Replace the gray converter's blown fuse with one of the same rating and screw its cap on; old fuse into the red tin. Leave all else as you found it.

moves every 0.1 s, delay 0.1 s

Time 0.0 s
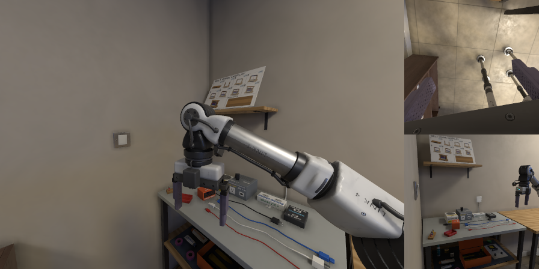C506 R498557326499600501589501455110e565542286

hold
B502502500
B508506500
B517511500
B526517499
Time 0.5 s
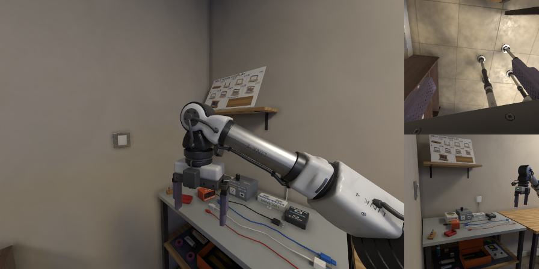C506 R498557326499600501589501455110e565542287

B533523499
B539528499
B545532499
B551536499
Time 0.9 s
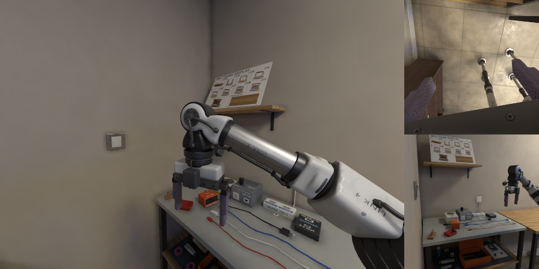C506 R498557326499600501589501455110e565542286

B554538499
B556539499
B557540498
B557540498
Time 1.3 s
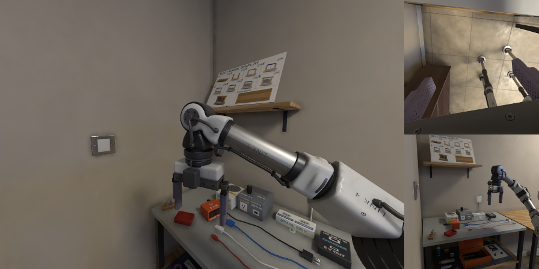C506 R498557326499600501589501455110e565542286

B556539499
B553537499
B549534499
B544531499
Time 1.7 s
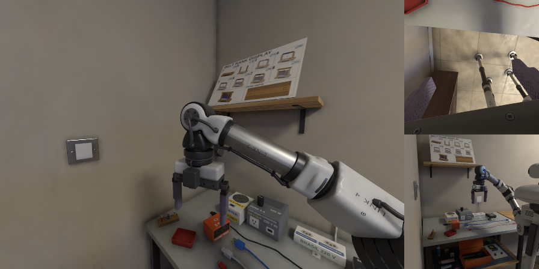C506 R498557326499600500589501455110e565542286

B537526499
B530521499
B523516499
B515511500
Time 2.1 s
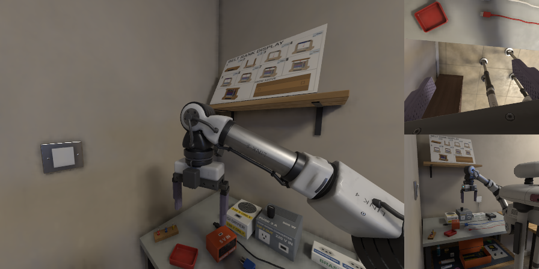C506 R498557326499600500589501455110e565542286

hold
hold
hold
hold
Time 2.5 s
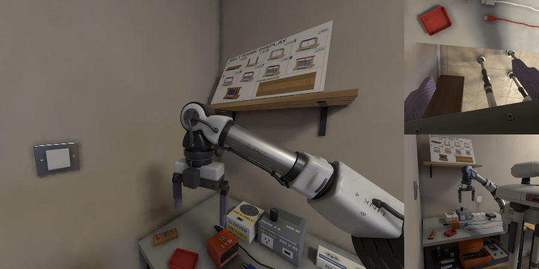C506 R498557326499600501589501455110e565542286

hold
hold
R505502504500502500460
R512504509500505499460
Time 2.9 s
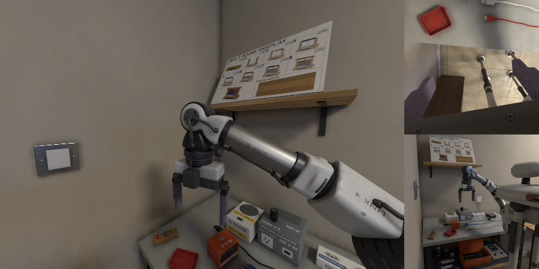C506 R499557327499600501589501454110e566542286

R523508517499510500460
R533511524500514500500
R540514529500517500500e513508490
R543515531500518500460
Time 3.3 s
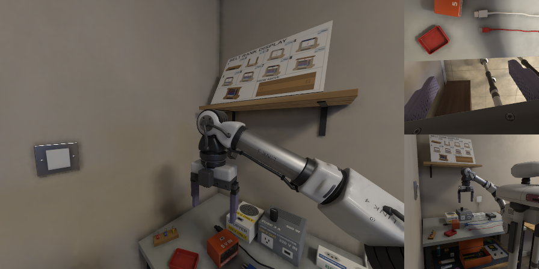C506 R512561336500600500579500438086e570545283

R544515532501519500460
R544516532501519499500
R544516532500519499500
R543515532500519499500
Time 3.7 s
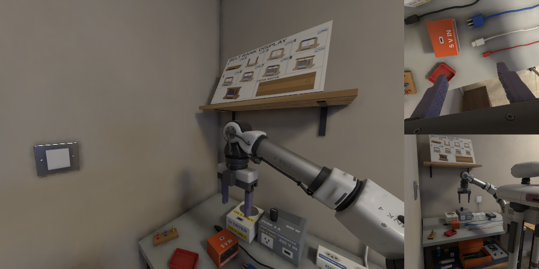C506 R530568349500600499558500419057e574549282

R543515532501519500500
R543515532501519500500
R542515531501519499500
R539514530501518499500
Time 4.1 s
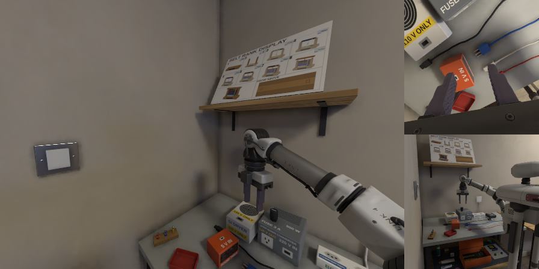C506 R549575362499600499534500406046e574552285

R535512527501517499500
R532511524501516500500
R532511525501514500500
R533511525501512499500
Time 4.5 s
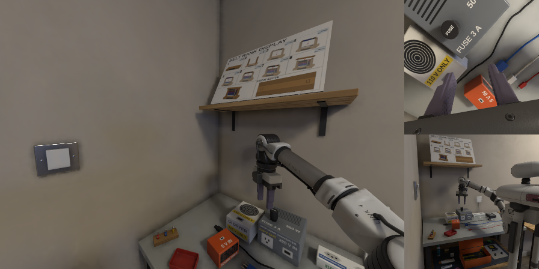C506 R564580372499600500511500401046e572555290

R526509520501509499500
R516506513500506500500
R507502506500503500500
R502501502
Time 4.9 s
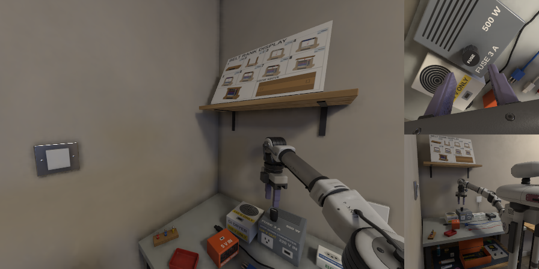C506 R572583378499600499501499400046e569557295

hold
hold
R500500501500514500500
R501501500500530500500
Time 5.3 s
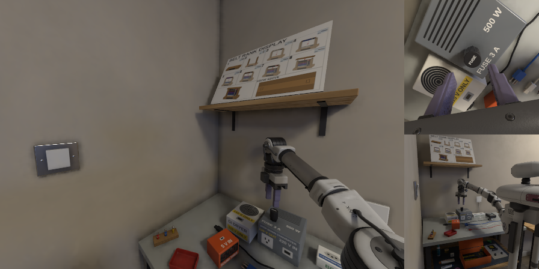C506 R572583378500600500493500400046e569557295

R501501500501544500500
R502501499501552499500
R502501499500556500500
R502501500500557500500
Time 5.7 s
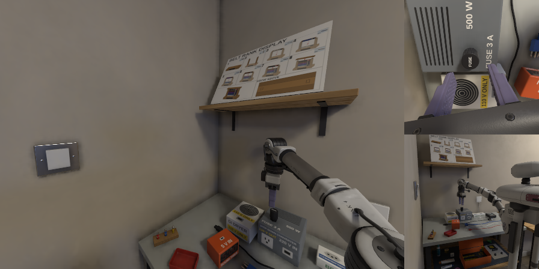C506 R573584378500600500430500429046e569555294

R501502500500557500500
R501501499500557500500
R502501499500557500500
R502501500501557500500
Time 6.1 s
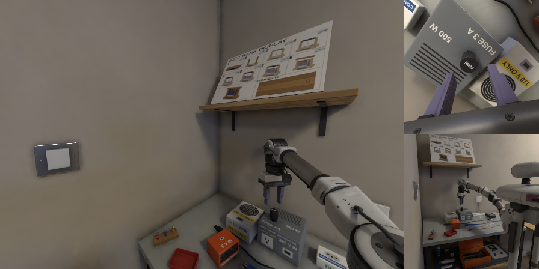C506 R573584378500600500400500504046e569553293

R501502500501557500500
R501502499500557500500
R501501499500558500500e496491497
R501501500500556500500
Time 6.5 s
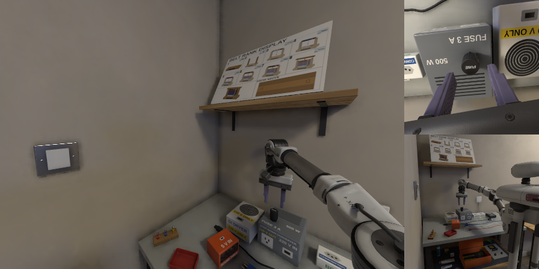C506 R574585378500600500436500577046e568550291

R501501499500548500500e500497498
R501502500500538500500e503503500
R501502500500522500500
R501500500
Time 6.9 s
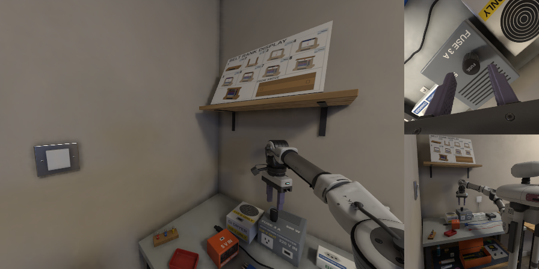C506 R574586378500600500486500599046e568550291

hold
hold
R500506500
R499513500
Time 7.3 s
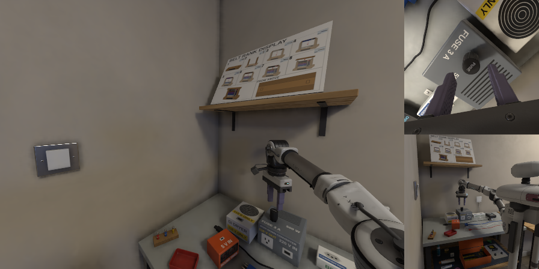C506 R574586378500600500487500599046e569551291

R500520500
R500523499
R500521500
R499515500
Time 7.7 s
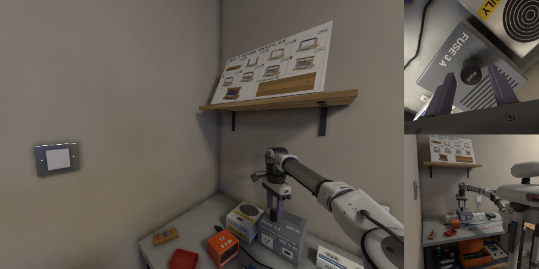C506 R574595377500600500487500599046e572553289

R499508500
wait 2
R500500500500500500460
R500500500500500500460
R500500500500500500460
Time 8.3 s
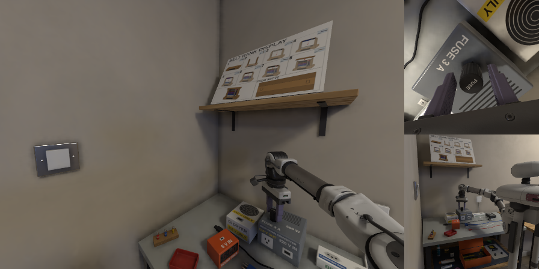C506 R574597377500600500487500599046e572554289

hold
R500500500500500500464
hold
hold
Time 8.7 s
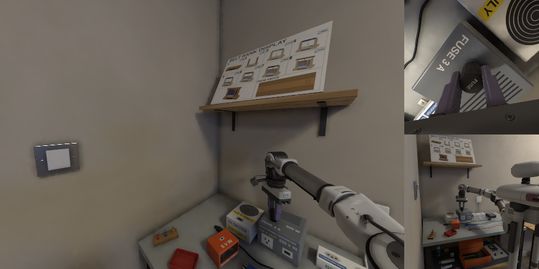C506 R574597377500600500487500599028e572554289

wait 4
R500500500500485500500
R500500500500468500500
R500500500500454500500
R500500500500446500500
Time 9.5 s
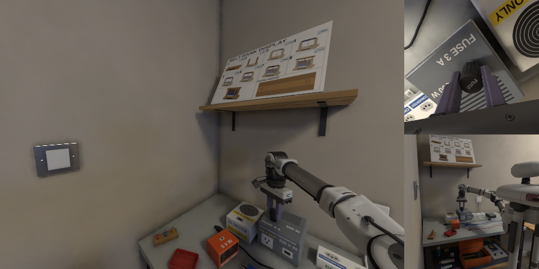C506 R574597377500600500449500586028e573556289

R500500500500443500500
R500500500500443500500
R500500500499443500500
R500500500499443500500
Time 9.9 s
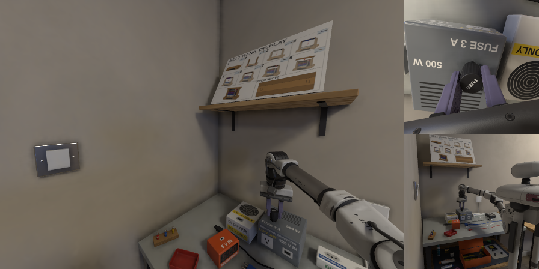C506 R574597377500600500402500521028e574559290

R500500500500443500500
R500500500499443500500
R500500500499443499500
R500500500500443500500
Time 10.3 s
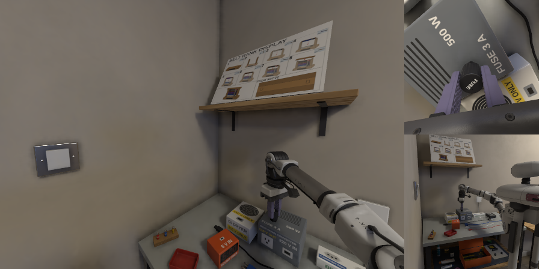C506 R574597377500600500419500442028e575562291

R500500500499442500500
R500500500500442499500
R500500500500443500500
R500500500500443500500
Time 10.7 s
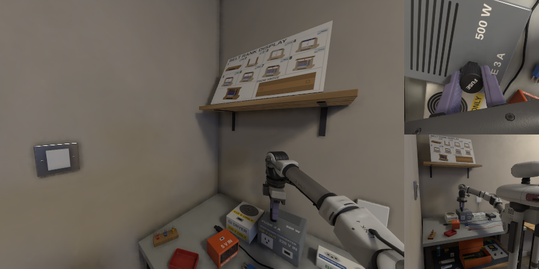C506 R574597377499600500489500401028e576564292

R500500500500443499500
R500500500500443499500
R500501500500443500500
R500501501500444500500
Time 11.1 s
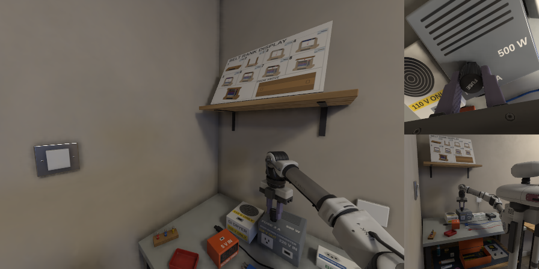C506 R574597377500600500566500425028e576566292

R500501501500450500500
R500501501500459500510
R500501501500476500500
hold
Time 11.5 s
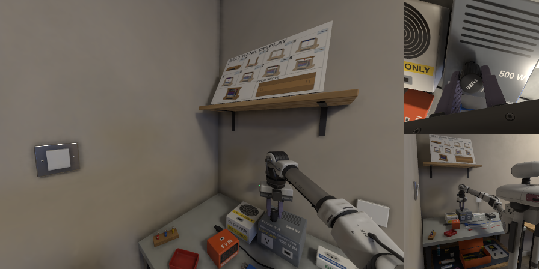C506 R574597377500600500596500473028e576567293

hold
R500500500500500500500
hold
R500500500500503500500
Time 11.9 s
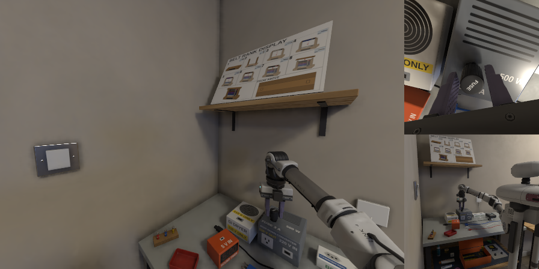C506 R574597377500600500597500474038e576567293

R500500500500516500500
R500500500500531500500
R500500500500545499500
R500500500500553499500
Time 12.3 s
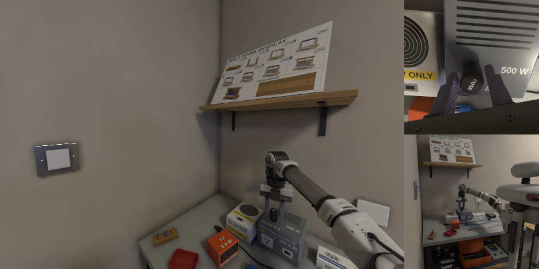C506 R574597377500600500579500438038e576566293

R500500500501556500500
R500500500501557500500
R500500500500557500500
R500500500500557500500
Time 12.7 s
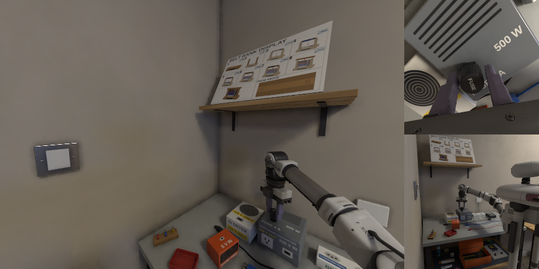C506 R574597377500600500508500400038e575564292

R500500500500557500500
R501500499501558500500
R500500500501558500500
R500499500500557500500
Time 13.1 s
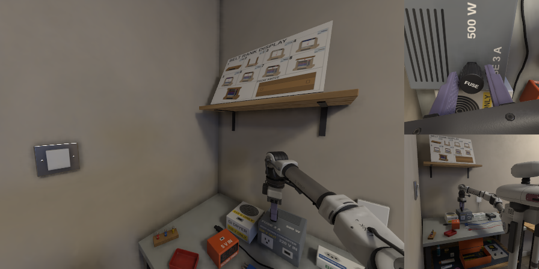C506 R574597377500600500431500427038e575562291

R500500500500557500500
R500500500500557500500
R500500500500557500500
R500500500501557500500
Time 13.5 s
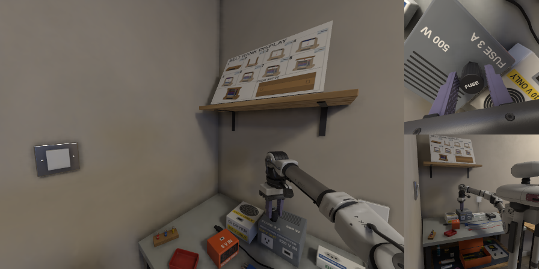C506 R574597377500600500400500502038e574560291

R500500500501557500500
R500499500500557500500
R500499501500557500500
R500500500500556500500
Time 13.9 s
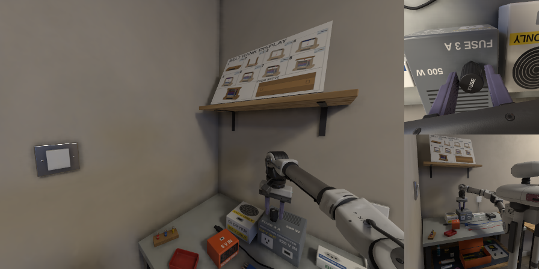C506 R574597377500600500434500575038e573556290

R500500499500550500500
R500500500500541500500
R500500500500524500500
hold
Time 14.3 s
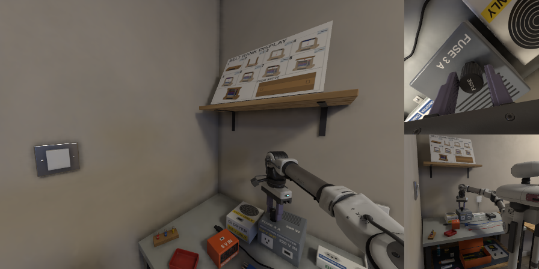C506 R574597377500600500486500599038e572554289

R500500500
R500500500500500500462
hold
R500500500
hold
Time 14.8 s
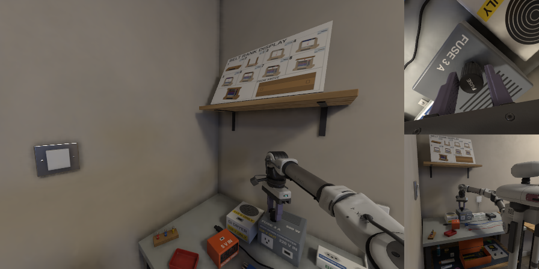C506 R574597377500600500487500599031e572554289

hold
hold
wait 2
R500500500500484500500
R500500500500467500500
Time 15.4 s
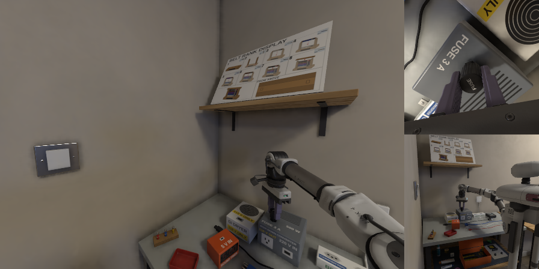C506 R574597377500600500479500598027e573554289

R500500500500454500500
R500500500500447500500
R500500500500444500500
R500500500499443500500
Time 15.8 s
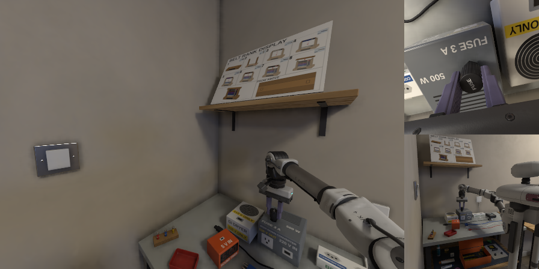C506 R574597377500600500419500559027e574557290

R500500500499443500500
R500500500500443500500
R500500500500443499500
R500501500500443499500
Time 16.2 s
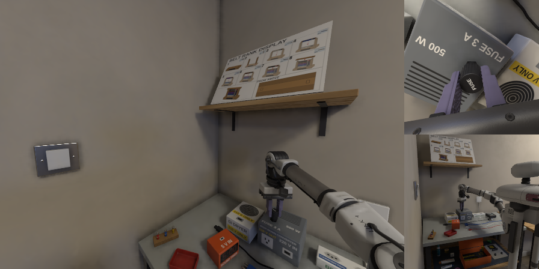C506 R574597377500600500402500479027e575560290

R500501500500443500500
R500501500500442499500
R500501500500442499500
R500501500500443500500
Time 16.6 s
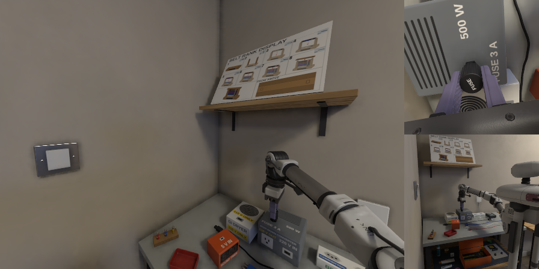C506 R574597377499600500450500413027e575563291

R500501500500443499500
R500501500500443499500
R500501500500443500500
R500501500500443500500
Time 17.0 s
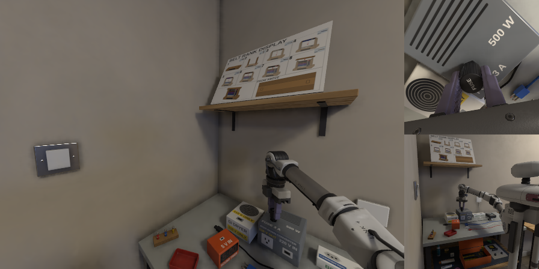C506 R574596377499600500530500405027e576565292

R500501501500443500500
R500501501500444500500
R500501501500450500500
R500501501500459500510
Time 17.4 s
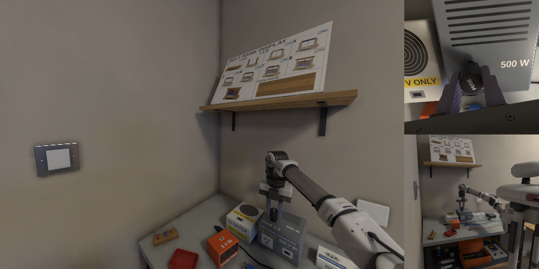C506 R574596377500600500589500454027e576567293

R500501501500476500500
hold
hold
R500500500500503500500
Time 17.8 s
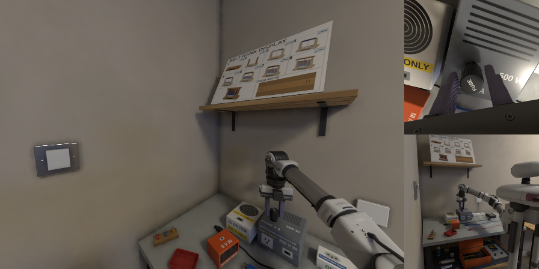C506 R574597377500600500597500474037e576567293

R500500500500516500500
R500500500500531500500
R500500500500545500500
R500500500500553500500
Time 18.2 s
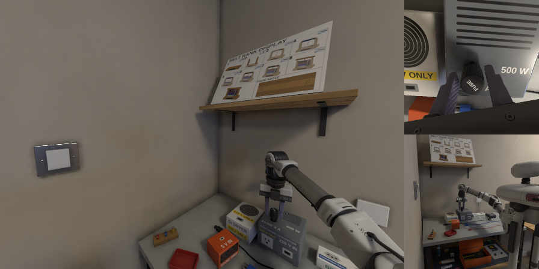C506 R574597377500600500579500438037e576566293

R500500500500556500500
R500499500500557499500
R501499500501557499500
R500500500501557500500
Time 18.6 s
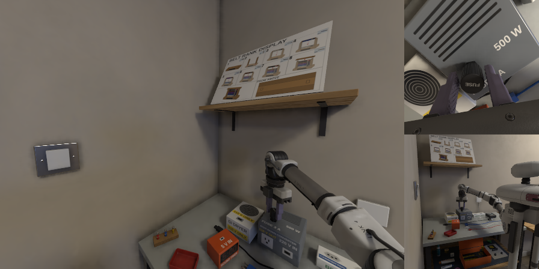C506 R574596377500600500508500400037e575564292

R500501499500557500500
R500500500500557500500
R500500500501557500500
R500500500501558500500
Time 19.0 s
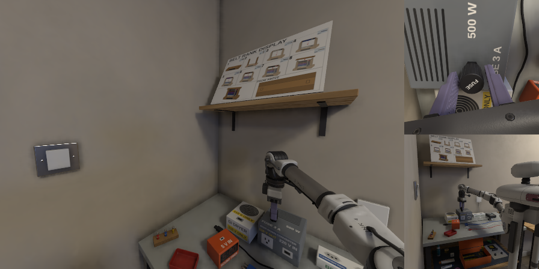C506 R574597377500600500432500427037e575562291

R500500500500558500500
R500499500500557500500
R500499500500557500500
R500500500500557500500
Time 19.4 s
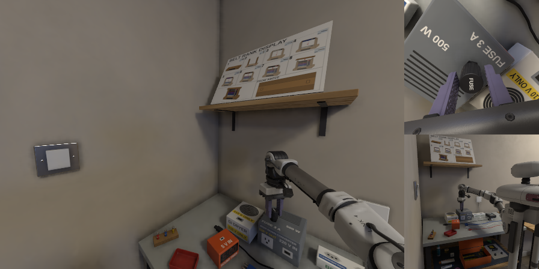C506 R574596377500600500400500502037e574559290

R500500500500557500500
R500500500501557500500
R501500500501557500500
R500500500500556500500
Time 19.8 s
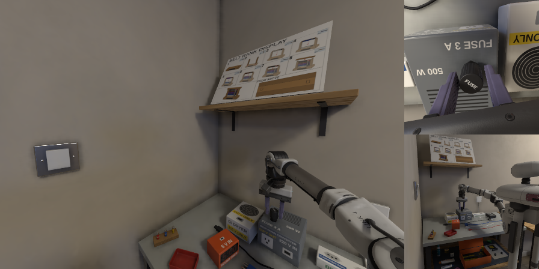C506 R574597377500600500434499575037e573556289

R500500500500550500500
R500500500500540500500
R500500500500524500500
hold
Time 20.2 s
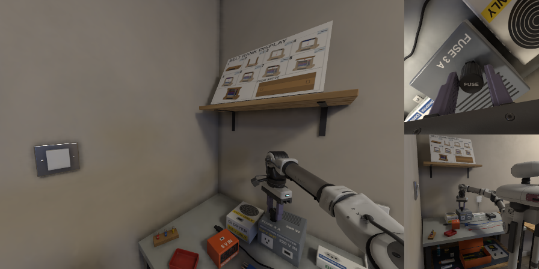C506 R574597377500600500486500599037e572554289

hold
R500500500500500500463
hold
hold
hold
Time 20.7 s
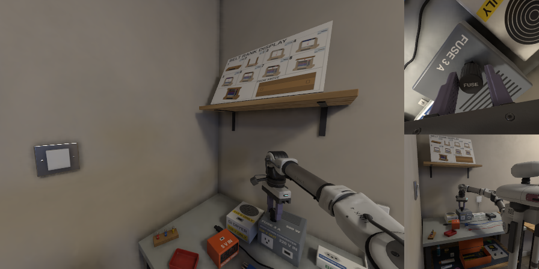C506 R574597377500600500487500599028e572554289

hold
hold
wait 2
R500500500500484500500
R500500500500467500500
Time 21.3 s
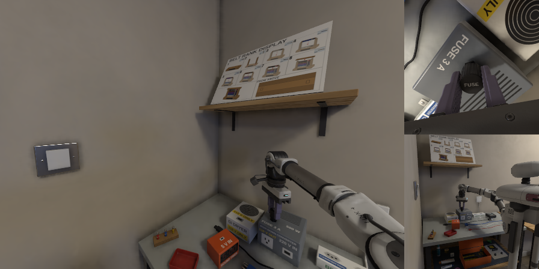C506 R574597377500600500479500598028e572554289

R500500500500454500500
R500500500500447500500
R500500500500444500500
R500500500499443500500
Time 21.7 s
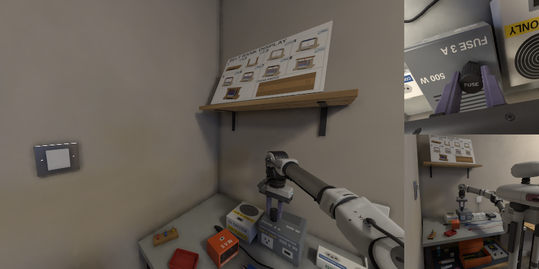C506 R574596377500600500419500559028e574557290

R500500500499443500500
R500500500500443500500
R500500500500443500500
R500500500499443499500
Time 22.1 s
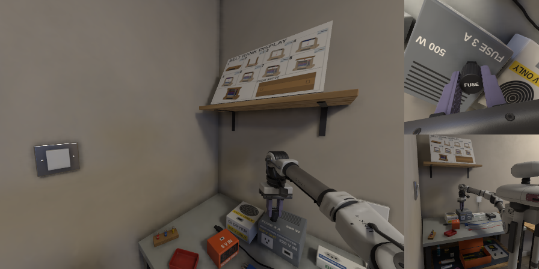C506 R574596377499600500402499480028e575560290

R500500500500443499500
R500500500500442500500
R500500500500442499500
R500500500500443499500
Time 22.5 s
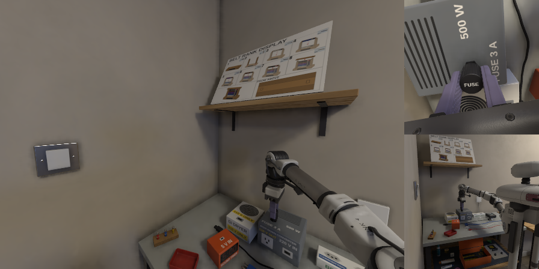C506 R574596377499600500450500414028e575563291

R500501500500443499500
R500501500500443500500
R500501500500443500500
R500500500500443500500
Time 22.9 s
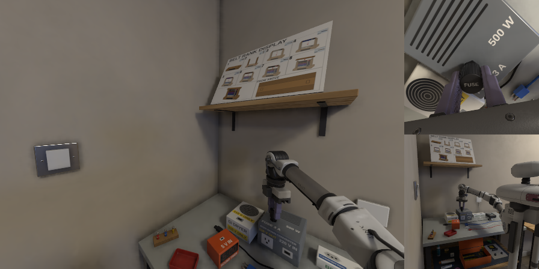C506 R574596377499600500530500405028e576565292

R500500500500443500500
R500499501500444500500
R500498501500450500500
R500498501500459500500
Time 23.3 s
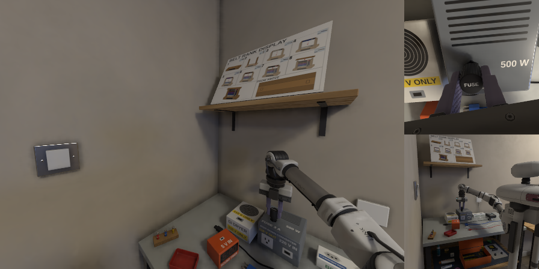C506 R574596377500600500589500454028e576566293

R500499500500476500500
hold
hold
R500500500500500500500
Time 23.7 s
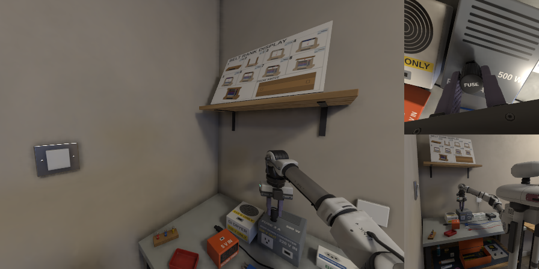C506 R574596377500600500597500474028e576566293

hold
R500499500
R500495500
R499489500
R500480499
R503474497
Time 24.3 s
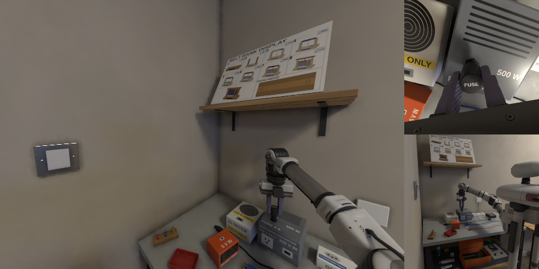C506 R574591377500600500597500474028e574564294

R511479490
R520490481
R525502477
R523510478
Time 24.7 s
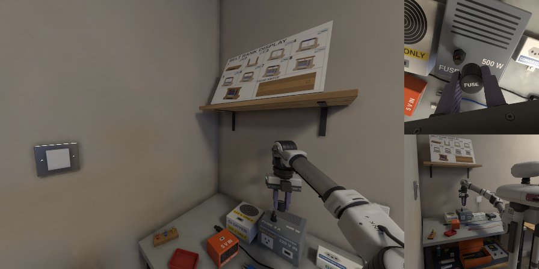C506 R581586370500600500597500474028e577562288

R515521485
R508529493
R503527498e507505490
R501519499e504500492
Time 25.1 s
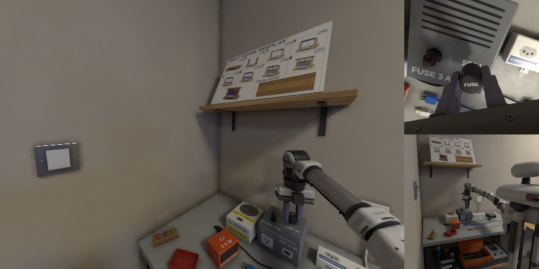C506 R585596366500600500597500474028e582566282

R500512499
R500509500
R500505501
hold
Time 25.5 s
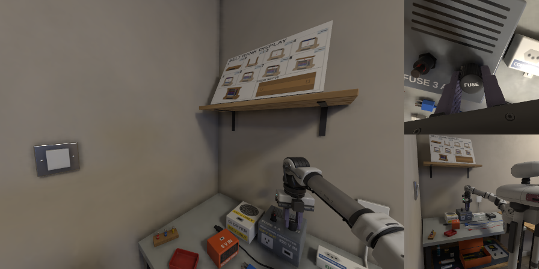C506 R585600366500600500597500474028e583567281

hold
R500501500500500500510
hold
hold
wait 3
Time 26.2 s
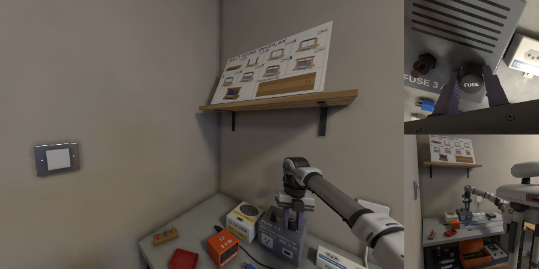C506 R585600366500600500597500474038e583567281

R500497500
R500493500
R500484500
R499474500
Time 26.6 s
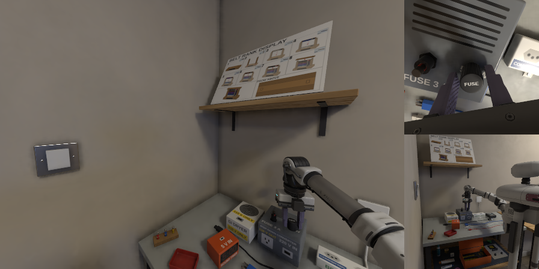C506 R585598366500600500597500474038e582565281

R492472507500500500488
R481480518
R475490524
R476498523
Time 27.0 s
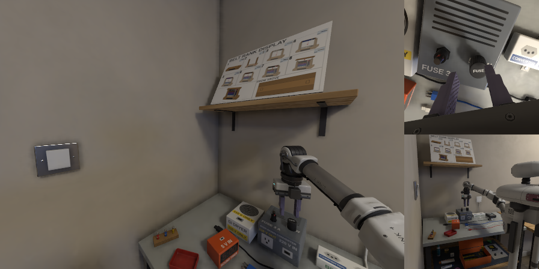C506 R580588371499600500597500474038e576561289

R483505517
R491513510
R496516504
R499515501
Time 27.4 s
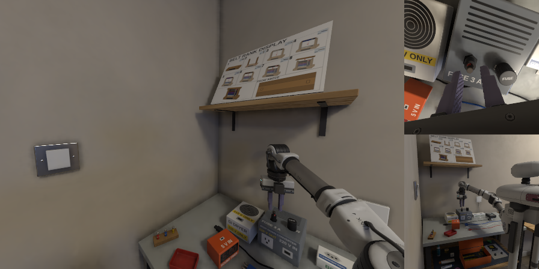C506 R574591377500600499597500474026e574563293

R500510500
hold
hold
hold
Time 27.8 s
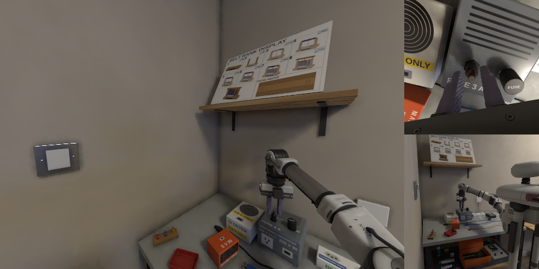C506 R574595377500600500597500474026e575564292

R500500500500500500474
hold
hold
hold
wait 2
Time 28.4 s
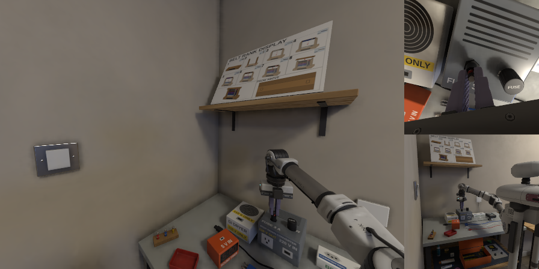C506 R574595377500600500597500474008e575564292

R500496500
R500490500
R498482499
R495473499
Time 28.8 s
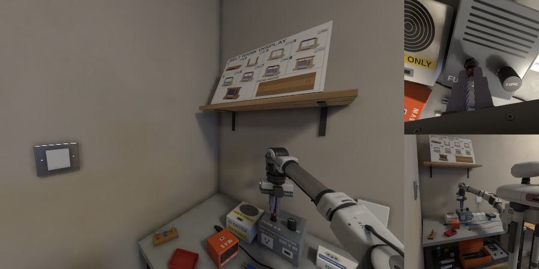C506 R574591377500600500597500474008e574562293

R488475497501497500500
R478486495503493499500
R467500492504488499500
R456507490505485500500
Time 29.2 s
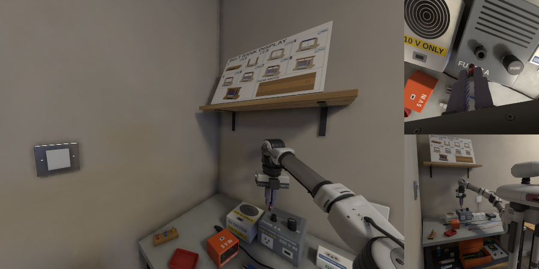C506 R565584375501600503599500484008e574559291

R450510488505484500500
R448510487506484500500
R447510487506483501500
R446510488505483502500
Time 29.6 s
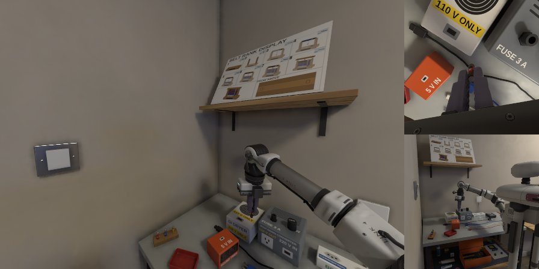C506 R543588370500599513600499507008e578561287

R446510488505483502500
R446510488506483502500
R447510487506484502500
R447510487505484503500
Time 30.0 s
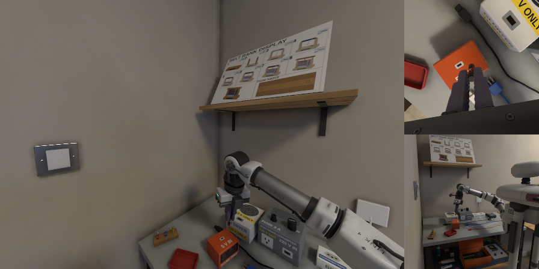C506 R521592366494598520595499531008e578565289

R446509487505483503500
R447509487505483503500
R452511488505484503500
R460512490504484504500
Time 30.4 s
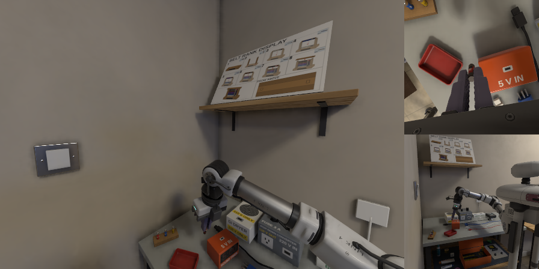C506 R499596361485596525585499553008e575568295

R466517492504485504500
R469525493503487503500
R475528494503490502500
R484522496502493502500
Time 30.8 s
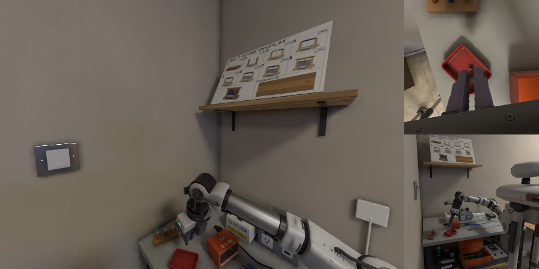C506 R485606358476593526573500568008e574575299

R493512498501496502500
R498505499
hold
hold
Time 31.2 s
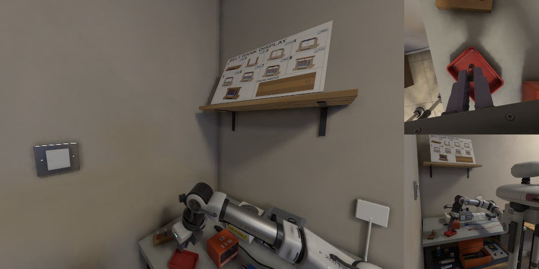C506 R483609357473593526571500571008e574578300

hold
R500503501
R500508501
R500513501
R501516501
R501514500
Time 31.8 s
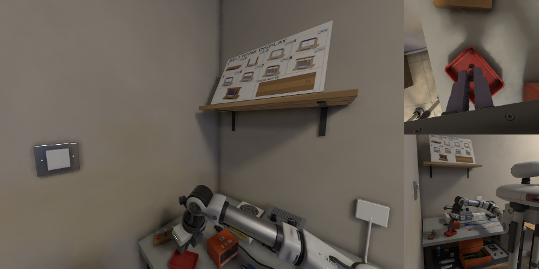C506 R483613358473593526571500571008e575581300

R500511500500500500512
hold
R500502500
R500500500
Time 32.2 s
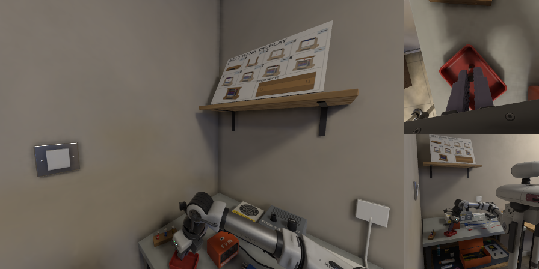C506 R483617358473593526571500571010e575582299

hold
hold
hold
hold
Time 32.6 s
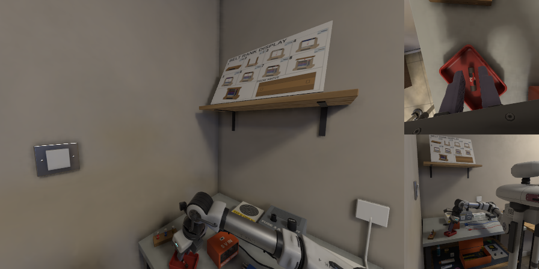C506 R483617358473593526571500571020e575582299

R497497503500500499500
R492494506499501499500
R484488511498501498500
R478484516498502498500
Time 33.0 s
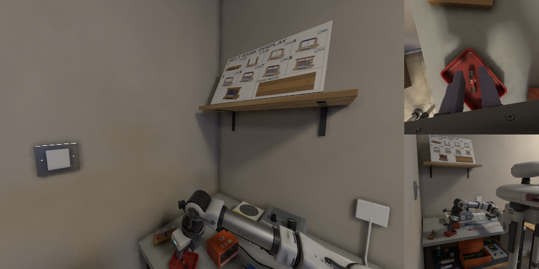C506 R481615359475593526571500570020e571579303

R471483521497502497500
R466486525497502497500
R462491527497503496500
R462496527497503496500
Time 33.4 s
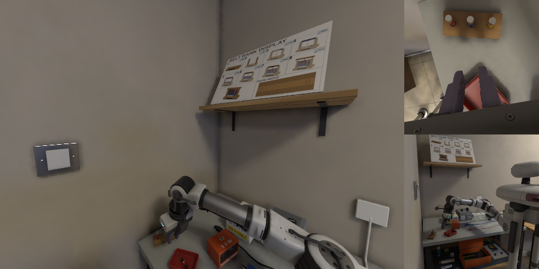C506 R469609369479595522573500568020e554572315

R466499524497503497500
R471501521498502498500
R479501516499502498500
R487501510
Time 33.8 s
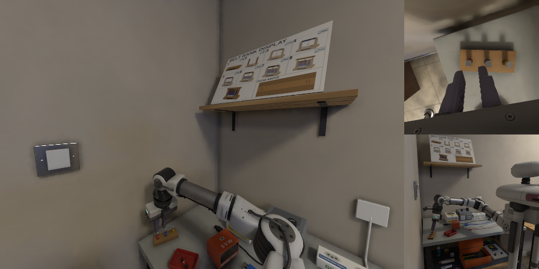C506 R455609379484597518576500565020e538570323

R494500504
R499500501
R500500500
hold
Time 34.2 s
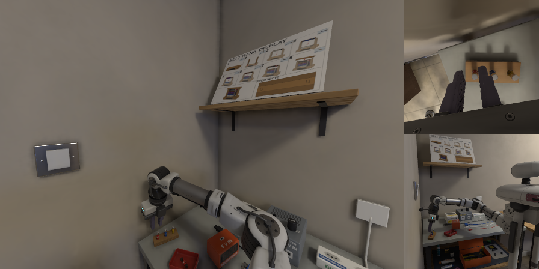C506 R453609381485597518576500565020e536569324

R500501500
R502504498
R505508497
R505512497
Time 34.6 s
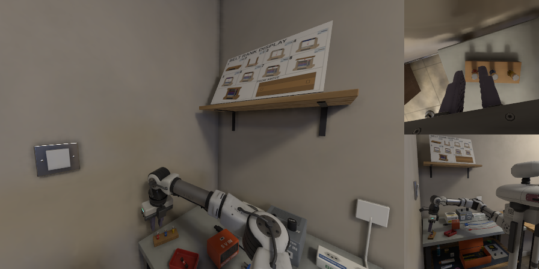C506 R454610380485597518576500565020e537570324

R504514497
R502514498
R500511499
R500506500499500500500
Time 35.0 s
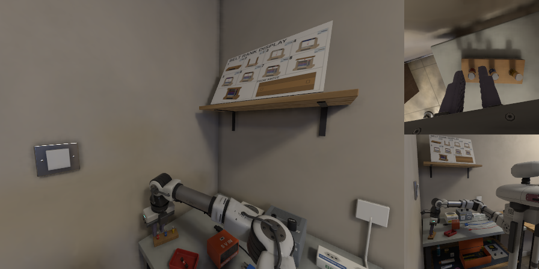C506 R455616379485597518576500565020e539573324

R500502500
hold
R500500500500500500479
hold
hold
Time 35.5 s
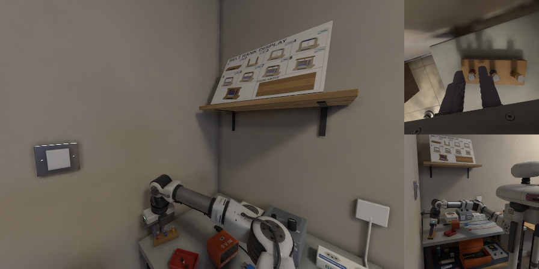C506 R455616379485597517576500565020e539573324

hold
hold
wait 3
R500494500
R500486500
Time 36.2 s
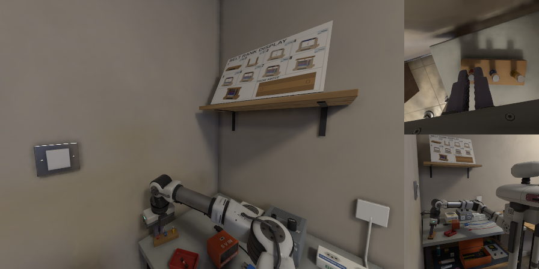C506 R455616379485597517576500565009e539573324

R500475500500501500500
R501466500
R510459500500503500500
R521460500500505500500
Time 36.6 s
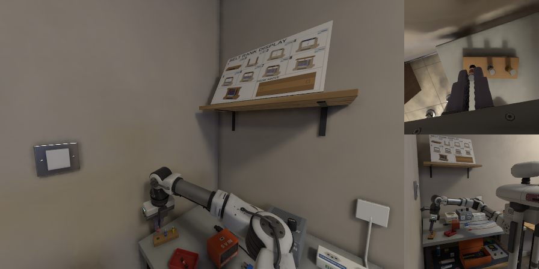C506 R455605379485597517577500564009e538566322

R536472500500509500500
R548485501500513500500
R555492501500514500500
R556492500500513500500
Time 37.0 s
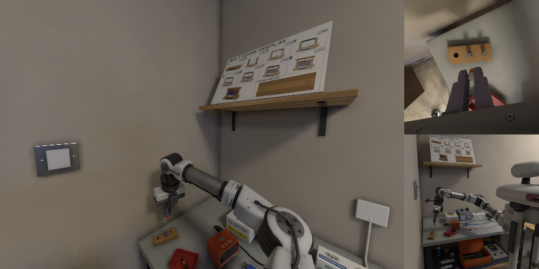C506 R472594379488597520586500552009e549562315

R556493500500513499500
R556493501500513499500
R556492501500513500500
R557492500500513500500
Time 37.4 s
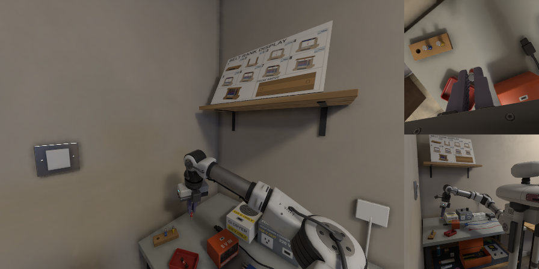C506 R496591379492597522594500535009e562561305

R557493500499513500500
R556493500499512500500
R556493501500512500500
R556493501500513499500
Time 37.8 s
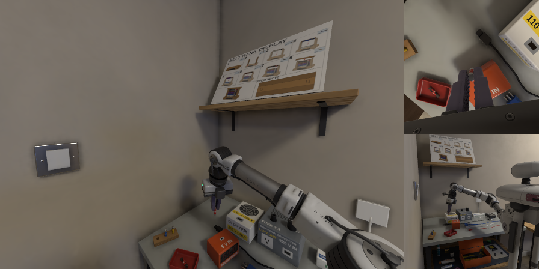C506 R520588378495597522599501517009e571561295

R557492500500513499500
R556492500500513500500
R555494500500513500500
R553496500500513499500
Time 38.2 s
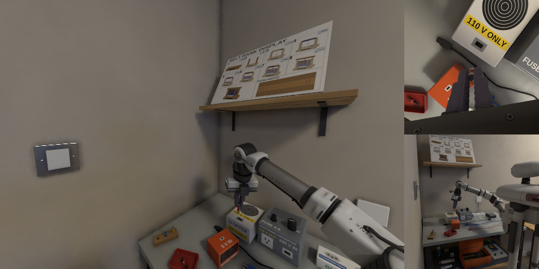C506 R544584378500597523600501498009e576560288

R554498500500513499500
R553499500500512500500
R546501501501510500500
R535503500501508499500
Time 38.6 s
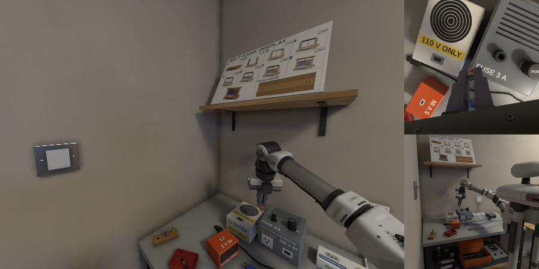C506 R566584378504597522598501480009e579561283

R521506500500505499500
R511508500
R504506500
hold
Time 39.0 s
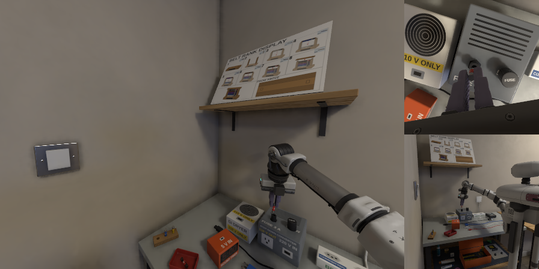C506 R574586378506597522596500474009e581562282

R499500500
hold
hold
R500502500
R500504501
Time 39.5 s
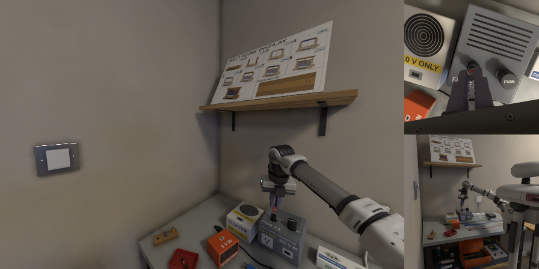C506 R574587378506597522597500474009e581562282

R500506501
R500506500
R501505500
R501505500
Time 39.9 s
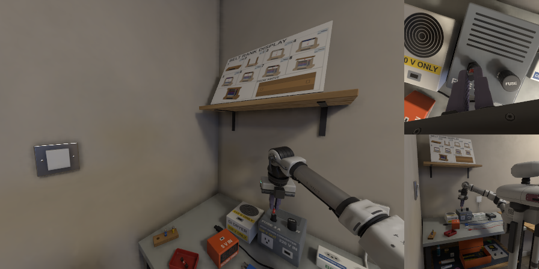C506 R574589378506597522597500474009e581563282

R500506500
R500507500
R500505500
R500505500
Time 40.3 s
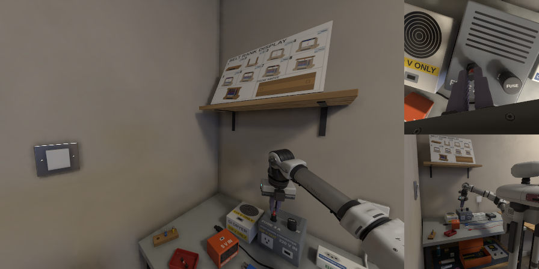C506 R574591378506597522597500474009e582564281

R500505500
R500505500
R500504500
R500504500
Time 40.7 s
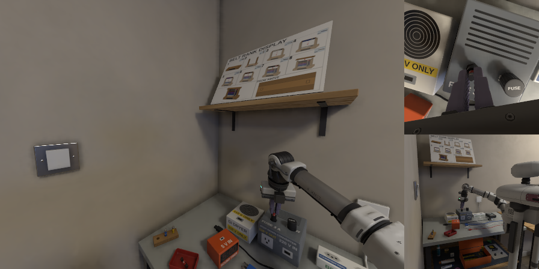C506 R574593378506597522597500474009e582565281

R500503500
R500502501
hold
hold
R500501500500500500515
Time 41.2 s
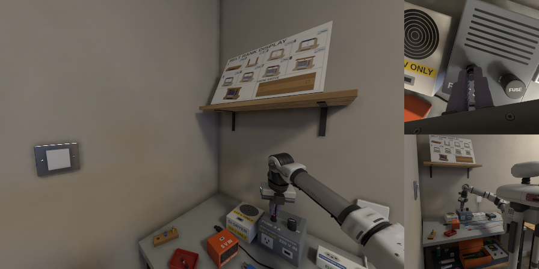C506 R574594378506597522597500474009e583566281

hold
hold
hold
hold
hold
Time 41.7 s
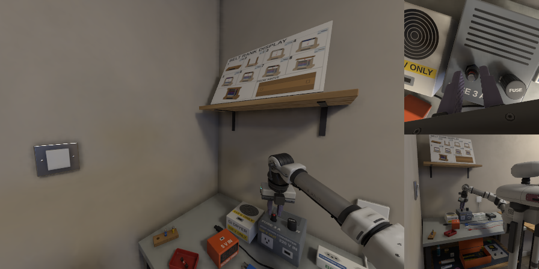C506 R574594378506597522596500474024e583566281

R500497500
R500491500
R503486497498500501518
R510485489494501502500
R518490482490501503500
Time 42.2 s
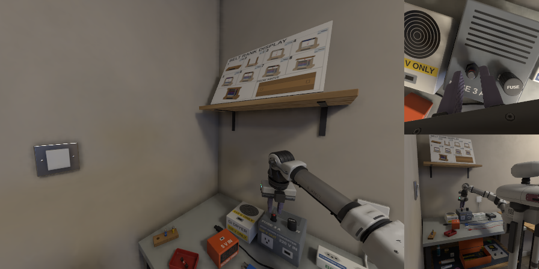C506 R575590377505598520596500474024e581563282

R523497477487501503500
R522501478488501503500
R516502483491501502500
R509501490494501501500
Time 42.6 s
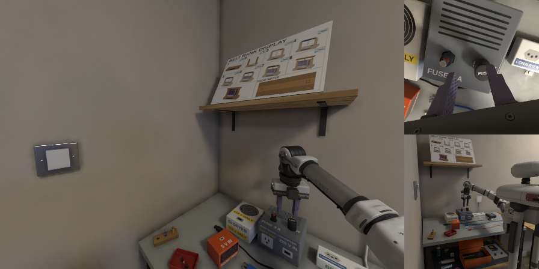C506 R584589368501600504596500472042e581562282

hold
hold
hold
R500505500
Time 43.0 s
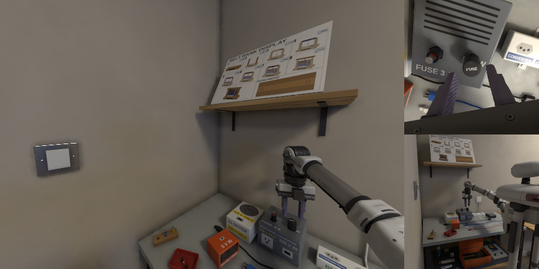C506 R585589366500600500596500472042e580562283

R500511500
R501518500
R501521501
R500520501
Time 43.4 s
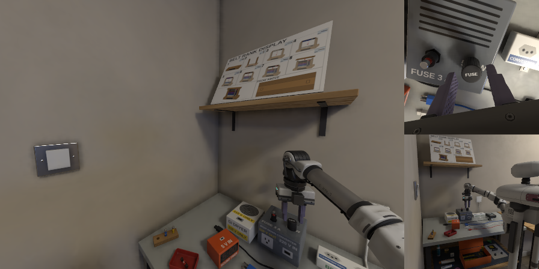C506 R585596366500600500596500472042e582565281

R500514500
R500507500
hold
hold
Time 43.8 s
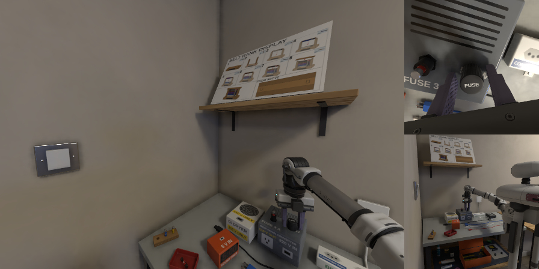C506 R585600366500600500596500472042e583567281

R500500500500500500460
R500500500500500500460
R500500500500500500460
hold
R500500500500500500471
hold
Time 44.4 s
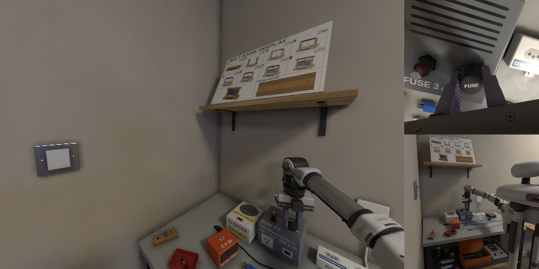C506 R585600366500600500596500472028e583567281

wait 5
R500495500
R500488500
R500478500
R498471501
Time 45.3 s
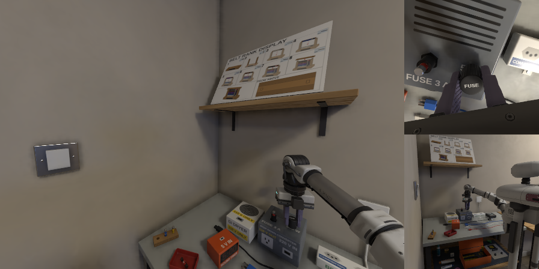C506 R585595366500600500596500472028e582565282

R492471507
R484476514
R478487520
R477496522
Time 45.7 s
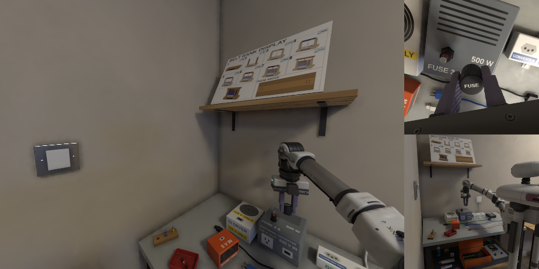C506 R580585372500600500596500472028e576560289

R482504518
R488509512
R494513506
R498515502
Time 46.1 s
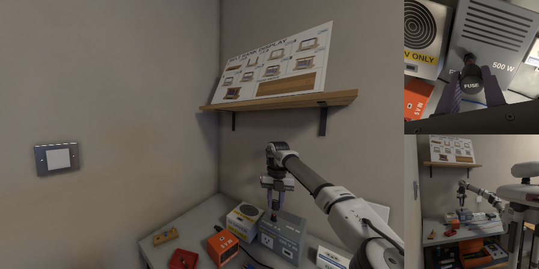C506 R574588377500600500596499472028e573561294

R500514500
R500512500
R500507500
hold
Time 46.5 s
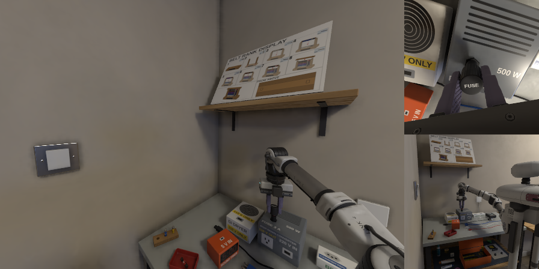C506 R574593377500600500596500472028e574563293

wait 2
R500500500
R500501500
R500503500
R500505500
R500505500
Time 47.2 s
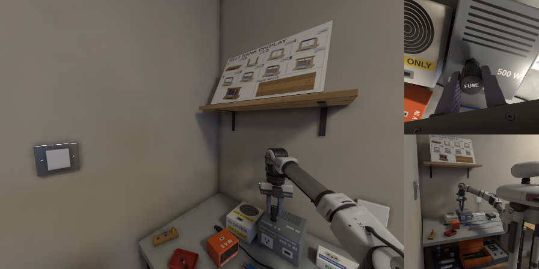C506 R574594377500600500596500472028e575564292

R500504499
R500504499
R500504500
R500503500500500501500
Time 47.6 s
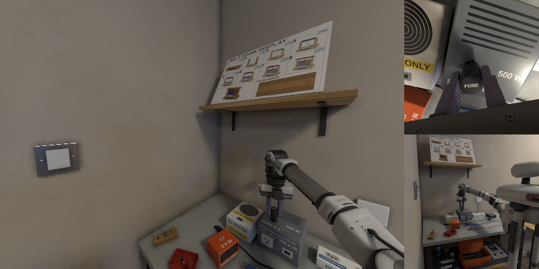C506 R574596377501600500596500472028e576565292

hold
hold
R500500499500515500500
R500500499500530500500
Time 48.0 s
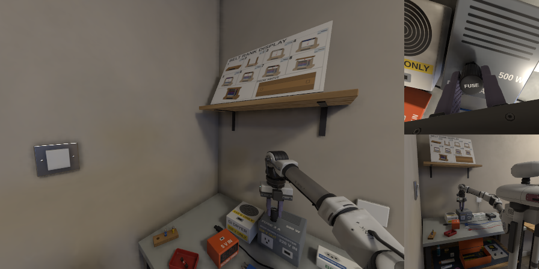C506 R574596377500600500595500470028e576565292

R500500499500544500500
R500500499500553500500
R500500500500557500500
R500500500500558500500
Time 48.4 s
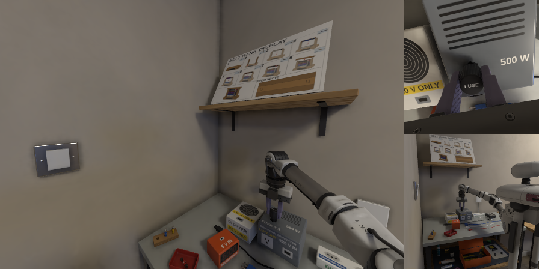C506 R574596377500600500556500417028e575563292

R500500500501558500500
R500500500501557499500
R500500500500557499500
R500500500501557499500
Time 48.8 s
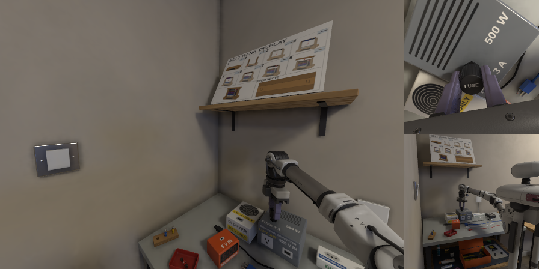C506 R574597377499600500476500403028e575561291

R500500500501557499500
R500500500501557499500
R500500500501557498500
R500500500501557498500
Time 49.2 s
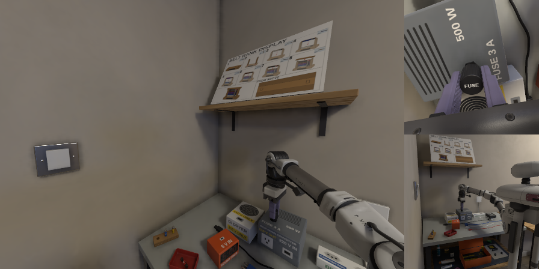C506 R574597377499600500412499452028e574558290

R500500501501557499500
R501500501501557499500
R501500501501557498500
R501499500501557498500
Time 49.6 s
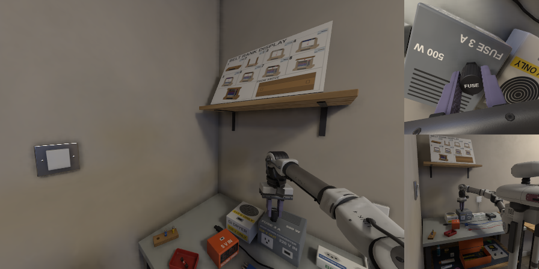C506 R574597377499600500405499532028e573555289

R501500500500557499500e498498501
R501499500500558499500
R501499500501558499500e499497501
R501499500500557499500e501502501
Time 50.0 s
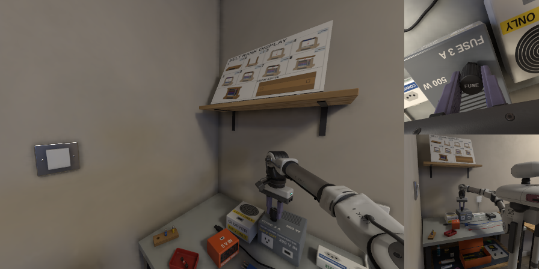C506 R574596377500600500461499592028e572553288

R501499500500557499500
R501499500500557499500
R501499500500557499500e500501501
R501499500500556499500
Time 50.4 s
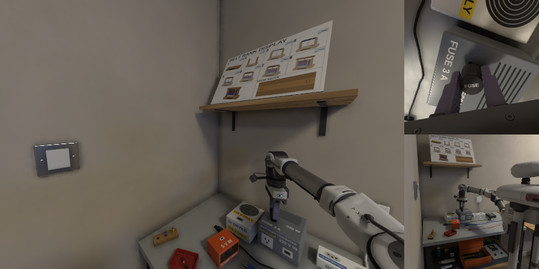C506 R574597377500600500541500591028e573554289

R501499500500549499500
R501499499500539500510
R501499499500522500500
R501499499500508500500
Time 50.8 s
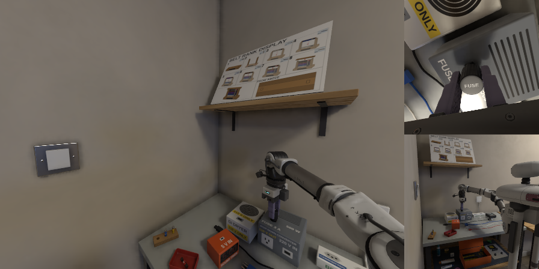C506 R574597377500600500588500548028e572553289

hold
hold
hold
hold
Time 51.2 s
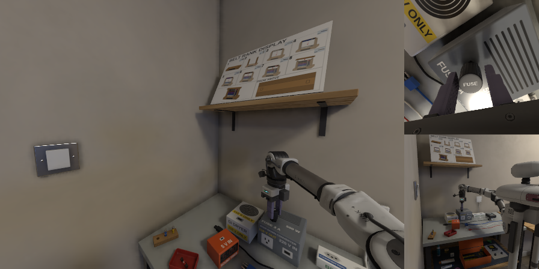C506 R574597377500600500589500545038e572553288

R500500500500489500500
R500500500500477500500
R500501500500463500500
R500501500499452499500
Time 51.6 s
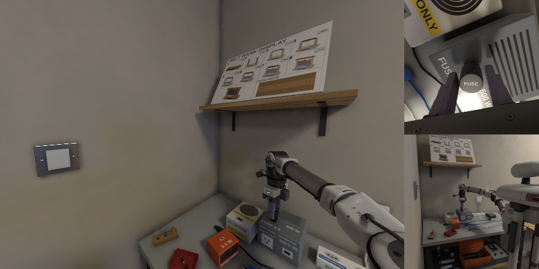C506 R574597377500600500571500570038e573554289

R500500500499447499500
R500500500500447500500
R500500500500447501500
R500500500500446500500
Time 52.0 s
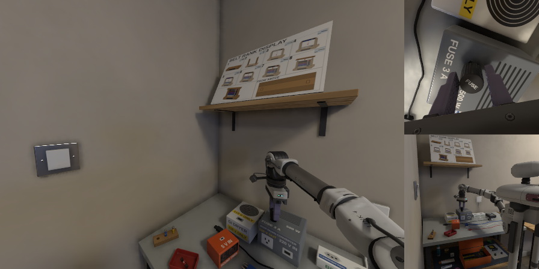C506 R574597377500600500502500600038e574557289

R499500501500446500500
R500501500500446500500
R500500500500446500500
R500500500500447499500
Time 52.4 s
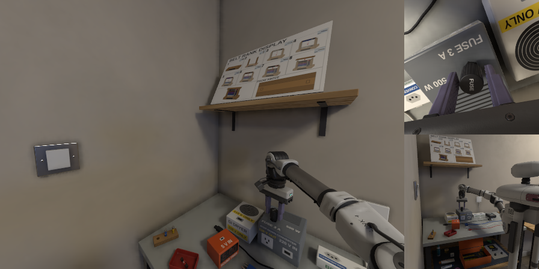C506 R574597377500600500430500572038e575560290

R499500500500447500500
R500501500499446500500
R500500500500446500500
R500500500500446500500
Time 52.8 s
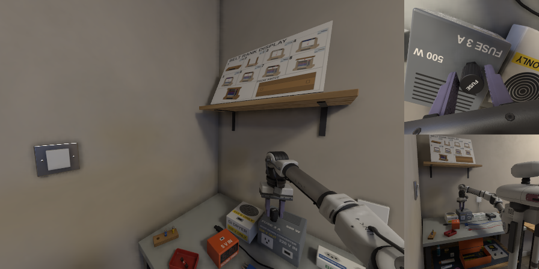C506 R574597377500600500400500502038e575562291

R501500500500447500500
R500500500500448500500
R500500500500457500500
R500500500499469500500
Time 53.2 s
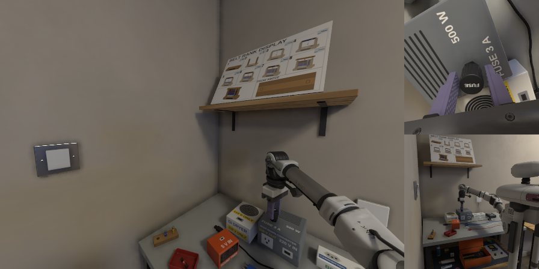C506 R574597377500600500424500435038e576564291

R499500500499483500500
R500500500500494500500
hold
R500500500500501500462
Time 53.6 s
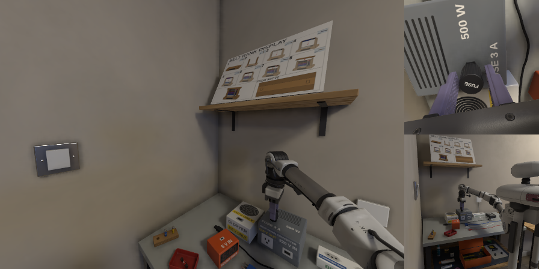C506 R574597377500600500434500424038e576565292

hold
R500500500500500500500
hold
hold
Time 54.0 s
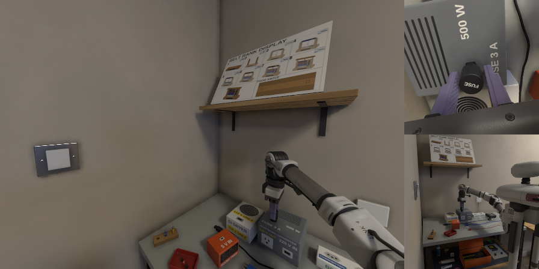C506 R574597377500600500434500425028e576564292

hold
R500500500500502500500
R500500500500511500500
R500500500500523500500
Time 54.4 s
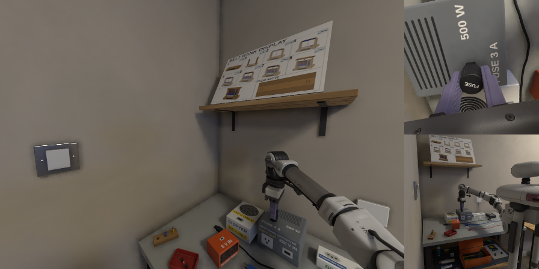C506 R574597377500600500430500429028e576564292

R500500500500537500500
R500500500500547500500
R500500500501552500500
R500500500501553500500
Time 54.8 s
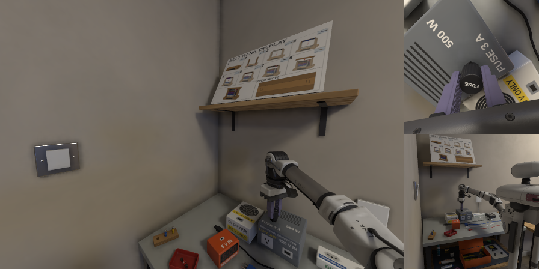C506 R574597377500600500401500484028e575563291

R500500500500554500500
R500500500500554499500
R500500500501554499500
R500500500501553499500
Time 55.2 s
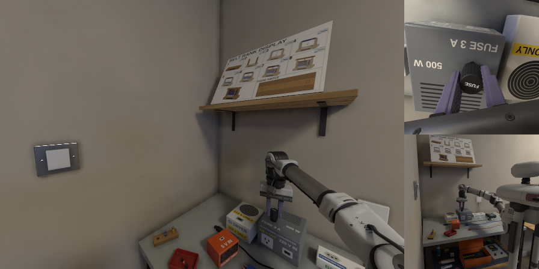C506 R574597377499600500419500559028e575560290

R501500500500553499500e499498498
R501500500500554499500
R501500500500554499500
R501500500500554499500
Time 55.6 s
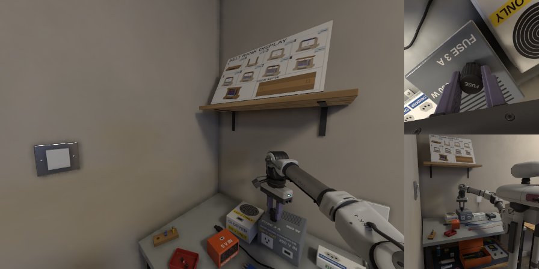C506 R574597377499600500484500599028e574559290

R501500500500554499500
R501500500500554499500
R501500500500553499500
R501500500500552499500
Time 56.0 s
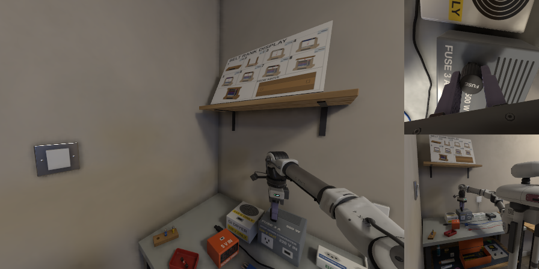C506 R574597377499600500558500582028e573555289

R501500500500543499500
R501500500500531499510
R501499500500517499500
hold
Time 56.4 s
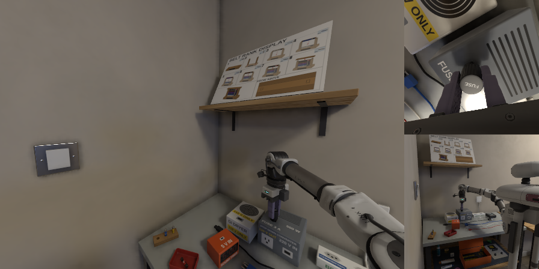C506 R574597377499600500589500546028e572553289

hold
hold
hold
R499501500500498500500
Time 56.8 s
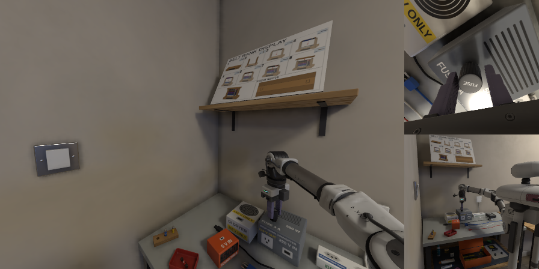C506 R574597377500600500589500545038e572553289

R499500500500488500500
R500500500500475500500
R500500500499460500500
R500501500499453500500
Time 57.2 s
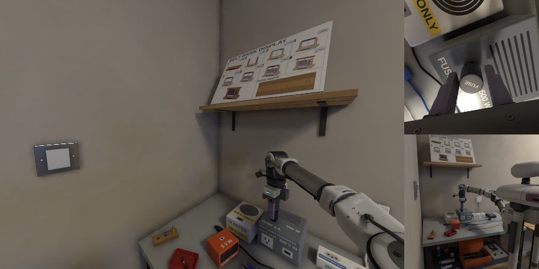C506 R574597377500600500569500573038e573555289

R500500500500467500500
R500500500500487500500
R500500500
hold
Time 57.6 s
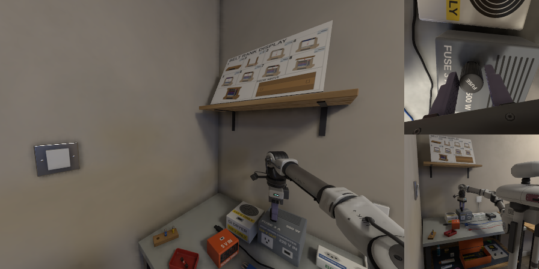C506 R574597377500600500544500590038e573556289

R500500500500497500500
R500500500500477500500
R500500500500456500500
R500500500500445500500
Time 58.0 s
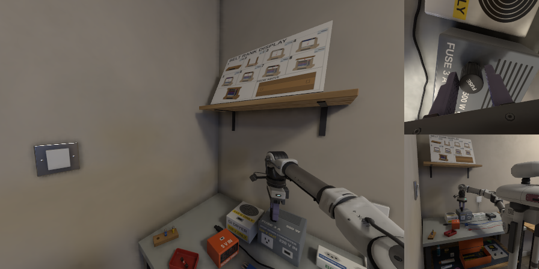C506 R574597377500600500514500599038e574557290

R500500500500443500500
R500500500500443500500
R500500500500443500500
R500500500500443500500
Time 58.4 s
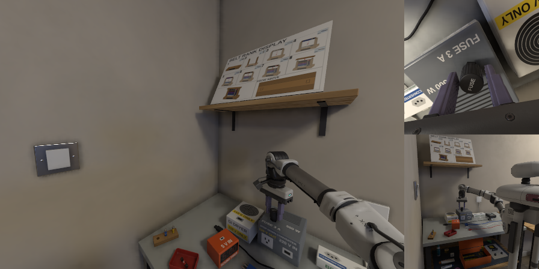C506 R574597377500600500436500577038e575560290

R499500500499443500500
R500501500500443500500
R500500500500442500500
R501500499500443500500
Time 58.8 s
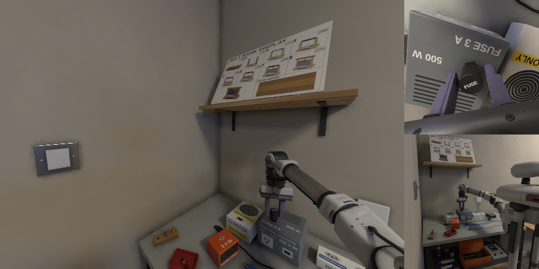C506 R574597377500600500400500505038e575562291

R500500500500443500500
R500500500500443500500
R500500500500444500500
R499500500500454500500
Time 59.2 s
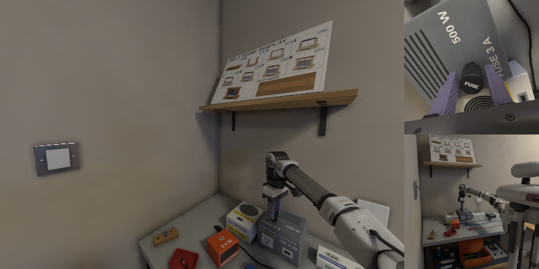C506 R574597377500600500429500430038e576565291

R499500500500466500500
R500500500500481500500
hold
hold
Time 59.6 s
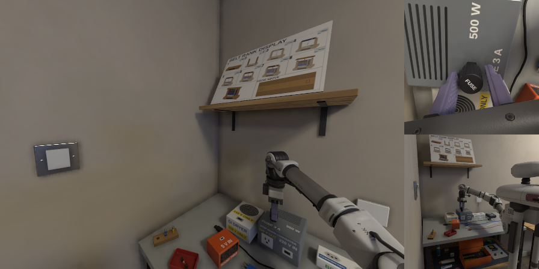C506 R574597377500600500455500411038e576565292

R500500500500500500462
hold
hold
hold
R500500500
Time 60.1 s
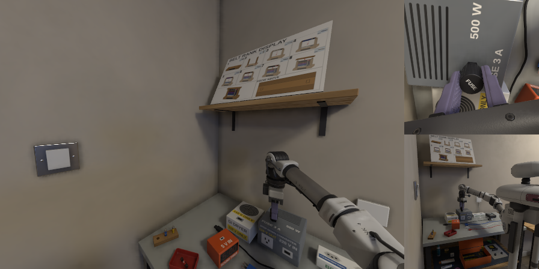C506 R574597377500600500455500411028e576565292

hold
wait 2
R500500500500514500500
R500500500500530500500
R500500500500544500500
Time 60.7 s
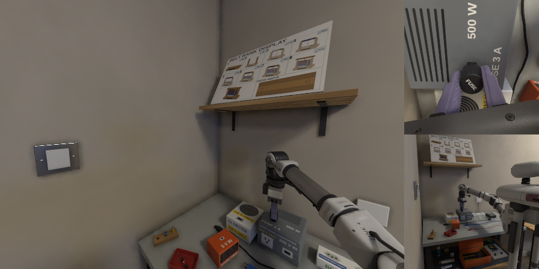C506 R574597377500600500438500422028e576565292

R500500500500552500500
R500500500500556500500
R500500500500557500500
R500500500500557500500
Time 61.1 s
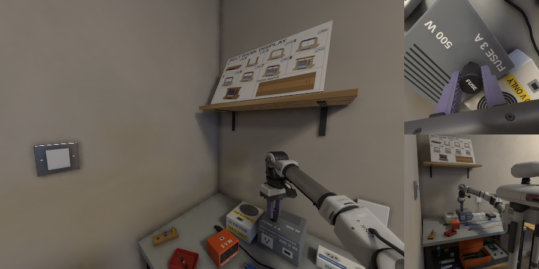C506 R574597377500600500401500489028e575563291

R500500500500557500500
R500500500500557500500
R500500500500557500500
R500500500500557500500
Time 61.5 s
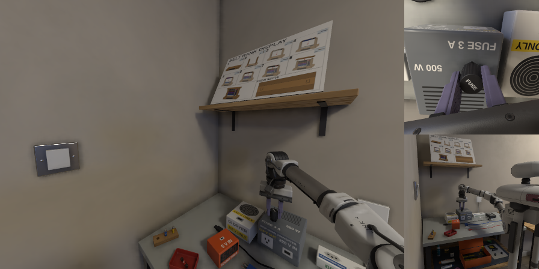C506 R574597377500600500425500566028e575560290

R500500500500557499500e498495499
R500500500500557499500
R500500500500558500500
R501500500500558499500
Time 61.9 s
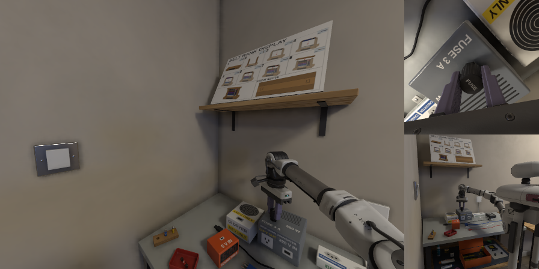C506 R574597377499600500499500600028e574558290

R501500500500556499500
R501500500500548499500
R501500500500538499500
R501500500500527499500
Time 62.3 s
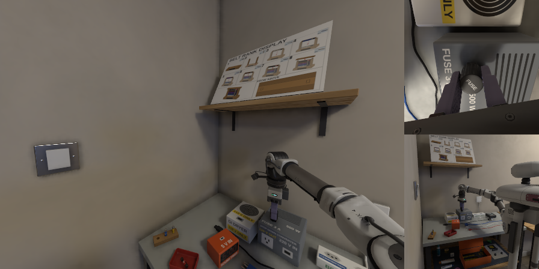C506 R574597377499600500563500577028e573555289

R501500500500518499500
R501500500500512499500
R501500500500508499500
R501500500500505499500
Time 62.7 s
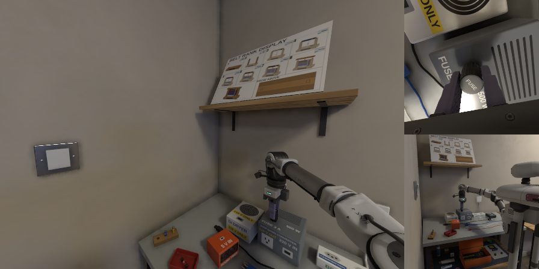C506 R574597377499600500577500564028e572554289

hold
R500500500500500500500
hold
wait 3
R500500500500503500500
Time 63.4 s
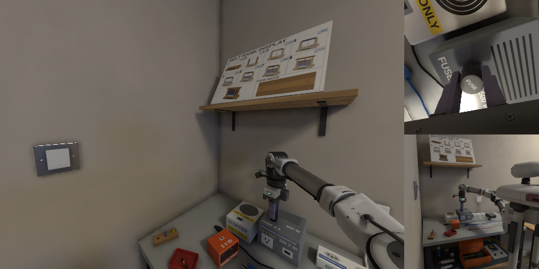C506 R574597377499600500577500563028e572554289

R500500500500506500522
hold
R500500500500503500500
hold
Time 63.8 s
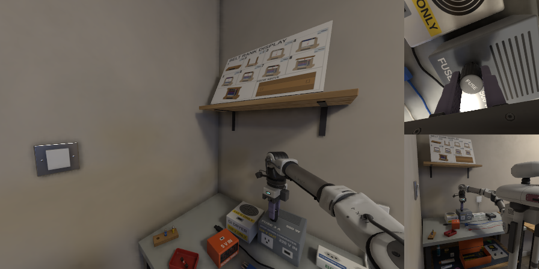C506 R574597377499600500580500560038e572554289

hold
hold
R500499500
R500494500
R500486500
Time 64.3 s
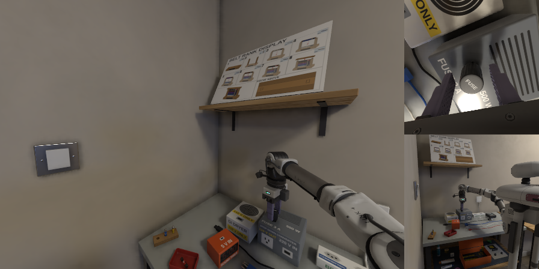C506 R574597377499600500581500559050e572553289

R499473499
R496463496500500499530
R486463486
R475472475500500500500e504485479
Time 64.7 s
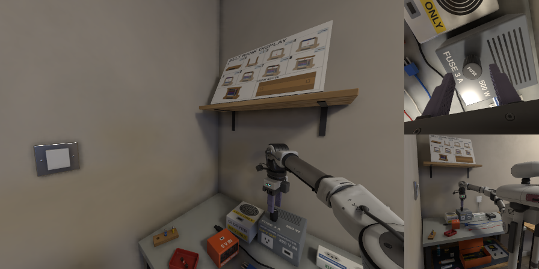C506 R573585376500600500581500559050e569547288

R470483468e512492474
R471490469e511494475
R478495476
R486498485
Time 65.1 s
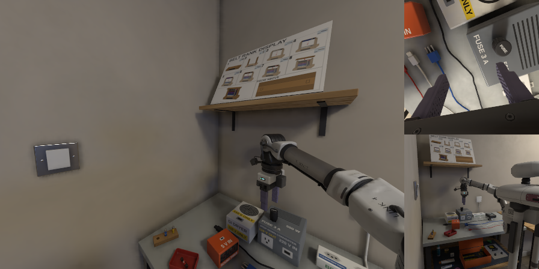C506 R561577364500600501581499559080e572544278

R493500493
R498500498
hold
hold
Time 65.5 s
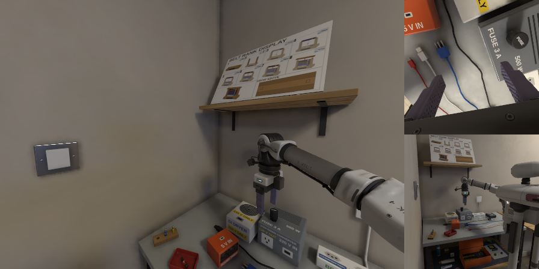C506 R558577361500600501581500559080e573543276

hold
hold
hold
hold
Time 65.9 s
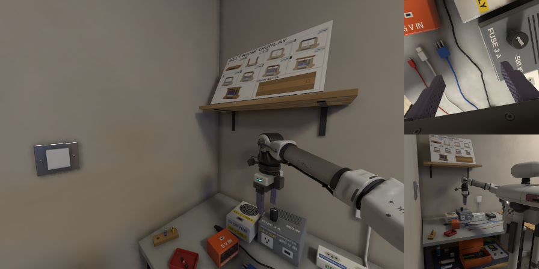C506 R558577361500600500581500559080e573543276

hold
hold
hold
hold
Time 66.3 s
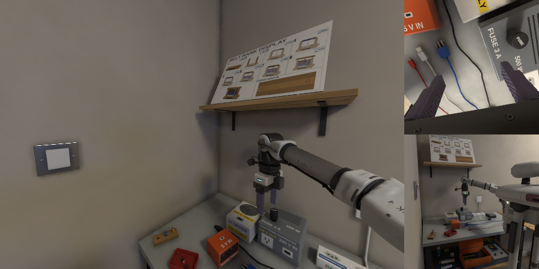C506 R558577361500600500581500559080e573543276

done
